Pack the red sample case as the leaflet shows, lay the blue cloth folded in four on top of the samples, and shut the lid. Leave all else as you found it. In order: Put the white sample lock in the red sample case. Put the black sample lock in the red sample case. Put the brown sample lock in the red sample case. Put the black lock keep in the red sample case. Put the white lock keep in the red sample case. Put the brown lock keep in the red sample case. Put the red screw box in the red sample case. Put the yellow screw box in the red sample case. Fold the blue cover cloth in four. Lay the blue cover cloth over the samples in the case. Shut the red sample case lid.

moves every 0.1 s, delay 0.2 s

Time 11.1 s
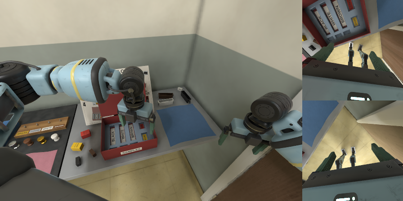C540 R584610318500600500595500469110e617580252 L489597331501600500595499469110e412539321 E518540

hold
B502502505
B505508516
B510515532
B515523547
B519528558
B521532566
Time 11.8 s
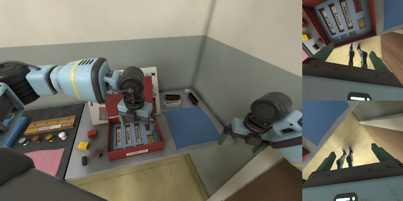C540 R584610318500600500595501469110e618580249 L488597331500600501595500469110e414540322 E518540

B521534570
B521534570
B520532566
B518527557
B514521545
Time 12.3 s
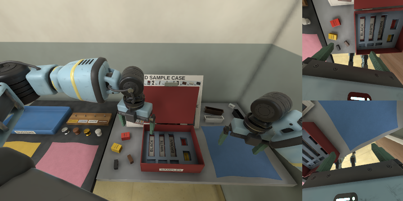C540 R584610318500600500595500469110e620580247 L489597331501600500595499469110e416539322 E518540

B510515531
B505507515
hold
hold
hold
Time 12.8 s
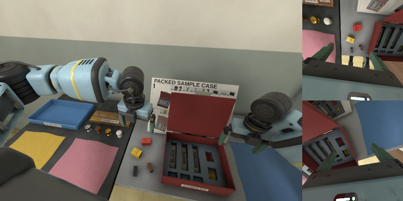C540 R584610317500600500595500469110e618580252 L489598331501600500595499469110e412539321 E519540

hold
hold
hold
hold
R513501493499491500460e513489491
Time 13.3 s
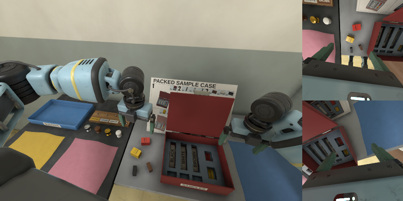C540 R584610318500600500595500469110e618580252 L489598331501600500595499469110e412539321 E519540

R528503487498480500460e527477481
R542503480497472500460e535467473
R549505475496467501460e531472468
R549504476496467500467e523481468
R544504478497469500500
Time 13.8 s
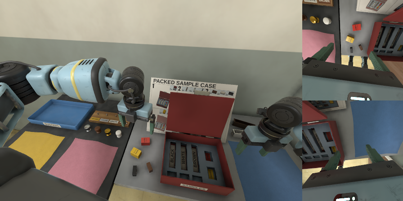C540 R597611311501600496600499500072e627571245 L489598331501600500595499469110e412539321 E518540

R538504482497473499500
R535503483497476499500
R540504481498472498500
R548504478498467498500
R550504477497466497500
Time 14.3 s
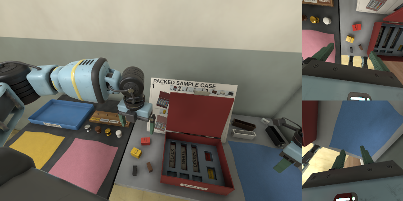C540 R620614301504600492586500551046e636565231 L489598331501600500595499469110e412540321 E518540

R547504479497469497500
R536504483498475497500
R526503488499482498500
R513501494500490499500
R505500498
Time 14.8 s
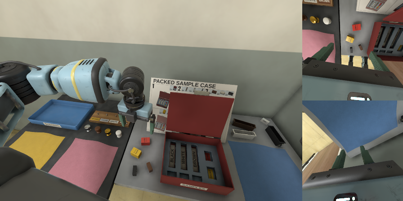C540 R643616290513599493547500588046e641560218 L489598331501600500595499469110e412540322 E518540

hold
hold
B501500501
B508500510
B520501527
R500501503 B533502545
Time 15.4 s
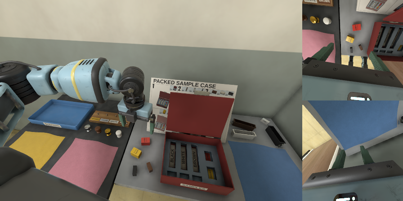C540 R646616290514599494542500591046e641559216 L489598331501600500595499469110e412540322 E518540

B543503557
B546503561
B544503558
B536502548
B524502533
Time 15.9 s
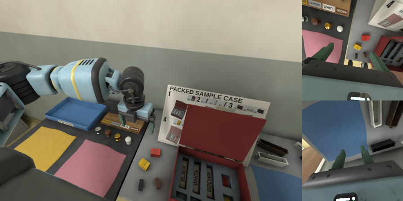C540 R645616290513599494542500591046e641559215 L489598331501600500595499469110e411539321 E518540

B510501514
hold
hold
hold
hold
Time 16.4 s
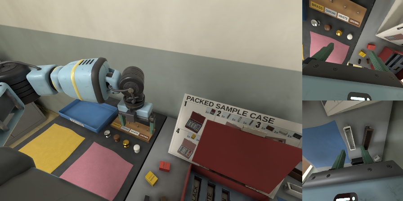C540 R646616289514599493542500591046e641559215 L489598331501600500595499469110e412540321 E519540

hold
hold
hold
hold
hold
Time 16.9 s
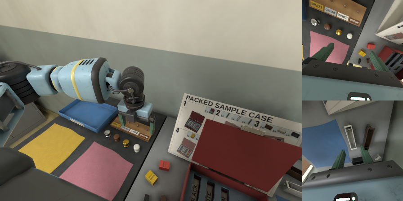C540 R646616290514599494542500591046e641559215 L489598331501600500595499469110e412540321 E518540

R500513501502500504500
R500526502504500508500
R500531502504499509500
R499527502504499508500
R499516501
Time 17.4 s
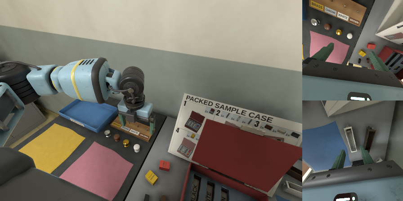C540 R646622290508600497543500591046e641561215 L489598331501600500595499469110e412540322 E519540

R500505501
hold
hold
R499511497500501501500
R499522495
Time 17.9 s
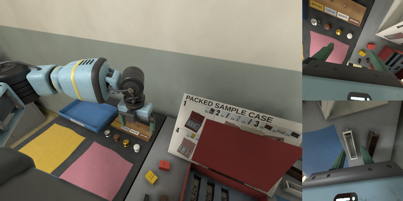C540 R645629291501600500542500591046e641563214 L489598331501600500595499469110e412540322 E518540

R499525496
R500521499
R500512500
hold
R500500500
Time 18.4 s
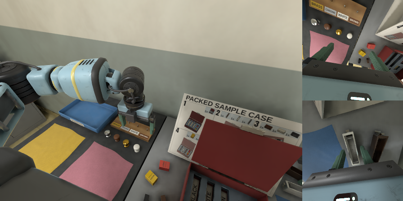C540 R645638289500600500543500590046e640566214 L489598331501600500595499469110e412540322 E518540

R500500500500500500478
hold
hold
hold
hold
hold
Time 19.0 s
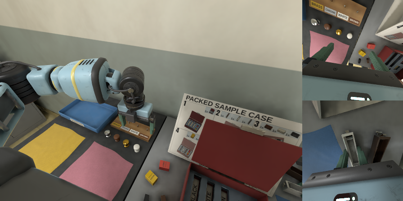C540 R645640289500600500543500590028e640566214 L489598331501600500595499469110e412540322 E518540

R498487498500501500496
R494473494500503500500
R483467482500508500500
R471468470499514500500
R463469463498518500500
R458471462498520501500
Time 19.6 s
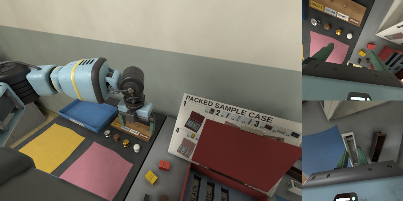C540 R641631286500600500548500588027e641562209 L489598331501600500595499469110e412540321 E518540

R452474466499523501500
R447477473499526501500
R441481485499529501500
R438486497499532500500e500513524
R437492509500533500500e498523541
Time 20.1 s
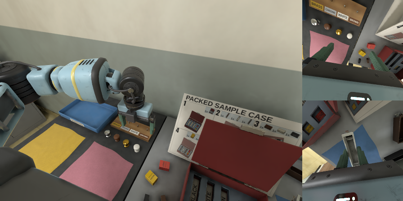C540 R618616268500600499578501562027e643552195 L489598331501600500595499469110e412540322 E518540

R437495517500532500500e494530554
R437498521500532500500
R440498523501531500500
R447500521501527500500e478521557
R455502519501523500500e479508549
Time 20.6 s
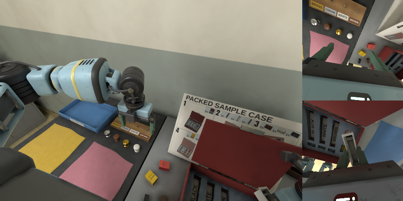C540 R585611272500600498600501508027e639565218 L489598331501600500595499469110e412540322 E518540

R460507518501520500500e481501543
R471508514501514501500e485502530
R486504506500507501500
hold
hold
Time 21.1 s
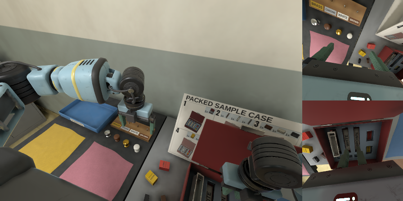C540 R561613281500600499595500469023e628571244 L489598331501600500595499469110e412540321 E518540

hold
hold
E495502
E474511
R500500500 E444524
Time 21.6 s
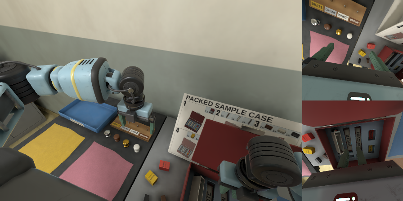C540 R561613281499600499594500467023e628571244 L489598331501600500595499469110e412539321 E518540

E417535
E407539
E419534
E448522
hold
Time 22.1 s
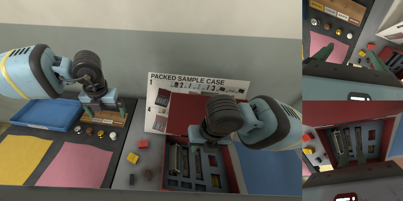C548 R541610300500600499600500501023e616568287 L456595323501600500600499503110e387537288 E499548

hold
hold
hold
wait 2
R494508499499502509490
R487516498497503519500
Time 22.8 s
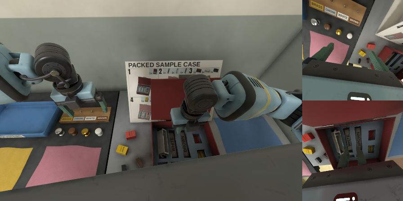C552 R532609305500600499599500514023e608568303 L445594317501600501599499516110e381536274 E491552

R484521498496504526500
R482522498496504530500
R481523498496504531500
R482521498497504530500
R485516499498504525500
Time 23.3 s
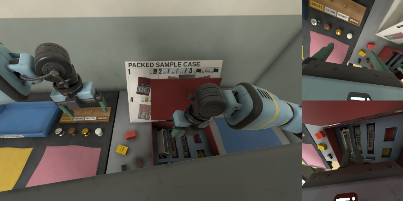C552 R525618304465594494593535507013e619573291 L445594317501600501599499516110e381536274 E491552

R489512500499503519500
R494507501500502511500
hold
hold
hold
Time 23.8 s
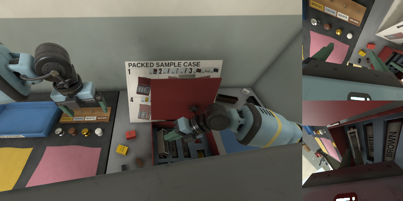C552 R518625304432573494573568500013e627578278 L445594317501600501599499516110e381536274 E491552

R499501499
R498502499501500501500
R496504499
R496504500501500501500
R496504500
R496504500
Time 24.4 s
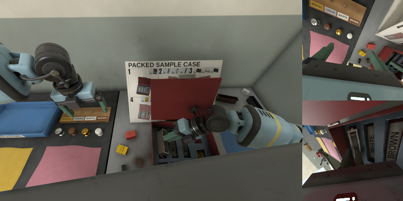C552 R517626304431572495572570501013e627579278 L445594317501600501599499516110e381536274 E491552

R496504500
R496504500
R496505500
R496505500
R496504499
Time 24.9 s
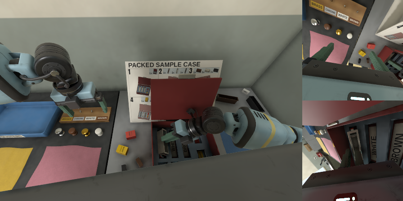C552 R515628303430571495572570501013e625581278 L445594317501600501599499516110e381536274 E491552

R496503499
R497503500
hold
hold
R500500500500501500487
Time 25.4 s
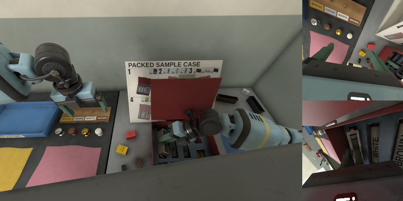C552 R513630303430571495572570501013e623583278 L445594317501600501599499516110e381536274 E491552

hold
R500499500500500500500
hold
hold
R500500500
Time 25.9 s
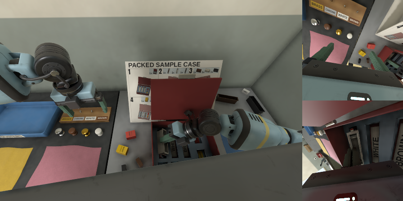C552 R513630303430572495572570501002e623583278 L445594317501600501599499516110e381536274 E491552

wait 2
R503490500500500498500e503492504
R507482500500500495500e504487508
R509486500501499487500
R510495499501499478500 L500500500
R511499501501500472500
R512501501502501471500
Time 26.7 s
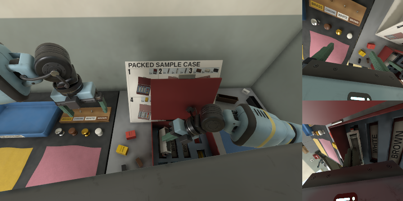C552 R515626303437578495578563502002e623580282 L445594317500600500599499516110e381536274 E491552

R512502501502500471500
R511502500502500473500
R509500500501500477500
R507500500501500483500
R504500500501500490500
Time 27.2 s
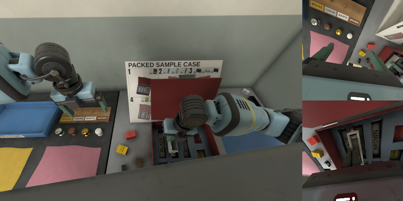C552 R521626303484599499599516503002e607580296 L445594317500600501599499516110e381536274 E491552

hold
hold
R499505500498500497500
R499511500497500494500
R499513499
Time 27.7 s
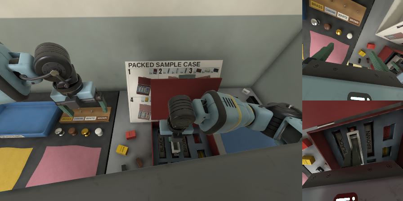C552 R523626304500600500600500503002e600580301 L445594317500600501599499516110e381536274 E491552

R499513499
R500513500e500502499
R500512500e500501499
R500507500
R500502500
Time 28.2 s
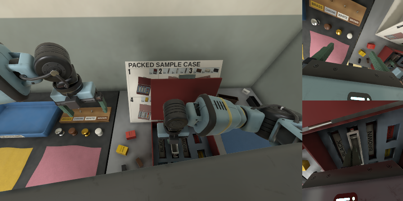C552 R523633303506600498600494504002e597582301 L445594317501600501599499516110e381536274 E491552

hold
hold
R500501500500500499511
R500500500
R500493500
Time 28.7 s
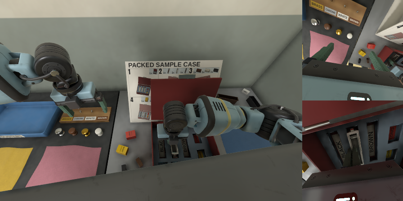C551 R523634303506600498600494504002e597582301 L445594317501600501599499516110e381536274 E491552

R500485500
R503476501
R510470502500500501533e510481506
R528472505e529474499
R547477508e546473486
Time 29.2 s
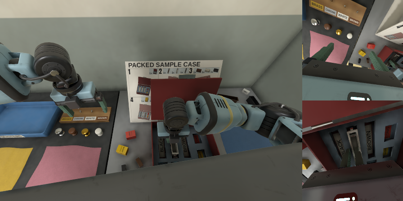C552 R524628304506600498600494503013e597580302 L445594317501600501599499516110e381536274 E491552

R557483509501501501500e554474475
R559487510
R559491511
R558493514500500500500
R558498516
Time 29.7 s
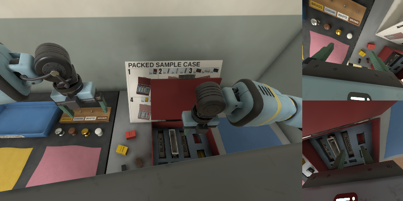C552 R547617308504600499600496502046e621566293 L445594317501600500599499516110e381536274 E491552

R558502518500500500500
R556507521501499500500
R555510523500499501500
R554511524500499501500
R554510526
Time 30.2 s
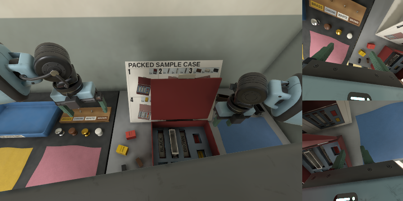C552 R578617317503600500600497503046e639553274 L445594317501600501599499516110e381536274 E491552

R553509527500499500500
R553507529
R552506530501499500500
R551506531
R550505532500499500500e494504513
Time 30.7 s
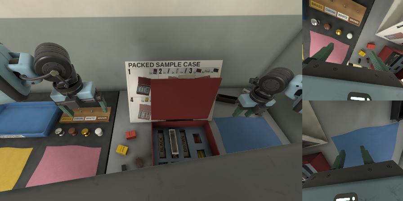C552 R607622332502600499600498504046e643549267 L445594317501600501599499516110e381536274 E491552

R549503533500500501500
R547502532
R543503529
R533503523501499500500
R522502516
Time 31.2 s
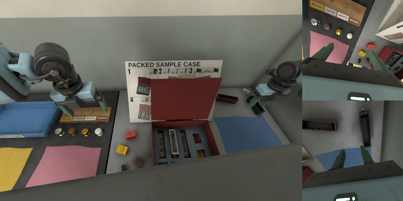C552 R634624349500600500600500505046e640552274 L445594317501600501599499516110e381536274 E491552

R511501509
hold
hold
hold
R499513501
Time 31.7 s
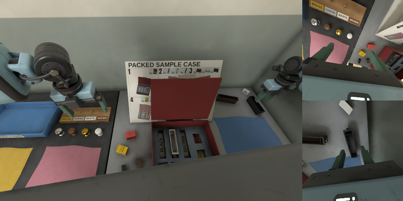C552 R645625357500600500600500506046e635555281 L445594317501600501599499516110e381536274 E491552

R498525502499501500500
R497527502
R499521501500500500500
R500512500
hold
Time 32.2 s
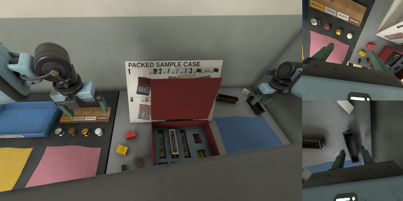C552 R644633357500600500600500505046e632559283 L445594317501600500599499516110e381536274 E491552

hold
R500499500500500500476
hold
hold
hold
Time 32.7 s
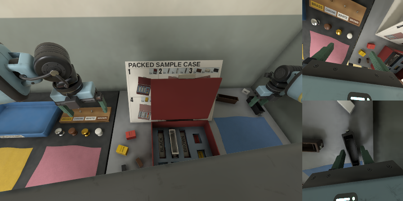C552 R644636357500600500600500505040e631560284 L445594317501600501599499516110e381536274 E491552

hold
hold
R497484497
R492469493
R480468483
R468476473e521478470
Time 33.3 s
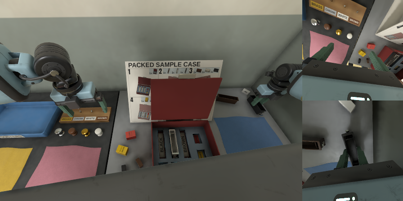C552 R643631356500600500600500505027e633559283 L445594317501600500599499516110e381536273 E491552

R459481466
R454484463500500501500
R450486461
R449486461
R448487462
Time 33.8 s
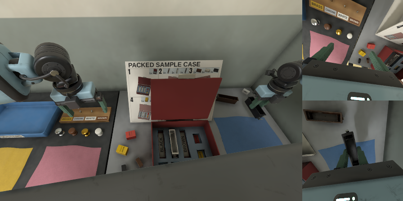C552 R624620340501600501600499505027e643549268 L445594317501600500599499516110e381536274 E491552

R447488464
R446489465
R446489466499501500500
R444490468
R442490471500501501500
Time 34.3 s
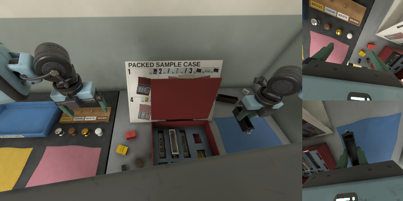C552 R596613320500600500600500505027e646544262 L445594317501600500599499516110e381536274 E491552

R440492475500501501500e485517532
R439494479
R438496485
R437497490
R436499495
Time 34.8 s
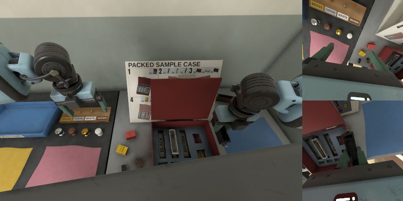C552 R565608306500600500600500503027e639552275 L445594317500600501599499516110e381536274 E491552

R435500498
R434501499e437515544
R435503499e437502540
R443513499e446505527
R455530499e457517512
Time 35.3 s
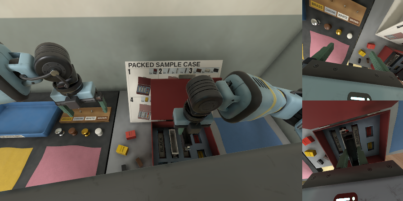C552 R530608304501600500600499503027e610567302 L445594317500600501599500516110e381536274 E491552

R472535500
R488533500
R498523500
R501510500
hold
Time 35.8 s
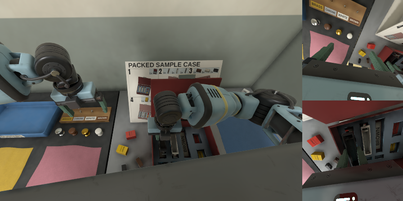C552 R513623303501600500600499503027e590573309 L445594317500600501599499516110e381536274 E491552

hold
R501509500499500500500
R501518500
R501520500499500501500
R500515500
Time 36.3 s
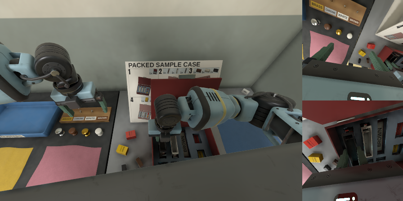C552 R513627303500600499600500503027e591575308 L445594317501600501599499516110e381536274 E491552

R500514500
R500513500
R500508500
hold
hold
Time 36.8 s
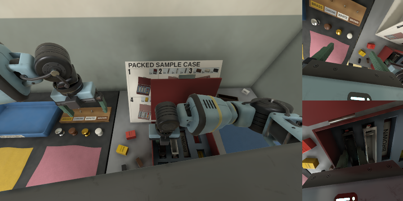C552 R513635303499600499600501504027e592579305 L445594317501600501599499516110e381536274 E491552

R500501500500500500510 L509509489500500500460
R500500500500500500508 L518519477500499500460
R500493500 L526528466500498500460
R500483500 L529531462500498500460
R502472500e501486508 L527528465499499500461
R508464501500502500500e506481508 L523524470499499500500
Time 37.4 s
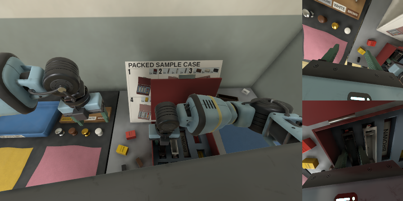C552 R513634303499600499600501504035e591579305 L452601309500600501599499517073e382540275 E491552

R526465503500506499500 L523524470500499500500
R544471505499510499511 L526527466500499500500
R557482506499512499500 L528530463500498500500e524523514
R562491507500513500500 L528529463
R563495507500514500500 L523524470500499500500
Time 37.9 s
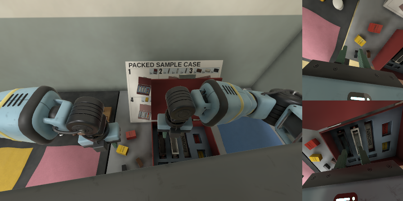C552 R524617305500600499600500495042e601570306 L466616291500600500598500519034e390550281 E491552

R563495507499514499500 L516517479
R562495508499515499500 L508509489
R562496511500517499500
R562498515500520499500
R560500518499524499500
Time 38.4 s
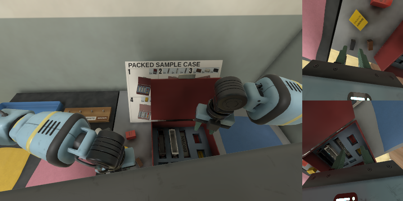C552 R557614309500600498595500469046e631559285 L476627277500600500598500521034e400560286 E491552

R558502524500528499500
R555504528500531499500
R554505532500534499500
R552507535500536500500
R548509539500537500500e498501505
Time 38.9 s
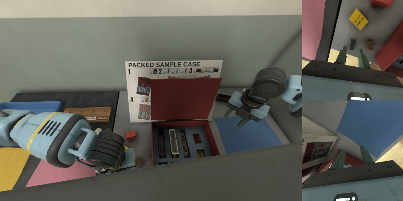C552 R589614321500600497571498429046e643548268 L476627277500600500598500521034e400560286 E491552

R543510543501537499500e493505516
R529511550501535499500
R514514556501531499500
R499514557501525498500
R490513553502519498500
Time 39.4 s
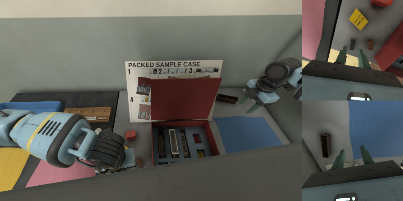C551 R613619343498600497510498401046e640550273 L476627277500600500598500521034e400560286 E491552

R489511541502513498500
R491508528501509499500
R494504514
R497501505501501499500
hold
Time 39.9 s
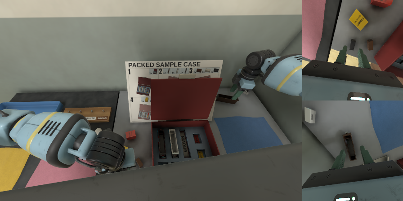C552 R611625366500600499477499403046e625559292 L476627277500600500598500521034e400560286 E491552

hold
R499513501501500501500
R498524502
R498526501
R499520501e495505503
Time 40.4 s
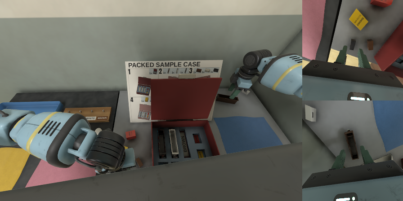C551 R610627368500600500475500403046e624560293 L476627277500600500598500521034e400560286 E491552

R500512500
hold
hold
R500500499500500500476
hold
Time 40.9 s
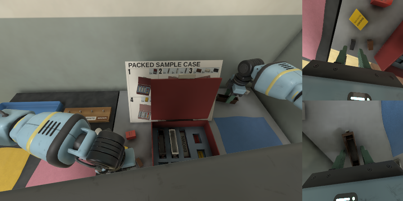C552 R609636368500600500475500403046e622563294 L476627277500600500598500521034e400560286 E491552

R500500500
hold
hold
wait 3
R500487497
R500474492
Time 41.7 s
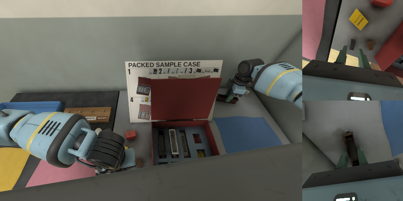C552 R609636368500600500475500403027e622563294 L476627277500600500598500521034e400560286 E491552

R502469476
R501472459500498500500
R498475447500494500500
R490478442499488500500
R479481443499479501500
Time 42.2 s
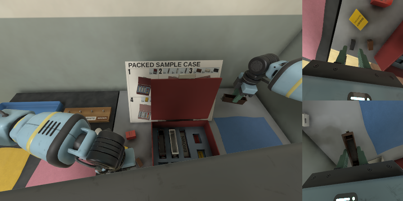C552 R610623356500600501478501403027e632557285 L476627277500600500598500521034e400560286 E491552

R469482446499470501500
R463484449499465500500
R459484451499463500500
R454486456499461500500
R449488462499460500500
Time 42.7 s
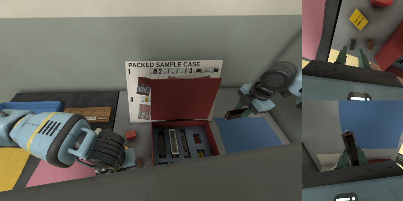C552 R596613326500600501526501403027e644547267 L476627277500600500598500521034e400560286 E491552

R443491469499459500500e489509525
R440493476499459500500e480516538
R438494484499459500500e471523547
R437498488499460500500e461526552
R440504492500464500500e457524548
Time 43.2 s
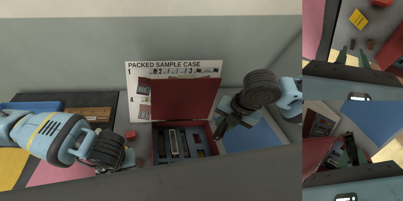C552 R567608309500600500584500446027e640550275 L476627277500600500598500521034e400560286 E491552

R448512493500469500500e458522539 L500500500
R463522495500478500500
R478531496500486500500
R490531498501493501500
R497527500
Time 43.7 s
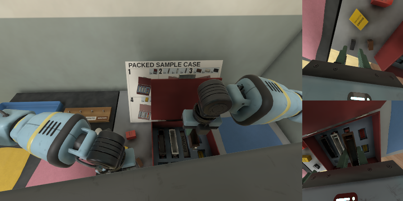C552 R541614304501600499600499500027e619563297 L476627277500600500598500521034e401560286 E491552

R500516500
hold
hold
hold
R500510501499500500500
R500519501498500500500
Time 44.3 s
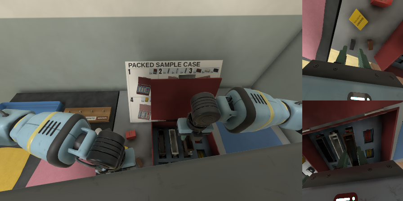C552 R539624304500600500600500504027e617569296 L476627277500600500598500521034e400560286 E491552

R500521500
R501517500
R500515500
R500513500
R500508500
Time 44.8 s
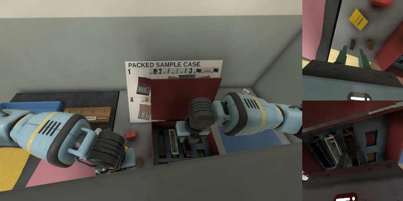C552 R539632304500600498600500504027e616572294 L476627277500600500598500521034e400560286 E491552

hold
hold
R500502500500500500510 L499513501500499500500
R500500500500501500508 L499525502
R500493500 L499526501
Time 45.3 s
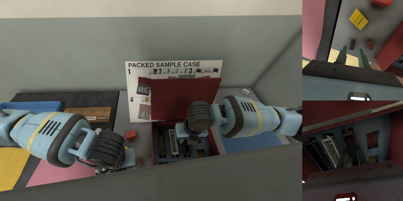C551 R539635305500600499600500504027e616574294 L476627277500600500598500521034e400560286 E491552

R500483500500500500500 L500520500500500500478
R503471501499498500500e504484505 L500511500
R510464502499495500519e510478503
R528466507498487500500e524472492
R546474510496478499500e535469479
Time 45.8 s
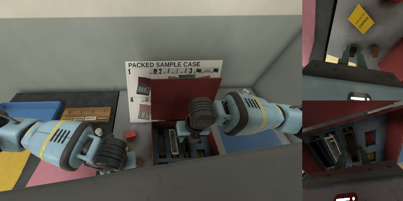C552 R540628304500600498600500504035e617570295 L476638278500600500597500522016e401566284 E491552

R558483513495473499500 L500500500500500500496
R562490515495471498500
R564494515495469497500
R563495517495468497500
R562498523495468496500
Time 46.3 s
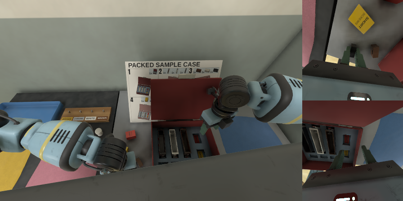C551 R564616311503600492591501542054e633555284 L476638278500600500597500522016e401566284 E491552

R558501529495468496500
R551505534496469495500
R543508537497471494500
R532510536498475495500
R526510535499478495500e492502514
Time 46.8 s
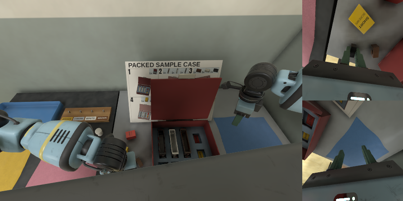C552 R596616324515598489553502585054e640550274 L476638278500600500597500522016e401566284 E491552

R529512541499475495500
R535513548499471494500
R540513551500470494500
R542511551502470494500
R544509551503470495500
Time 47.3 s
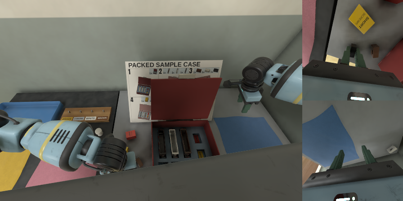C552 R614621346528596495508503600054e635552282 L476638278500600500597500522016e401566284 E491552

R544508550503470495500
R542508548503471495500
R539508545503473496500
R531506536503478497500
R521504526503484498500
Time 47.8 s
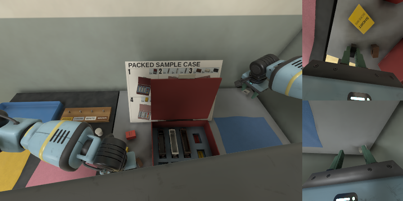C552 R637626372533593515456501590054e628555290 L476638278500600500597500522016e401566284 E491552

R510502514
R502501505501497499500
hold
hold
L504484501500496500500
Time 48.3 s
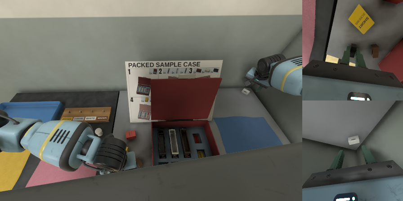C552 R647628384531592525436500577054e622558295 L476638278500600500597500522016e401566284 E491552

L509469503500489500500
L521463506500477500500e518489514
L533464507500465500500e531494517
L542463507500459500500
R500500501 L545463506501457500500
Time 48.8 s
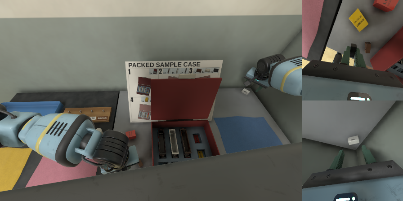C551 R647628384531591526436500576054e623558295 L480627279501600500592499539016e404563287 E491552

L545471503501458500500
L543480502501460500500
L536492501500466500500
L528504501500472500500
L524521501501475500500
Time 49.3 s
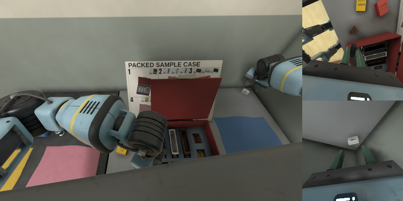C552 R647628384531591526436500577054e622558296 L503611281500600500539500592016e428563296 E491552

L522533500501477500500
L514535500500485500500
L505529500
L500517500
hold
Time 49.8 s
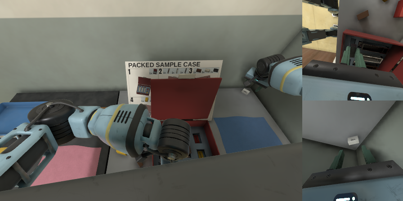C552 R647628384531591526436500577054e622558296 L516622282499600500496500600016e440571294 E491552

hold
hold
L500507499
L500514499501500499500
L499515499
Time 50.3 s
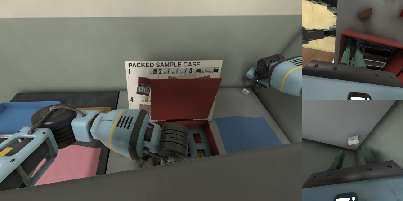C552 R647628384531591526436500577054e622558296 L516626282500600500496500600016e440573293 E491552

L499512500
L500511500
L500510500
hold
L502506500
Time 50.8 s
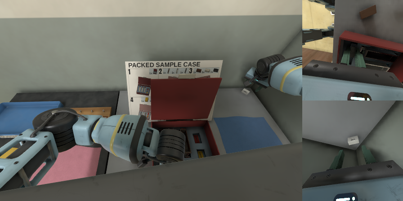C552 R647628384531591526436500577054e622558296 L516632282500600501496499600016e439576292 E491552

L502500501500500500500
hold
R500502500 L502500500500500499510
R498511503500499500500 L502500500500500499508
R496520505500498500500 L501498501
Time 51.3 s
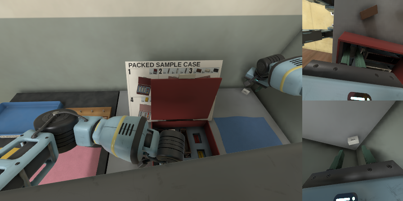C551 R647628384531591526436500577054e622558296 L516634282500600500496500600016e439577291 E491552

R497523504500498500500 L500493501
R499521501501499500477 L499486500
R500512500 L499475500
R500504499500500500500 L497467501
R500500500 L489467502
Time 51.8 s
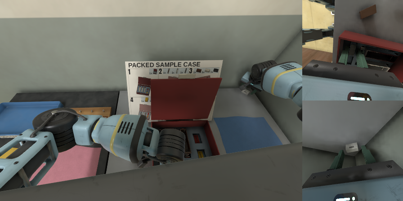C552 R646637386530591527434500575046e617563298 L516631281501600500496500600024e439576292 E491552

L478472504500500501500
L465478504500501501500
L455485501500502500500
L448491497
L448496493499500500500
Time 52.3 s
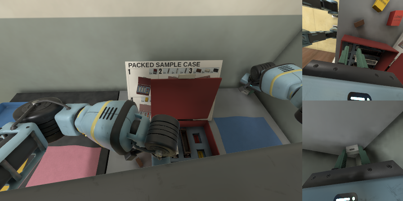C552 R646638385530591527434500575036e617563298 L507616283500600501497499600024e430568294 E491552

L458498493499498500500
L471499494
L486500496
L496500499
L500500500
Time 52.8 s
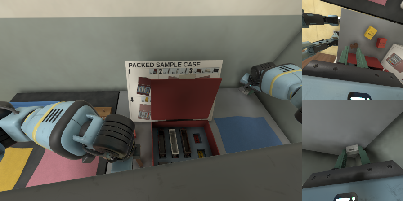C552 R646638385530591527434500575036e617563298 L483613280501600501496500600024e406565288 E491552

hold
R500497500
R497484497500501500500e512488494
R494472492500503500500e522480487
R488472480500507500500
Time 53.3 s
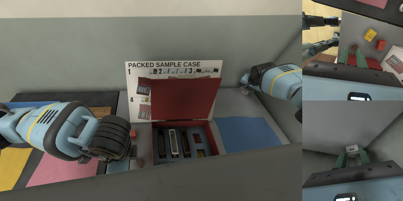C552 R646638385530591527434500575036e617563298 L482613280501600500496500600024e405565287 E491552

R481479471500511500500
R477482465500513500500
R472483458499515501500
R467483452499517501500
R465482448500519500500
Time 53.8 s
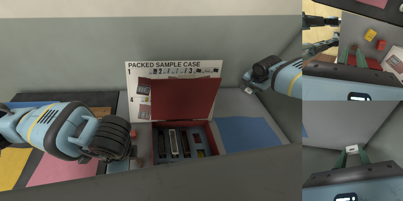C552 R638625374535591523445500584036e630554288 L482613280501600500496500600024e405565287 E491552

R464483447500520500500
R463484448499521501500
R461486450499521501500
R458487452499522500500
R456489454499523500500e496499507
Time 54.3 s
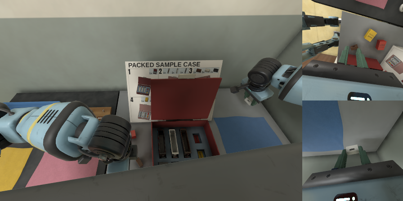C551 R620616347539591510477499597036e639549277 L482613280501600500496500600024e405565287 E491552

R456492458499523500500
R459494463499522501500
R462497469499520501500
R463499473499519501500
R456501470499522501500e484508522
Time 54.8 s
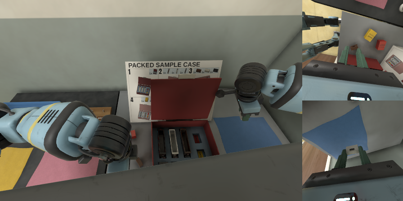C552 R598610323540591494517499598036e637550280 L482613280501600500496500600024e405565287 E491552

R449502466499527501500e480501527
R444505464499530501500e476497530
R442507465499531501500e473499529
R442511467499532500500e472509526
R441513469500534501500e471517522
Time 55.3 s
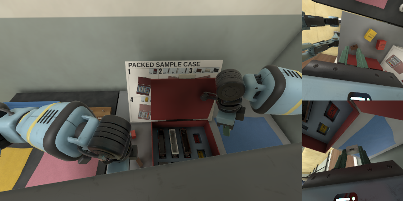C552 R573610305533591477558500581036e628552291 L482613280501600500496500600024e405565287 E491552

R440516470500534501500
R441516471500533501500
R443515473500532501500
R449516476500529501500
R465519485500519501500
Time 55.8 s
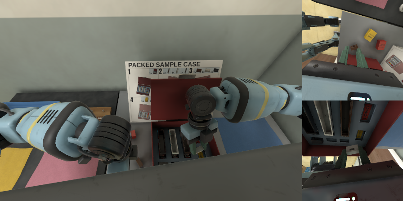C552 R543617288515591462594499534036e612560303 L482613279501600500496500600024e405565287 E491552

R482519493500510501500
R493512498
hold
hold
R500501500
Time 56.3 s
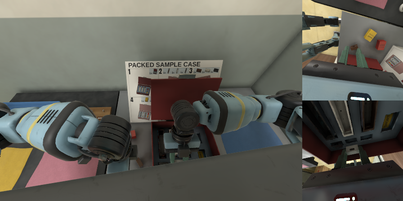C552 R527626280502591459600499504036e603570304 L482613279501600500496500600024e405565287 E491552

R501507501499501501500
R501514501
R501515500
R500513500
R500512500
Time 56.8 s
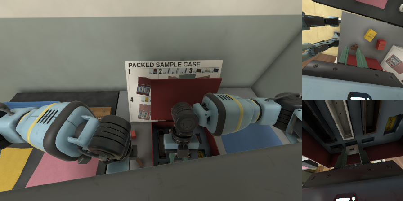C552 R527630280501591458600501503036e604571303 L482613279501600500496500600024e405565287 E491552

R500511500
hold
hold
R500501501500500500510 L488500512
R500500501500500500508 L476500525
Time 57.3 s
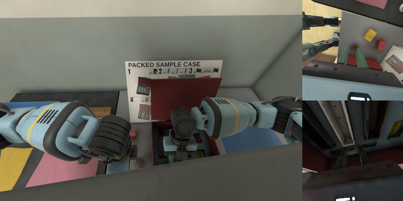C551 R528634280501591458600500503036e604574303 L482613280501600500496500600024e405565287 E491552

R500495500 L471500530
R500489500500501501500 L472500529
R497479501500503501500 L471500530
R491471503501506500510 L469500532500499501500
R475468508503517498500 L472500529
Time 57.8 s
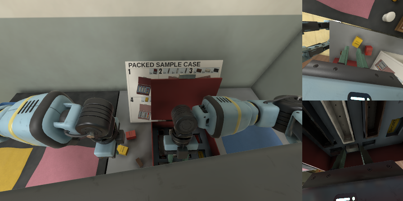C552 R527631281500591458600501502044e604573303 L469613292501600500496500600024e394561281 E491552

R460468512504529498500 L478500522500500500500
R450475511504536498500 L488500512
R447484508504537498500 L496500504
R448497502504535498500 L500500500
R454508497504532499500
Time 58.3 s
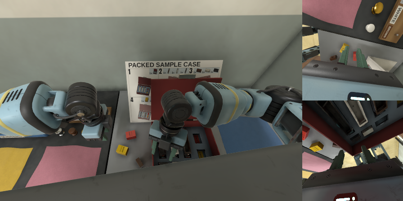C552 R509616285486593467591499459054e596569308 L458613304500600500496500600024e386558276 E491552

R467519494503527499500
R479524495502521499500
R489525497501513500500
R495522499501506500500
R499513500e500504497
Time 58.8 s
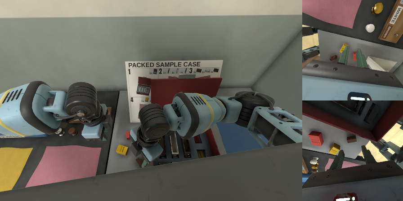C552 R490623283476595482560500420054e579577310 L458613304500600500496500600024e386558276 E491552

R500505499500501500500e501499500
R500500500
hold
hold
hold
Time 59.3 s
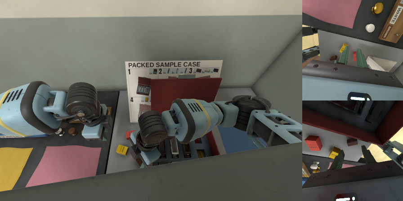C552 R489628283476596483557500418054e579579308 L458613304500600500496500600024e386558276 E491552

R501512499500499500500
R501523497
R501524497
R500519500
R500511500
R500504500
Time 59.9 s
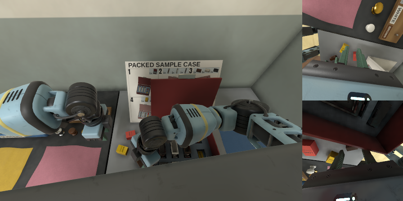C552 R490635282476595483558500419054e579583306 L458613304500600500496500600024e386558276 E491552

hold
R500500500500500500478
hold
hold
hold
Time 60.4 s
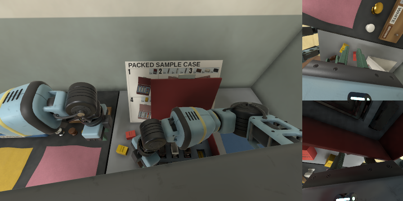C552 R490638282476595483558500419045e579584305 L458613304500600500496500600024e386558276 E491552

hold
hold
R500483500
R501465500e499484510
R506454502500499500500e502476513
R512452503500497500500e507475512
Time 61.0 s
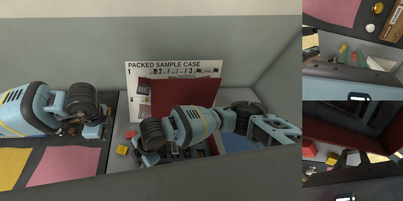C552 R490633282476595483558500419036e579583306 L458613304500600500496500600024e386558276 E491552

R520460504500495500500e515477508
R528473504499491499500
R544487502499480499500
R558498499500469499500
R565507497500462500500
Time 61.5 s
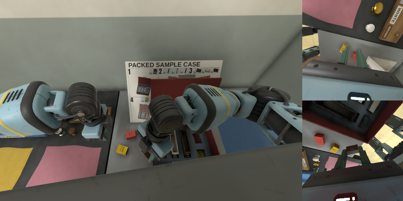C552 R500613284478596480567500426036e586571311 L458613304500600500496500600024e386558276 E491552

R565512495500459499500
R561518493500460499500
R553522492500464499500e534493479
R536524494500475500500e521498485
R517523497500487500500e509504492
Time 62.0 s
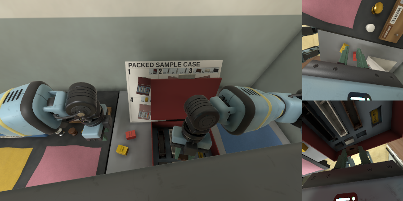C552 R533619282496596471599500486036e611565301 L458613304500600500496500600024e386558276 E491552

R506515499
hold
hold
hold
R499507500499500500500
R498514500498501500500
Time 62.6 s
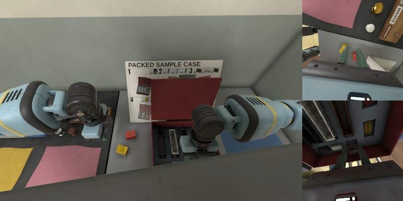C552 R541626281501596471600500504036e618565297 L458613304500600500496500600024e386558276 E491552

R499516500
R500513500
R500511499
R500510500
R500507500
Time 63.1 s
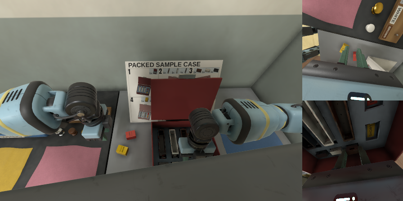C552 R540632281501595469600500503036e617568296 L458613303500600500496500600024e386558276 E491552

hold
hold
R500501500500500500510 L489500506
R500499500500500500508 L478500512
R500495500 L472500515
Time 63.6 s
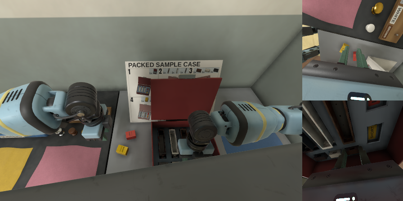C551 R540634281501595469600500503036e617569296 L458613304500600500496500600024e386558276 E491552

R499489500 L472500515
R495480503501499500500 L471499516
R488473508503498500518 L470499516e488491488
R472471518506497500500 L473500514
R457474527509496500500 L479500511
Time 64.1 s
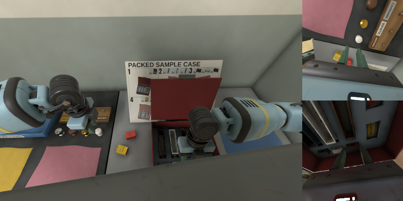C552 R539628282501595470600500504044e616568297 L442613312500600500496500600024e379556269 E491552

R449479530511495500500e447492533 L488501506
R447484531511495501500
R445490531511496501500
R445496529510497501500
R444502528510496501500
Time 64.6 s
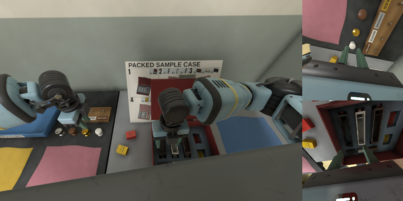C552 R515617296502599488599499512062e594564311 L435613316500600500496500600024e376554266 E491552

R444508527510495502500
R449517524511494503500e454501502
R456524521511494503500e462504499
R467523515509495503500
R478518509507496502500
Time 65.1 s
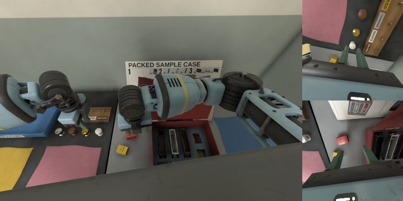C552 R486621310500600506598499520062e565563316 L435613315500600500496500600024e376554266 E491552

R490510505
R498504502501499501500
hold
hold
R500512499500501501500
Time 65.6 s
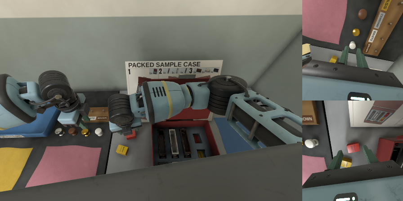C552 R478627313497599514597499525062e556565315 L435613315500600500496500600024e376554266 E491552

R501522499
R502524499500501500500
R500518500
R500511500
R500504500
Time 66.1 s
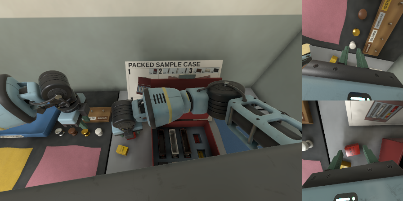C552 R478635313496599514597500524062e557570313 L435613315500600500496500600024e376554266 E491552

hold
R500500500500500500480
hold
hold
hold
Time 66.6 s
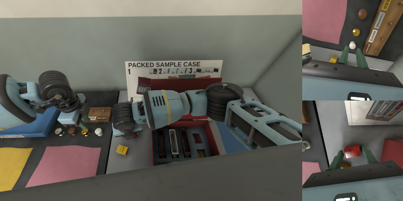C552 R478637313496599514597500524051e556571313 L435613315500600500496500600024e376554266 E491552

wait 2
R502482499e503488505
R507464499500498500500
R519453499501494500500
R534453497500489500500
R548459497500484500500
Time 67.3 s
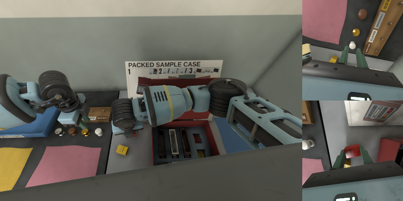C552 R479629313496599515597500525043e558567315 L435613315500600500496500600024e376554266 E491552

R556470497500479500500e561476500
R561486496500472500500e569481491
R563499494500466499500e573488482
R565507494500463499500e573491473
R564510494500463499500e570491466
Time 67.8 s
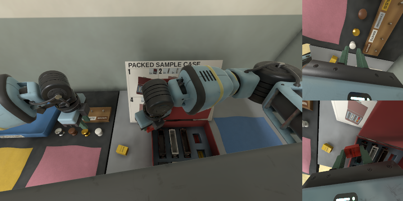C552 R504611312491599513583500556043e586555316 L435613315500600500496500600024e376554266 E491552

R563510495500463499500e565490460
R562510496500463499500e558486456
R559512497500465499500e549487455
R553515498500469499500e538491458
R537521498500479499500
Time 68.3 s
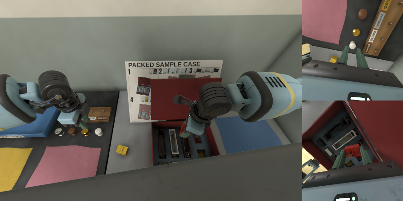C552 R539616309485599504529500596043e623549297 L435613315500600500496500600024e376554266 E491552

R517524499500490499500
R504517500500496499500
hold
R500500500
hold
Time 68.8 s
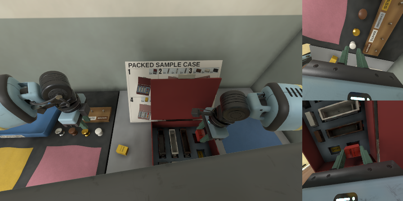C552 R555626308485599499496500600043e633549285 L435613316500600500496500600024e376554266 E491552

R500501500
R499507501500501500500
R498514502499501500500
R498516502
R499514501
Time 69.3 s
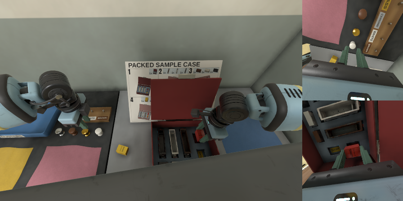C552 R555627309485599500497500600043e633549285 L435613316500600500496500600024e376554266 E491552

R500512500
R500511500
R500507500
hold
hold
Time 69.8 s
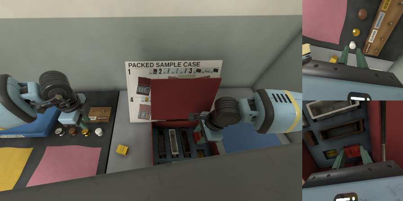C552 R554635309485599499497501600043e631553287 L435613316500600500496500600024e376554266 E491552

R500501500500500500508 L489500500
R500499500 L477500499
R500493500 L473500499
R498485500 L477500499
R492479499500501499500 L486500499
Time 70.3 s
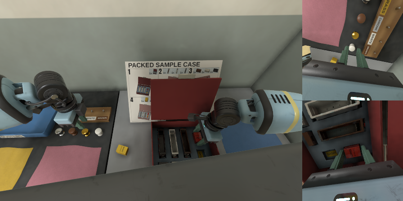C552 R554635309485599499497501600051e631553287 L430613315500600500496500600024e374553263 E491552

R483475498500502498497e490492515 L495500500
R466474497500504496500e475495531
R451476494500505494500e456499545
R442479493500506494500e442500549
R440483492500506494500e435500545
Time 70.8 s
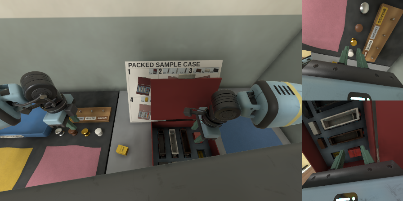C552 R546624308488599499500501600048e626550293 L424613315500600500496500600024e371553259 E491552

R439489491499506495500e430502539
R439494491499505495500
R439499491499505495500
R438502491499505495500
R440509490499505495500
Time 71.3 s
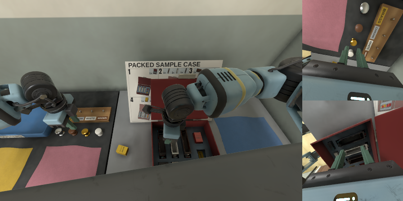C552 R515616303499600499511501599048e591550315 L424613315500600500496500600024e371552259 E491552

R441514490499506495500e429510498
R445519490499506495500e433511492
R450520492499505495500e440512487
R461518493499504496500
R473512495500503497500
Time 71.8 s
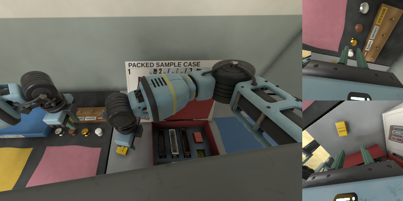C552 R483621298510599497521500598048e552556317 L424613315500600500496500600024e371552259 E491552

R487507498500502499500
hold
hold
hold
R501512500
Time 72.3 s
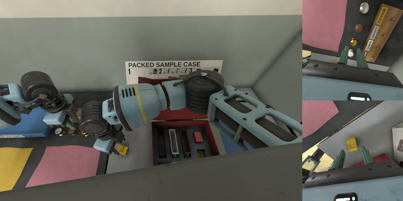C552 R470627296515599496526500596048e537560312 L424613315500600500496500600024e371552259 E491552

R503523499
R503525499
R501520501
R500512500
hold
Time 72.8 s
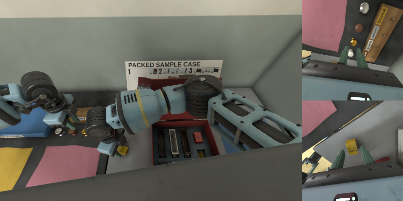C552 R471634296515599496526500596048e538564311 L424613315500600500496500600024e371552259 E491552

R500500500
R500500500500500500479
hold
R500500500
hold
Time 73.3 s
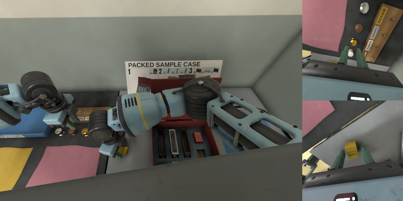C552 R471637296514599496526500597043e538565310 L424613315500600500496500600024e371552259 E491552

hold
hold
R503484500500501500500
R508469500500503500500e510481509
R522460501501510500500
R537460500500517500500
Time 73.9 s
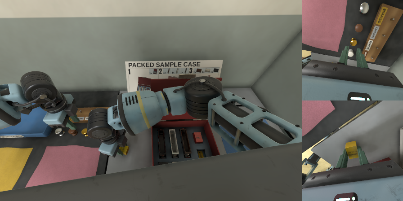C552 R472633295514599496527500596029e539564311 L424613315500600500496500600024e371552259 E491552

R547463500500521500500
R553468499500523500500
R556476497499525500500e560489506
R558485495499526500500e563492500
R559493494499526499500
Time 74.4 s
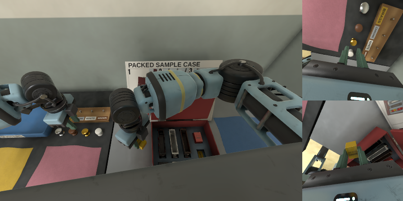C552 R494614296512599492558500581029e560555318 L424613315500600500496500600024e371552259 E491552

R561498493500527499500
R561504492500527500500
R560506493500526500500
R560508493499525500500
R559511494500524499500e565495457
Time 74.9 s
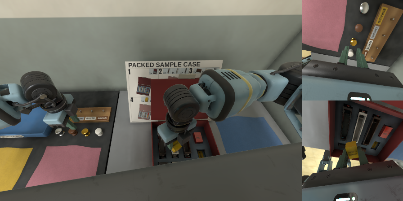C552 R527612292506599487590500544029e596553313 L424613315500600500496500600024e371552259 E491552

R553517495500522499500
R544523496500518500500
R527526498499511500500
R512524499 L500500500
R502514501500501499500
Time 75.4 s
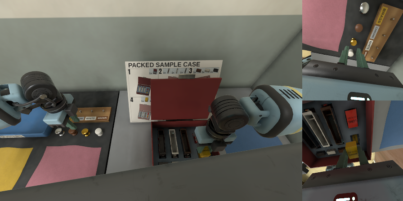C551 R554621290500599486600501506029e628553291 L424613315500600500496500600024e371552259 E491552

hold
R500500500
hold
R500501500
R500508500
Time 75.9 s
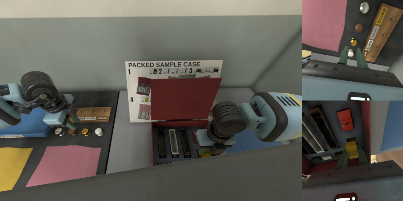C552 R555626290501599485600500504029e630555288 L424613315500600500496500600024e371552259 E491552

R500515499499500500500
R501516499
R501514500
R500513500
R500511500
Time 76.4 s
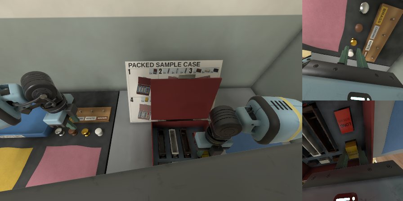C552 R556632290501599484600500504029e629557288 L424613315500600500496500600024e371552259 E491552

R500506500
R500502500
hold
hold
R500501500500500500508
R500499500 L501499499500501501516
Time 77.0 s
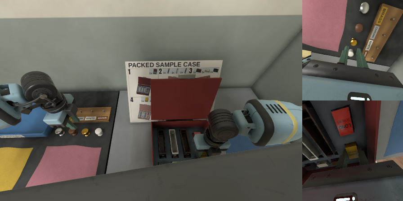C551 R556635290501599485600500504029e629559288 L424613315500600500496500600024e371552259 E491552

R500494500 L506493490500507505500
R498486501500500500503e500492503 L511487482500513510500
R492478503500498500500e495490509 L513485477501516513500
R482475505501495500500e486494518 L514484476502517514500
R462478510502489500500e468500534 L515483476502518515500
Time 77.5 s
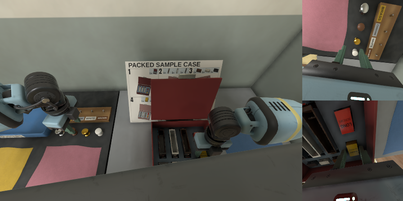C552 R555631290501599485600500504040e629557288 L427609310490599501509500600040e372551261 E491552

R448483514502485500500e451504544 L515483476503518515500e513486521
R447486515502485501500e448502539 L513485480504516512500e513479519
R453488512502487501500 L510488484503513509500e512480516
R456489511502487501500 L506492491502507505500e506487509
R455489512502487501500 L502498496
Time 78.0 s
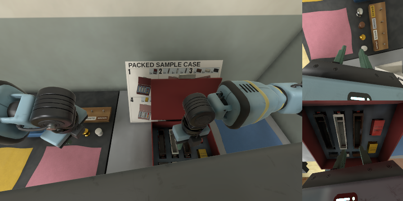C552 R533621296503599488597500526040e611557305 L435601298468594514539500592040e378545270 E491552

R450488514502486501500
R447487514502485501500 L499501500499500500500
R455489511502487501500
R469492508502491501500 L500500500
R485496505
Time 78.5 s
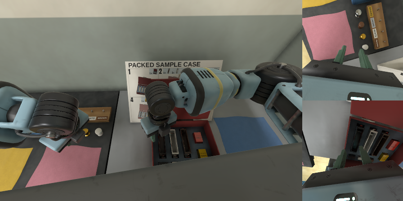C552 R507615302504600493587500550040e584555316 L436600296465592516543500590040e380542272 E491552

R496499502500499501500
hold
hold
L500500500
B499499495
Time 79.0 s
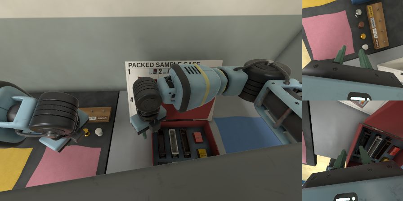C552 R501613304503600494584500555040e576554318 L436600296465592516543501590040e379542272 E491552

B498498488
B497496478
B496494469
B494492461
B493491454
B492490446
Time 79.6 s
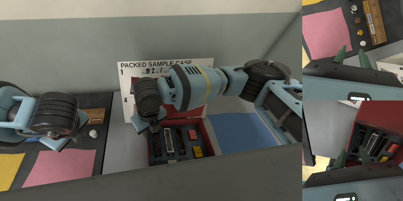C552 R501613304503600494584500555040e576554318 L436600296465592516543500590040e380542272 E491552

B491489439
B490488433
B489487429
B488486425
B488486421
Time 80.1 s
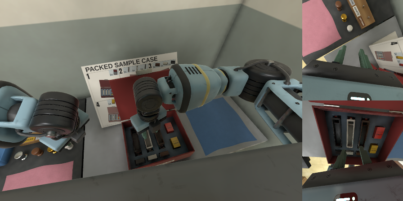C552 R501613304503600494584500555040e576555318 L436600296465592516543501590040e380542272 E491552

B488486419
B487485417
B487485418
B487485419
B488485421
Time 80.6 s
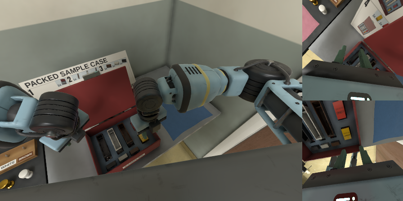C552 R501613304503600494584501555040e576554318 L436600296465592516543501590040e380542272 E491552

B489486423
B489487427
B489488431
B490489438
B492490444
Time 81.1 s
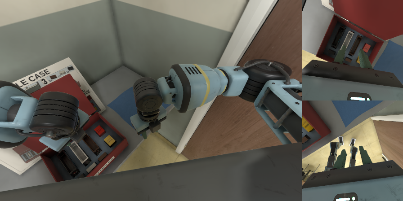C552 R501613304503600494584501555040e576554318 L436600296465592516543501590040e379542272 E491552

R499500500 B493491451
B494492459
B495494467
B497495476
B498497485
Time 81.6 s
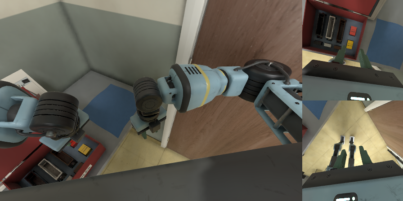C552 R501613304503600494584501555040e576555318 L436600296465592516543501590040e379542272 E491552

B499499493
hold
hold
hold
hold
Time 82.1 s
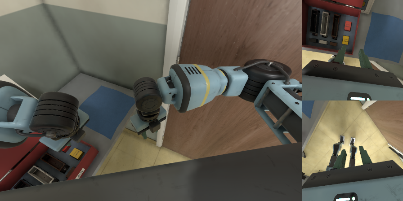C552 R501613304503600494584501555040e576555318 L436600296465592516543501590040e379542272 E491552

L496506513e500492500
L490512528e500491500
L485516542e501498501
R498501502500499500500 L483520549e503506503
R491504510501496500500 L482521553e506507506
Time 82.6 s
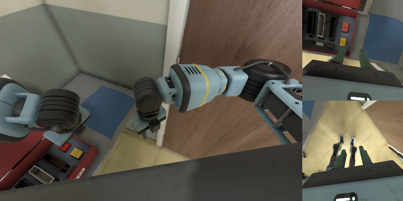C551 R501613304503600494584500555040e576554318 L434602302465592516543500590040e379540273 E491552

R482509521501491501500 L483520551
R473515530501487501500 L485518544
R469516536502485502500 L487515538501500500500e508512507
R471515533502486502500 L488515538
R475513528502488502500 L486516542
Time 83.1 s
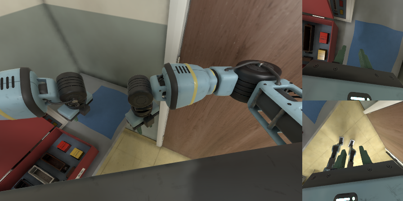C552 R494617312503600496577500564040e569556318 L425613328465593515542501591040e383543276 E491552

R474513528502488502500 L484518548
R472514532502487502500 L483520552
R470515534502485502500 L484520551
R470515533502485502500 L485518547
R475512527502488502500 L489514537502500500500
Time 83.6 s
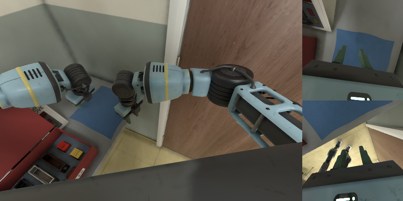C551 R479625329501600499559501581040e554558317 L416622351465593515542501591040e392549283 E491552

R482509520501492502500 L492510527
R491505510501496501500 L496505514
hold
hold
L501500500
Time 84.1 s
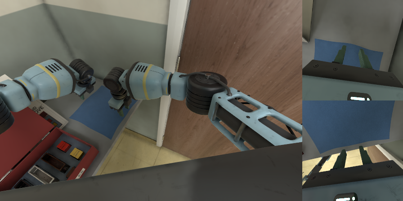C552 R467630341498600500542501591040e539561312 L410629368465592516542500591040e405555290 E491552

hold
R499501501 L500502500
R495509500 L497509498
R491518498 L495518497500501500500
R491521497 L495520497
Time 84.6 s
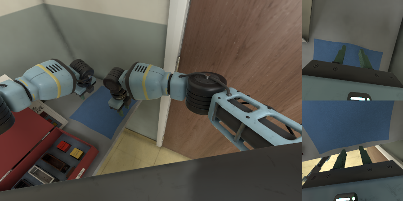C552 R467631341498600501542500591040e539561312 L410630369465592516542500591040e405555290 E491552

R493519499e488506493 L497517499
R497514500 L499513499
R499511500 L500511499
R500506500
hold
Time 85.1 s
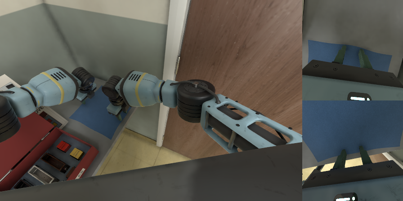C552 R464640340498600501542500591040e533565308 L409639367465592516543500590040e406560289 E491552

hold
L500503500
R500504500500500500490 L500504500499500500490
R500504500500500500490 L500504500499500500490
R500504500500500500490 L499504500500500500490
R501504500500500500490 L499504500500500500490
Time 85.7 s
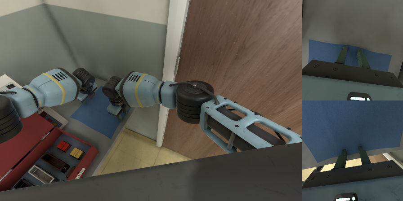C551 R463640341498600501542500591031e532565308 L409639368465592517543500590030e407561290 E491552

R501504500500500500490 L499504500499500500490
R501504500500500500490
hold
hold
R501504501499500500495 L499504499500500500494
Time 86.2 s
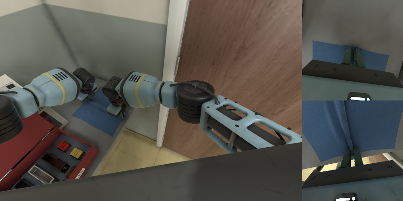C551 R463640341497600501542500591011e532565308 L409639368465592516543500590012e407561290 E491552

R501503501499500500495 L499503500500500500494
hold
L499502500
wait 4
R501499500 L499499500
R501494500 L499494500
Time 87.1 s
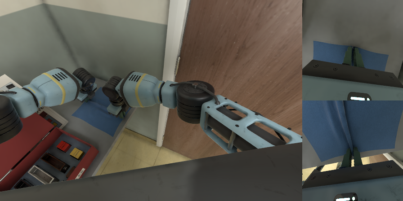C551 R463640341497600501542500591009e532565308 L409639368465592517543500590008e407560290 E491552

R500486501 L500486500
R500481500 L500481500
R500487500 L500487499
hold
R500501500 L500501500
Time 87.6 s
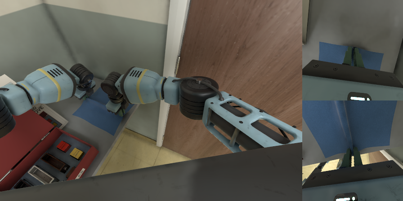C552 R463634341497600501542500591009e534563310 L409633368465592517543500590008e405557289 E491552

hold
hold
R497488492 L496488491
R493475484 L493476483499499500500
R491466478501499500500 L490467476
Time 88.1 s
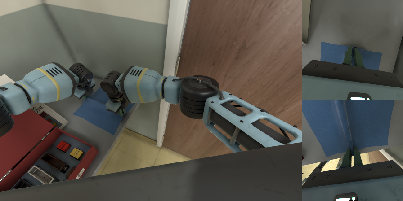C552 R463634340498600501542501591009e534562310 L409632367465592516543500590008e404557289 E491552

R491464475500498500500e502480506 L490465472500499499500
R491462474 L489463471500498499500
R490463473500498499500 L489464470499498500500
R489469469 L487469465499498500500
R488475467499498500500 L486475463500498500500
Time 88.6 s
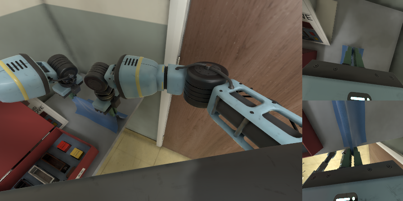C552 R459615328497600501540500592009e536554313 L403614354465592516541500591008e388546280 E491552

R490490472499498500500 L488490468500497500500
R494506482500498500500 L493505478
R501518501 L500517498499499500500
R507523517e505508501 L506523516
R511526525 L510526525
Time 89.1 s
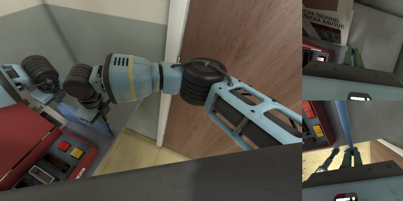C551 R454609315498600501537500593009e533550313 L398608339464592515538500593008e376542268 E491552

R511527526 L511526526
R511526525 L510526525
R510525525500500500500 L510526524
R510526525 L510525525
R510526525 L510525525
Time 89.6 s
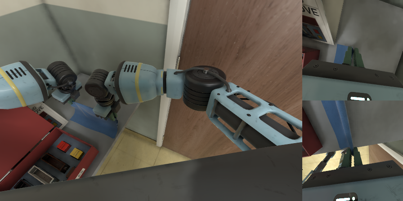C552 R460623327498600501537500593009e536556312 L403621351464592514537500593008e385548278 E491552

R510526524 L510525525
R510525523 L510524525
R509522521 L509521522
R508518518500500500506 L507517518501500501507
R504510510 L503510510
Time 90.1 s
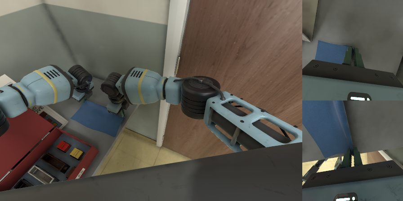C552 R465636341498600501537500593009e535563310 L409635365465593514537501593008e402557288 E491552

hold
hold
R500500500 L500500500
hold
hold
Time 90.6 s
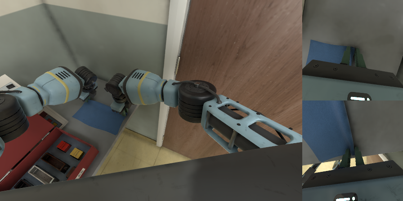C551 R466640344498600501537500593015e534565309 L410639368464592514537500593015e410561291 E491552

hold
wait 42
R500500501 L501500501
R502499506 L502499506
R504498511 L505498511
R506498514 L507498515
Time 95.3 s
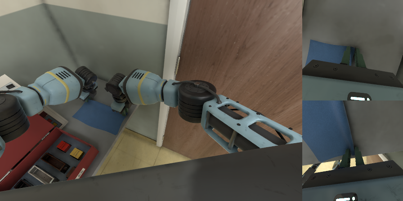C552 R466640345498600501537500593015e533565309 L410639369464592514537500593015e410561291 E491552

R507499515 L507498516
R504500510 L504498510
R501500503 L501499503
hold
hold
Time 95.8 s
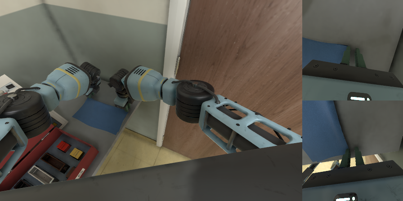C552 R469639351498600501537500593015e531564308 L412638375464592514537501593015e422562295 E491552

hold
R503484500500499500500e510489508
R506470500500496500525 L500497500
R514467499501491501500 L503485498500502500500
R522474496500486502500 L506474494500503499525
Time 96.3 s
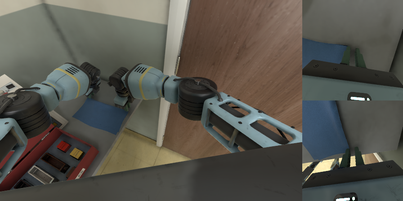C552 R470635351498600501536500593016e533563309 L413638375464592514537500593015e423562295 E491552

R524480496500485502500 L513473487500507499500
R521484496500486501500 L521479480499511499500
R520486496500486501500 L524483476499513499500
R526482497500483501500 L529481472499515499500
R533479496500479502500e540486506 L536479466498518499500e476481490
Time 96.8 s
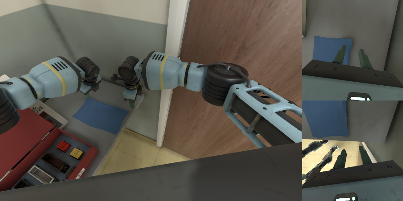C552 R480623349495600501512500599040e551557317 L419626369467593519549500587040e408554292 E491552

R533479495500479502500 L538480465498519499500
R528482495499483501500 L535482468498518499500
R516490497499489500500 L531485471498516499500
R505496499 L529485474498515499500
R500500500500499500500 L533483470498517499500
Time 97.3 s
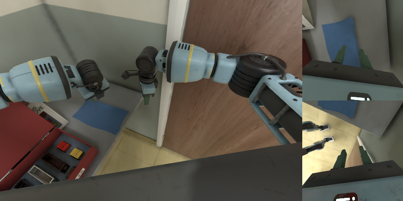C551 R495613347493600498478500598040e570551319 L437615352475593527574500567040e396546287 E491552

R500500500 L539479465498520499500
L541477462498521499500
L539479463498520499500
L532483470499516499500
L524488478499512499500
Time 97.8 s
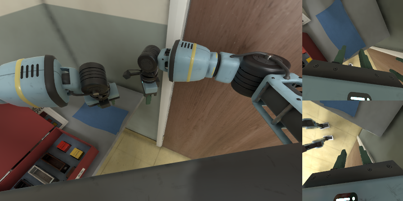C551 R496613347492600498476500597040e572550319 L457604334487594531593500538040e394541286 E491552

L514493488499507500500
hold
L501500499
hold
L500500500
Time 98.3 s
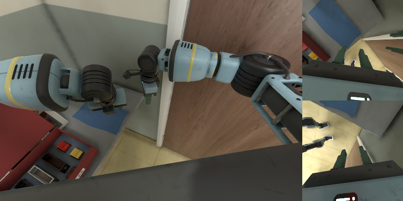C552 R496613347492600498476500597040e572550319 L465600326492594532597501523040e396538287 E491552

B500503505
B500509516
B500516530
B500523543
B500529552
B500532557
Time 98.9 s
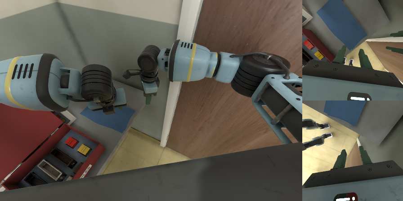C552 R496613347492600498476500597040e574550318 L465600326492595532597501523040e398538289 E491552

B499532559
B499530557
B499527550
B500522541
B500515528
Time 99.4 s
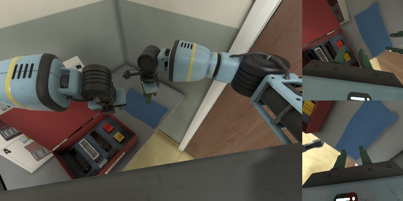C552 R496613347493600498476500597040e576550318 L465600326492595532597500523040e400538289 E491552

B500508514
hold
hold
hold
hold
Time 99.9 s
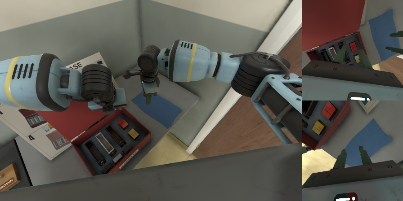C551 R496613347493600498476500597040e572550319 L465600326492595532597500523040e396538287 E491552

hold
hold
hold
R511509511500491501500 L512511509499510500500
R521518522500482501500 L524522518499520500500
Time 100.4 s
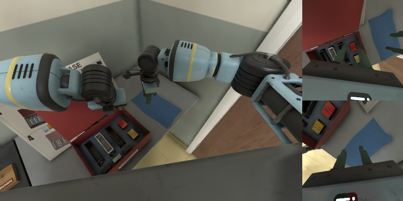C552 R496613347492600498476500597040e572550319 L465600326492595532597500523040e396538287 E491552

R526522527499479502500 L532530523498527500500
R526521527499479502500 L535530525498530500500
R526522528499478502500 L532528523499528500500
R527523528499477501500 L529526520499525500500
R525520525499479501500 L531528522498527500500
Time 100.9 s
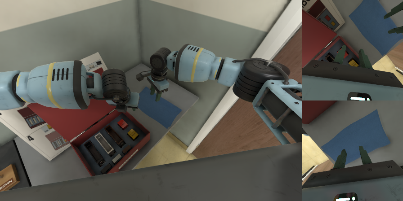C552 R507622359491599494446500584040e575555318 L480613336505596529598501482040e405544292 E491552

R519516520499483501500 L534531525498530500500
R511509512500490501500 L530527521499527500500
L522519515500519500500
L511510508500510500500
hold
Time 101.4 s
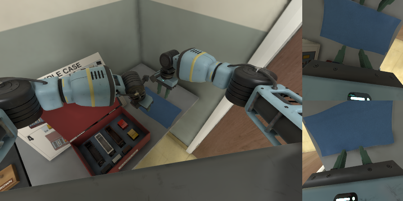C552 R517630369491599489424500565040e571559317 L496627347517596521578500438040e422553296 E491552

hold
hold
R495510501 L504509502501498500500
R491519502 L507518504501497500500
R491522503500501499500 L507522503500497500500
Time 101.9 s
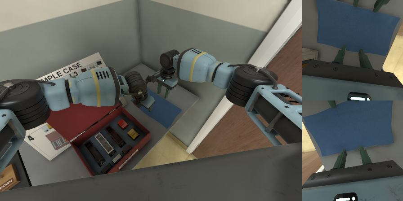C552 R517630369491599490424500565040e571559317 L497629349518596520575500434040e425555297 E491552

R495517505 L504518503
R499515503 L503514501500499500500
R502512503 L501511501
R502506502 L500506500
hold
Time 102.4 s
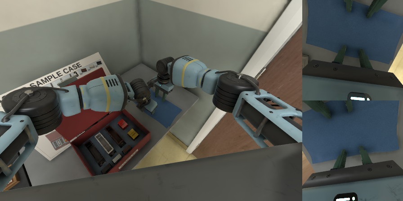C552 R514640371492599490425500566040e562564316 L500639350517596521578500437040e431561297 E491552

hold
R501504500500500500490 L499505500500500501490
R501504500500500500490 L499505500500500501490
R501504500500500500490 L499505500500500501490
R501504500500500500490
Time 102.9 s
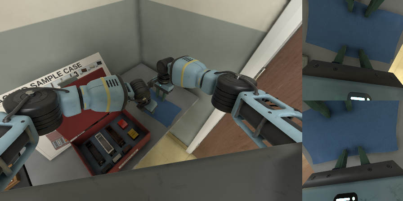C551 R514640372492599491425500566030e561564316 L500639351517596521578500437040e431561297 E491552

R501504500499500500490
R501504500499500500490
L498505500500500501490
L499505500500500501490
L498505501500500501490
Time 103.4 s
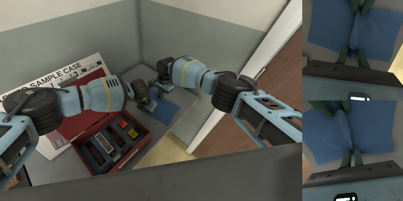C551 R514640372492599490425500566011e561565316 L501639351518596521578500437030e431561297 E491552

L498505501500500501490
hold
hold
R500504500500500500494 L499505500500500501495
R500504500500500500494 L499504500500500500495
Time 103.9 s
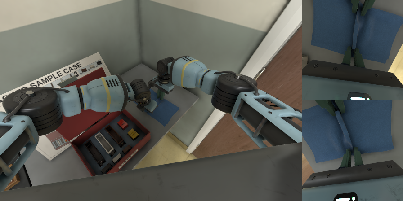C551 R514640372491599490425500566011e561565316 L500639351517596521578500437011e431561297 E491552

R501503500
R501503500
L498504500
L498504500499500501490
hold
hold
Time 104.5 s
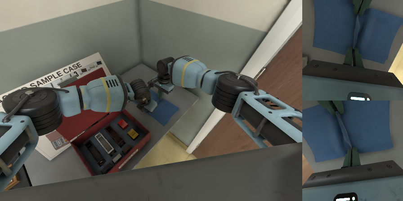C551 R514640372491599491425500566002e562564316 L501639351518596522578500437006e431561297 E491552

hold
R501499500 L499500499
R501495500 L499495499
R501486500e506490503 L499487500
R500481500e507487504 L500482500
R500487500 L500487499
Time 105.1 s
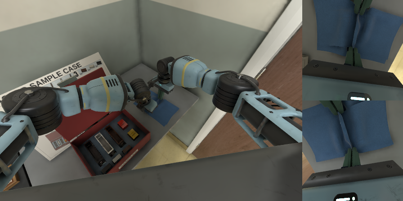C552 R514639371491599490425500566002e563564316 L500638350517596521578500437002e431560297 E491552

hold
hold
hold
R500500500
hold
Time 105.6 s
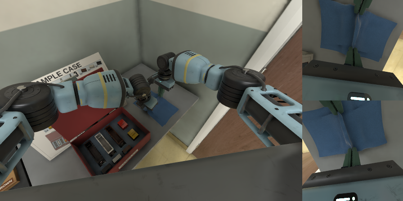C552 R514634371492599490425500566002e565561317 L500633350517596521578500437002e430558297 E491552

R500498500 L500498500
R500485500 L500485500
R500469500 L499469500
R499455498 L497456498
R495450495 L495451495
R490449492e507473504 L490450492
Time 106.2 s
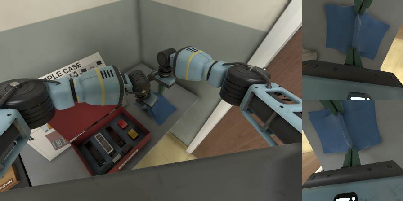C552 R514627371491599491425500566002e567557318 L500626350517596521578500437002e428554298 E491552

R485451488e503473503 L485451488
R481453485499501500500e499476502 L480453484
R477456482498501501500e496480501 L477457481498500501500
R471462477498501502500e492484501 L471464477497500502500
R466470473498501502500e488487501 L465471474496500502500
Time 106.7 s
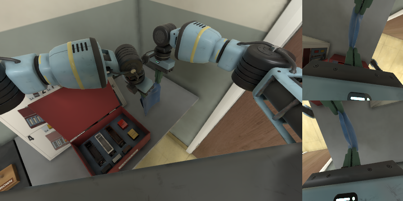C552 R508601366491599490425500567002e570544320 L494600345517596522577501437002e417539297 E491552

R461482470498501502500 L461482471496500502500
R458491469497501502500 L458491468497500503500
R457497467497501502500 L457497467497500503500e462493475
R457500467498501502500 L457500467496500502500e462495472
R457501467498501502500 L458501467496500502500
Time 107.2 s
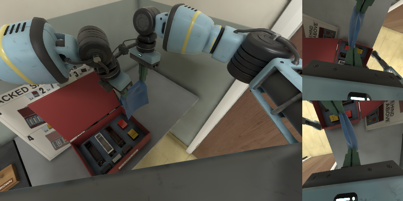C552 R490587351487598487427500568002e563538320 L475586331514598517577501437002e398531287 E491552

R457504468498502502500 L458503468496500503500
R460507470498501502500 L460506470497500503500
R464512473498501502500e475506495 L464511473497499502500
R468517476497501502500e478508495 L469516475497499502500
R472520478497501502500e480511494 L473519477496499503500
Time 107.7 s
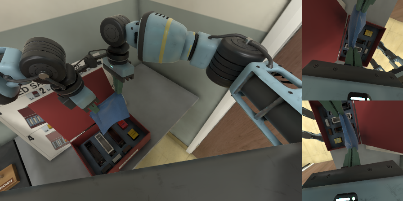C552 R468588334484597484428500569002e550541318 L452587314509599512577501437002e379531271 E491552

R478524479498501502500 L479522478
R486524479499500503500 L486524479497500502500
R500527480499500502500 L499525479
R511525482 L511524481
R517525483 L517523482
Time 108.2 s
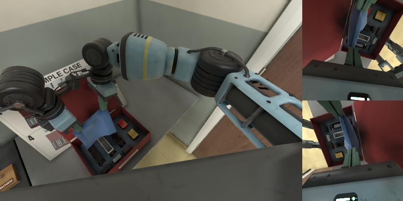C551 R455598321480596480429500570002e541547316 L439598301506600507578500438002e370536259 E491552

R518525484 L517523483e508509512
R517525483 L517524483
R517525483 L517524482
R518525483e517511501 L517523482
R518525483e517510500 L518523482
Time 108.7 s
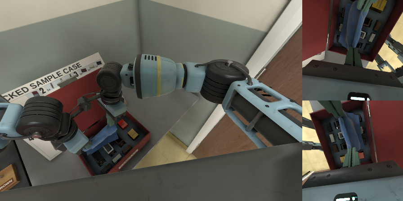C552 R462611312479596479429500570002e551555317 L447611292505600507578500438002e372542263 E491552

R518525484 L518524482
R517524484 L517523483
R516523485 L515521484
R513519487500500500513 L513518486500500501513
R508512492 L508511492
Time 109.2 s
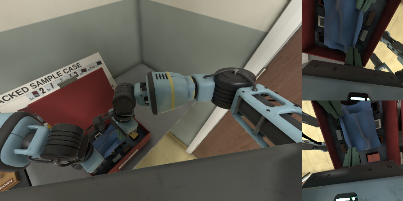C552 R471624302479596479429500570002e560561317 L456623282505600507578500438002e378551270 E491552

hold
hold
hold
hold
hold
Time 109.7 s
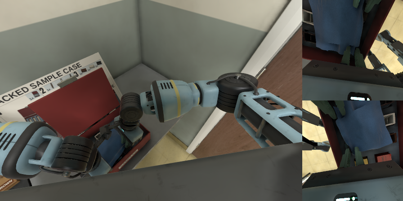C552 R475629299479596479429500570015e563564316 L460628279505600507578501438015e382556272 E491552

hold
R504486502500500499500 L500484501500499500500
R510472506501500498500 L499467503500498500500
R526469515504500497500 L496455510500493500500e494469500
R542477522505499494500e531475505 L493452517499488500540e492466497
R547485525505499494500e534477502 L491459522500485500540e492472495
R543492524505499494500 L489469525500483500540
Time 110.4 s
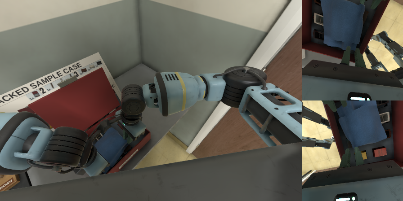C551 R480620302482597482429500570015e567558318 L459616281504600507581501442015e381549273 E491552

R538497522505499495500 L487472529500479500540
R537498521505499495500 L485468534500475500531
R542498522506500494500 L485461536501472500500
R545497523506501494500 L486455536502470500500
R539497519505501495500e526488493 L487452535502470501500e504473501
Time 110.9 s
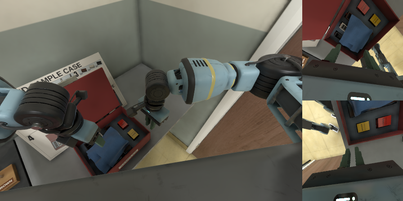C552 R503615315492599491428500569015e584550317 L452597295502600508597500474078e377537270 E491552

R528497513504501496500 L486451534502470501500e507472503
R514498507502501497500 L483453535502468501500e509475504
R504500502 L479459537502467501500
L473471539503468501500
L470485538503471502500
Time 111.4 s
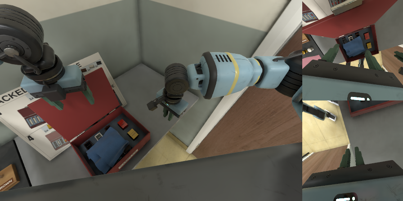C552 R520614323500600499429500570015e596545314 L444571314496599510595500531080e379524270 E491552

L474494531502477502500
L482497521501485501500
L490499511501492501500
hold
hold
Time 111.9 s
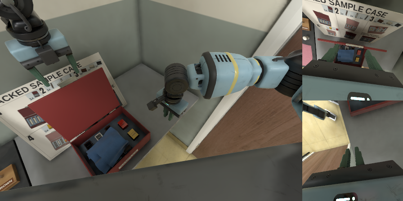C552 R520614323500600499429501570015e596545314 L431562331490599510570500571080e382520272 E491552

hold
L502509503
L504517505501501499500
L503520504
L501515501
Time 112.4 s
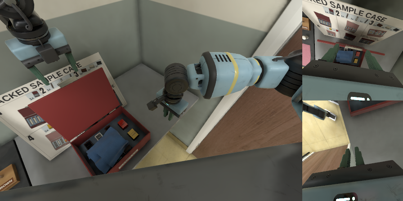C551 R520614324500600499429500570015e596545314 L430563332489599510569500573080e382521273 E491552

L500509500
L500503500
hold
L500500500500500500477
hold
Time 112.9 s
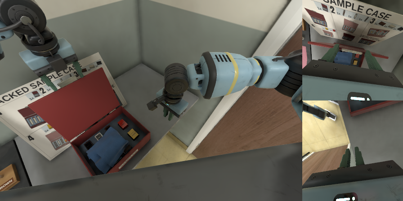C552 R520614323500600499429500570015e596545314 L431570333490599511569499572080e382524273 E491552

hold
L501500500500500500500
hold
hold
hold
L508497493e501495500
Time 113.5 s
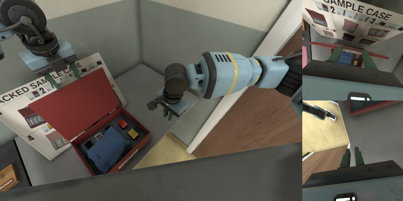C552 R520614323500600499429500570015e596545314 L431570333489599511569499572060e382524273 E491552

L517494485e502492500
L523494479e504493502
L527495475e505493503
L532497470
L535501467
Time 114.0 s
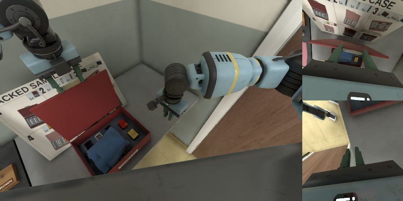C551 R520614323500600499429500570015e596545314 L438568326489599511569499573060e383521273 E491552

L538506465
L539511463
L540518462
L539524463e525502519
L537531465
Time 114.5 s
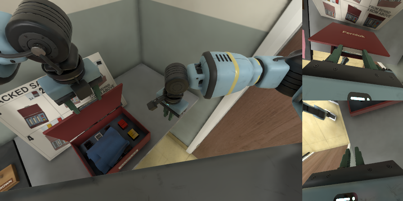C552 R520613323500600499429500570015e596545314 L458572308489599512569499572060e389519278 E491552

L534537468
L529542471
L525543476
L519544481e525525515
L515544485e522526511
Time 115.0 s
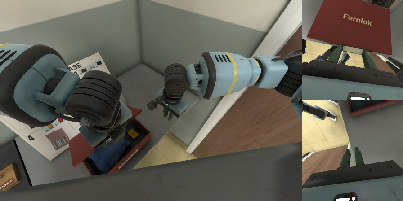C552 R520614324500600499429501570015e596546314 L475592291489599512569499573060e403526290 E491552

L511541489
L508537492
L505533495
L503527496499501500514
L501515498
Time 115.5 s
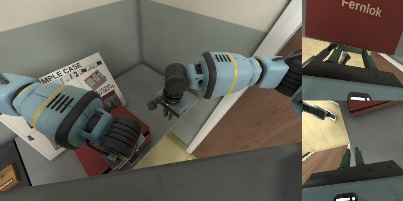C552 R520614323500600499429500570015e596545314 L482614285489599512569499573060e414540296 E491552

hold
L499501501
L499499501
L500491500
L500482500
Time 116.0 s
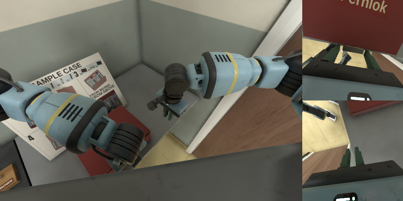C552 R520614324500600499429500570015e596545314 L482619284489599511569500572074e416545296 E491552

L497482503
L492488508
L487496512
L485503515
L489509511
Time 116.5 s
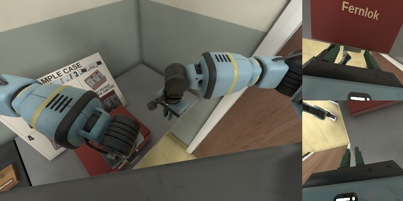C552 R520614324500600499429500570015e596545314 L480612287489599511569500572074e413540295 E491552

L495511505
L499510501
L500509500
L500509500
L500510500
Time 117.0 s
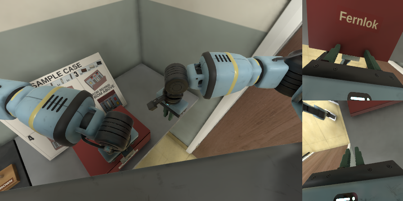C552 R520614324500600499429500570015e596545314 L476616290489599511569500572074e408542293 E491552

L500510500
L500510500
hold
hold
hold
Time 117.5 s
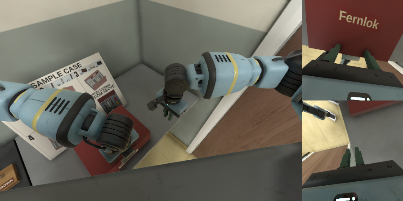C551 R520614324500600499429500570015e596546315 L476618291489599511569499572074e408543294 E491552

hold
R500499501501500500540 L501495500500500500516e501493501
R500499501501500500540 L503480498e502484502
R501499501500500500538 L509464493e507477503
L514459487e512476504
R500500499 L514465487e514479504
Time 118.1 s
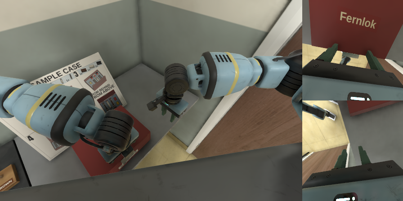C552 R520614323500600500429500570043e596545314 L477612289490599511569499572090e409540293 E491552

L511477489
L505489494
hold
L500500500
hold
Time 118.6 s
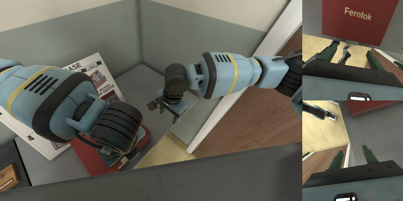C552 R520614323500600500429500570060e596545314 L482599284489599511570499572090e414531295 E491552

hold
hold
hold
hold
hold
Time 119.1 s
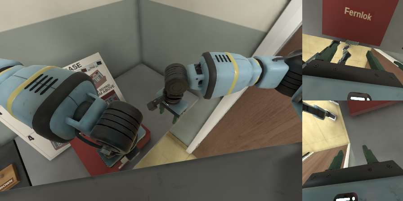C552 R520614323500600500429500570060e596545314 L483599284489599511570499572090e414531295 E491552

hold
hold
hold
hold
hold
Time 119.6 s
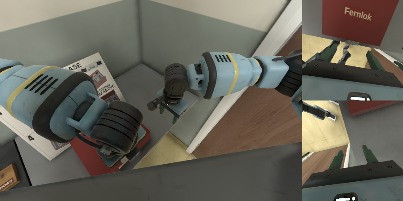C552 R520614323500600500429500570060e596545314 L483599284489599511570499572090e414531295 E491552

done
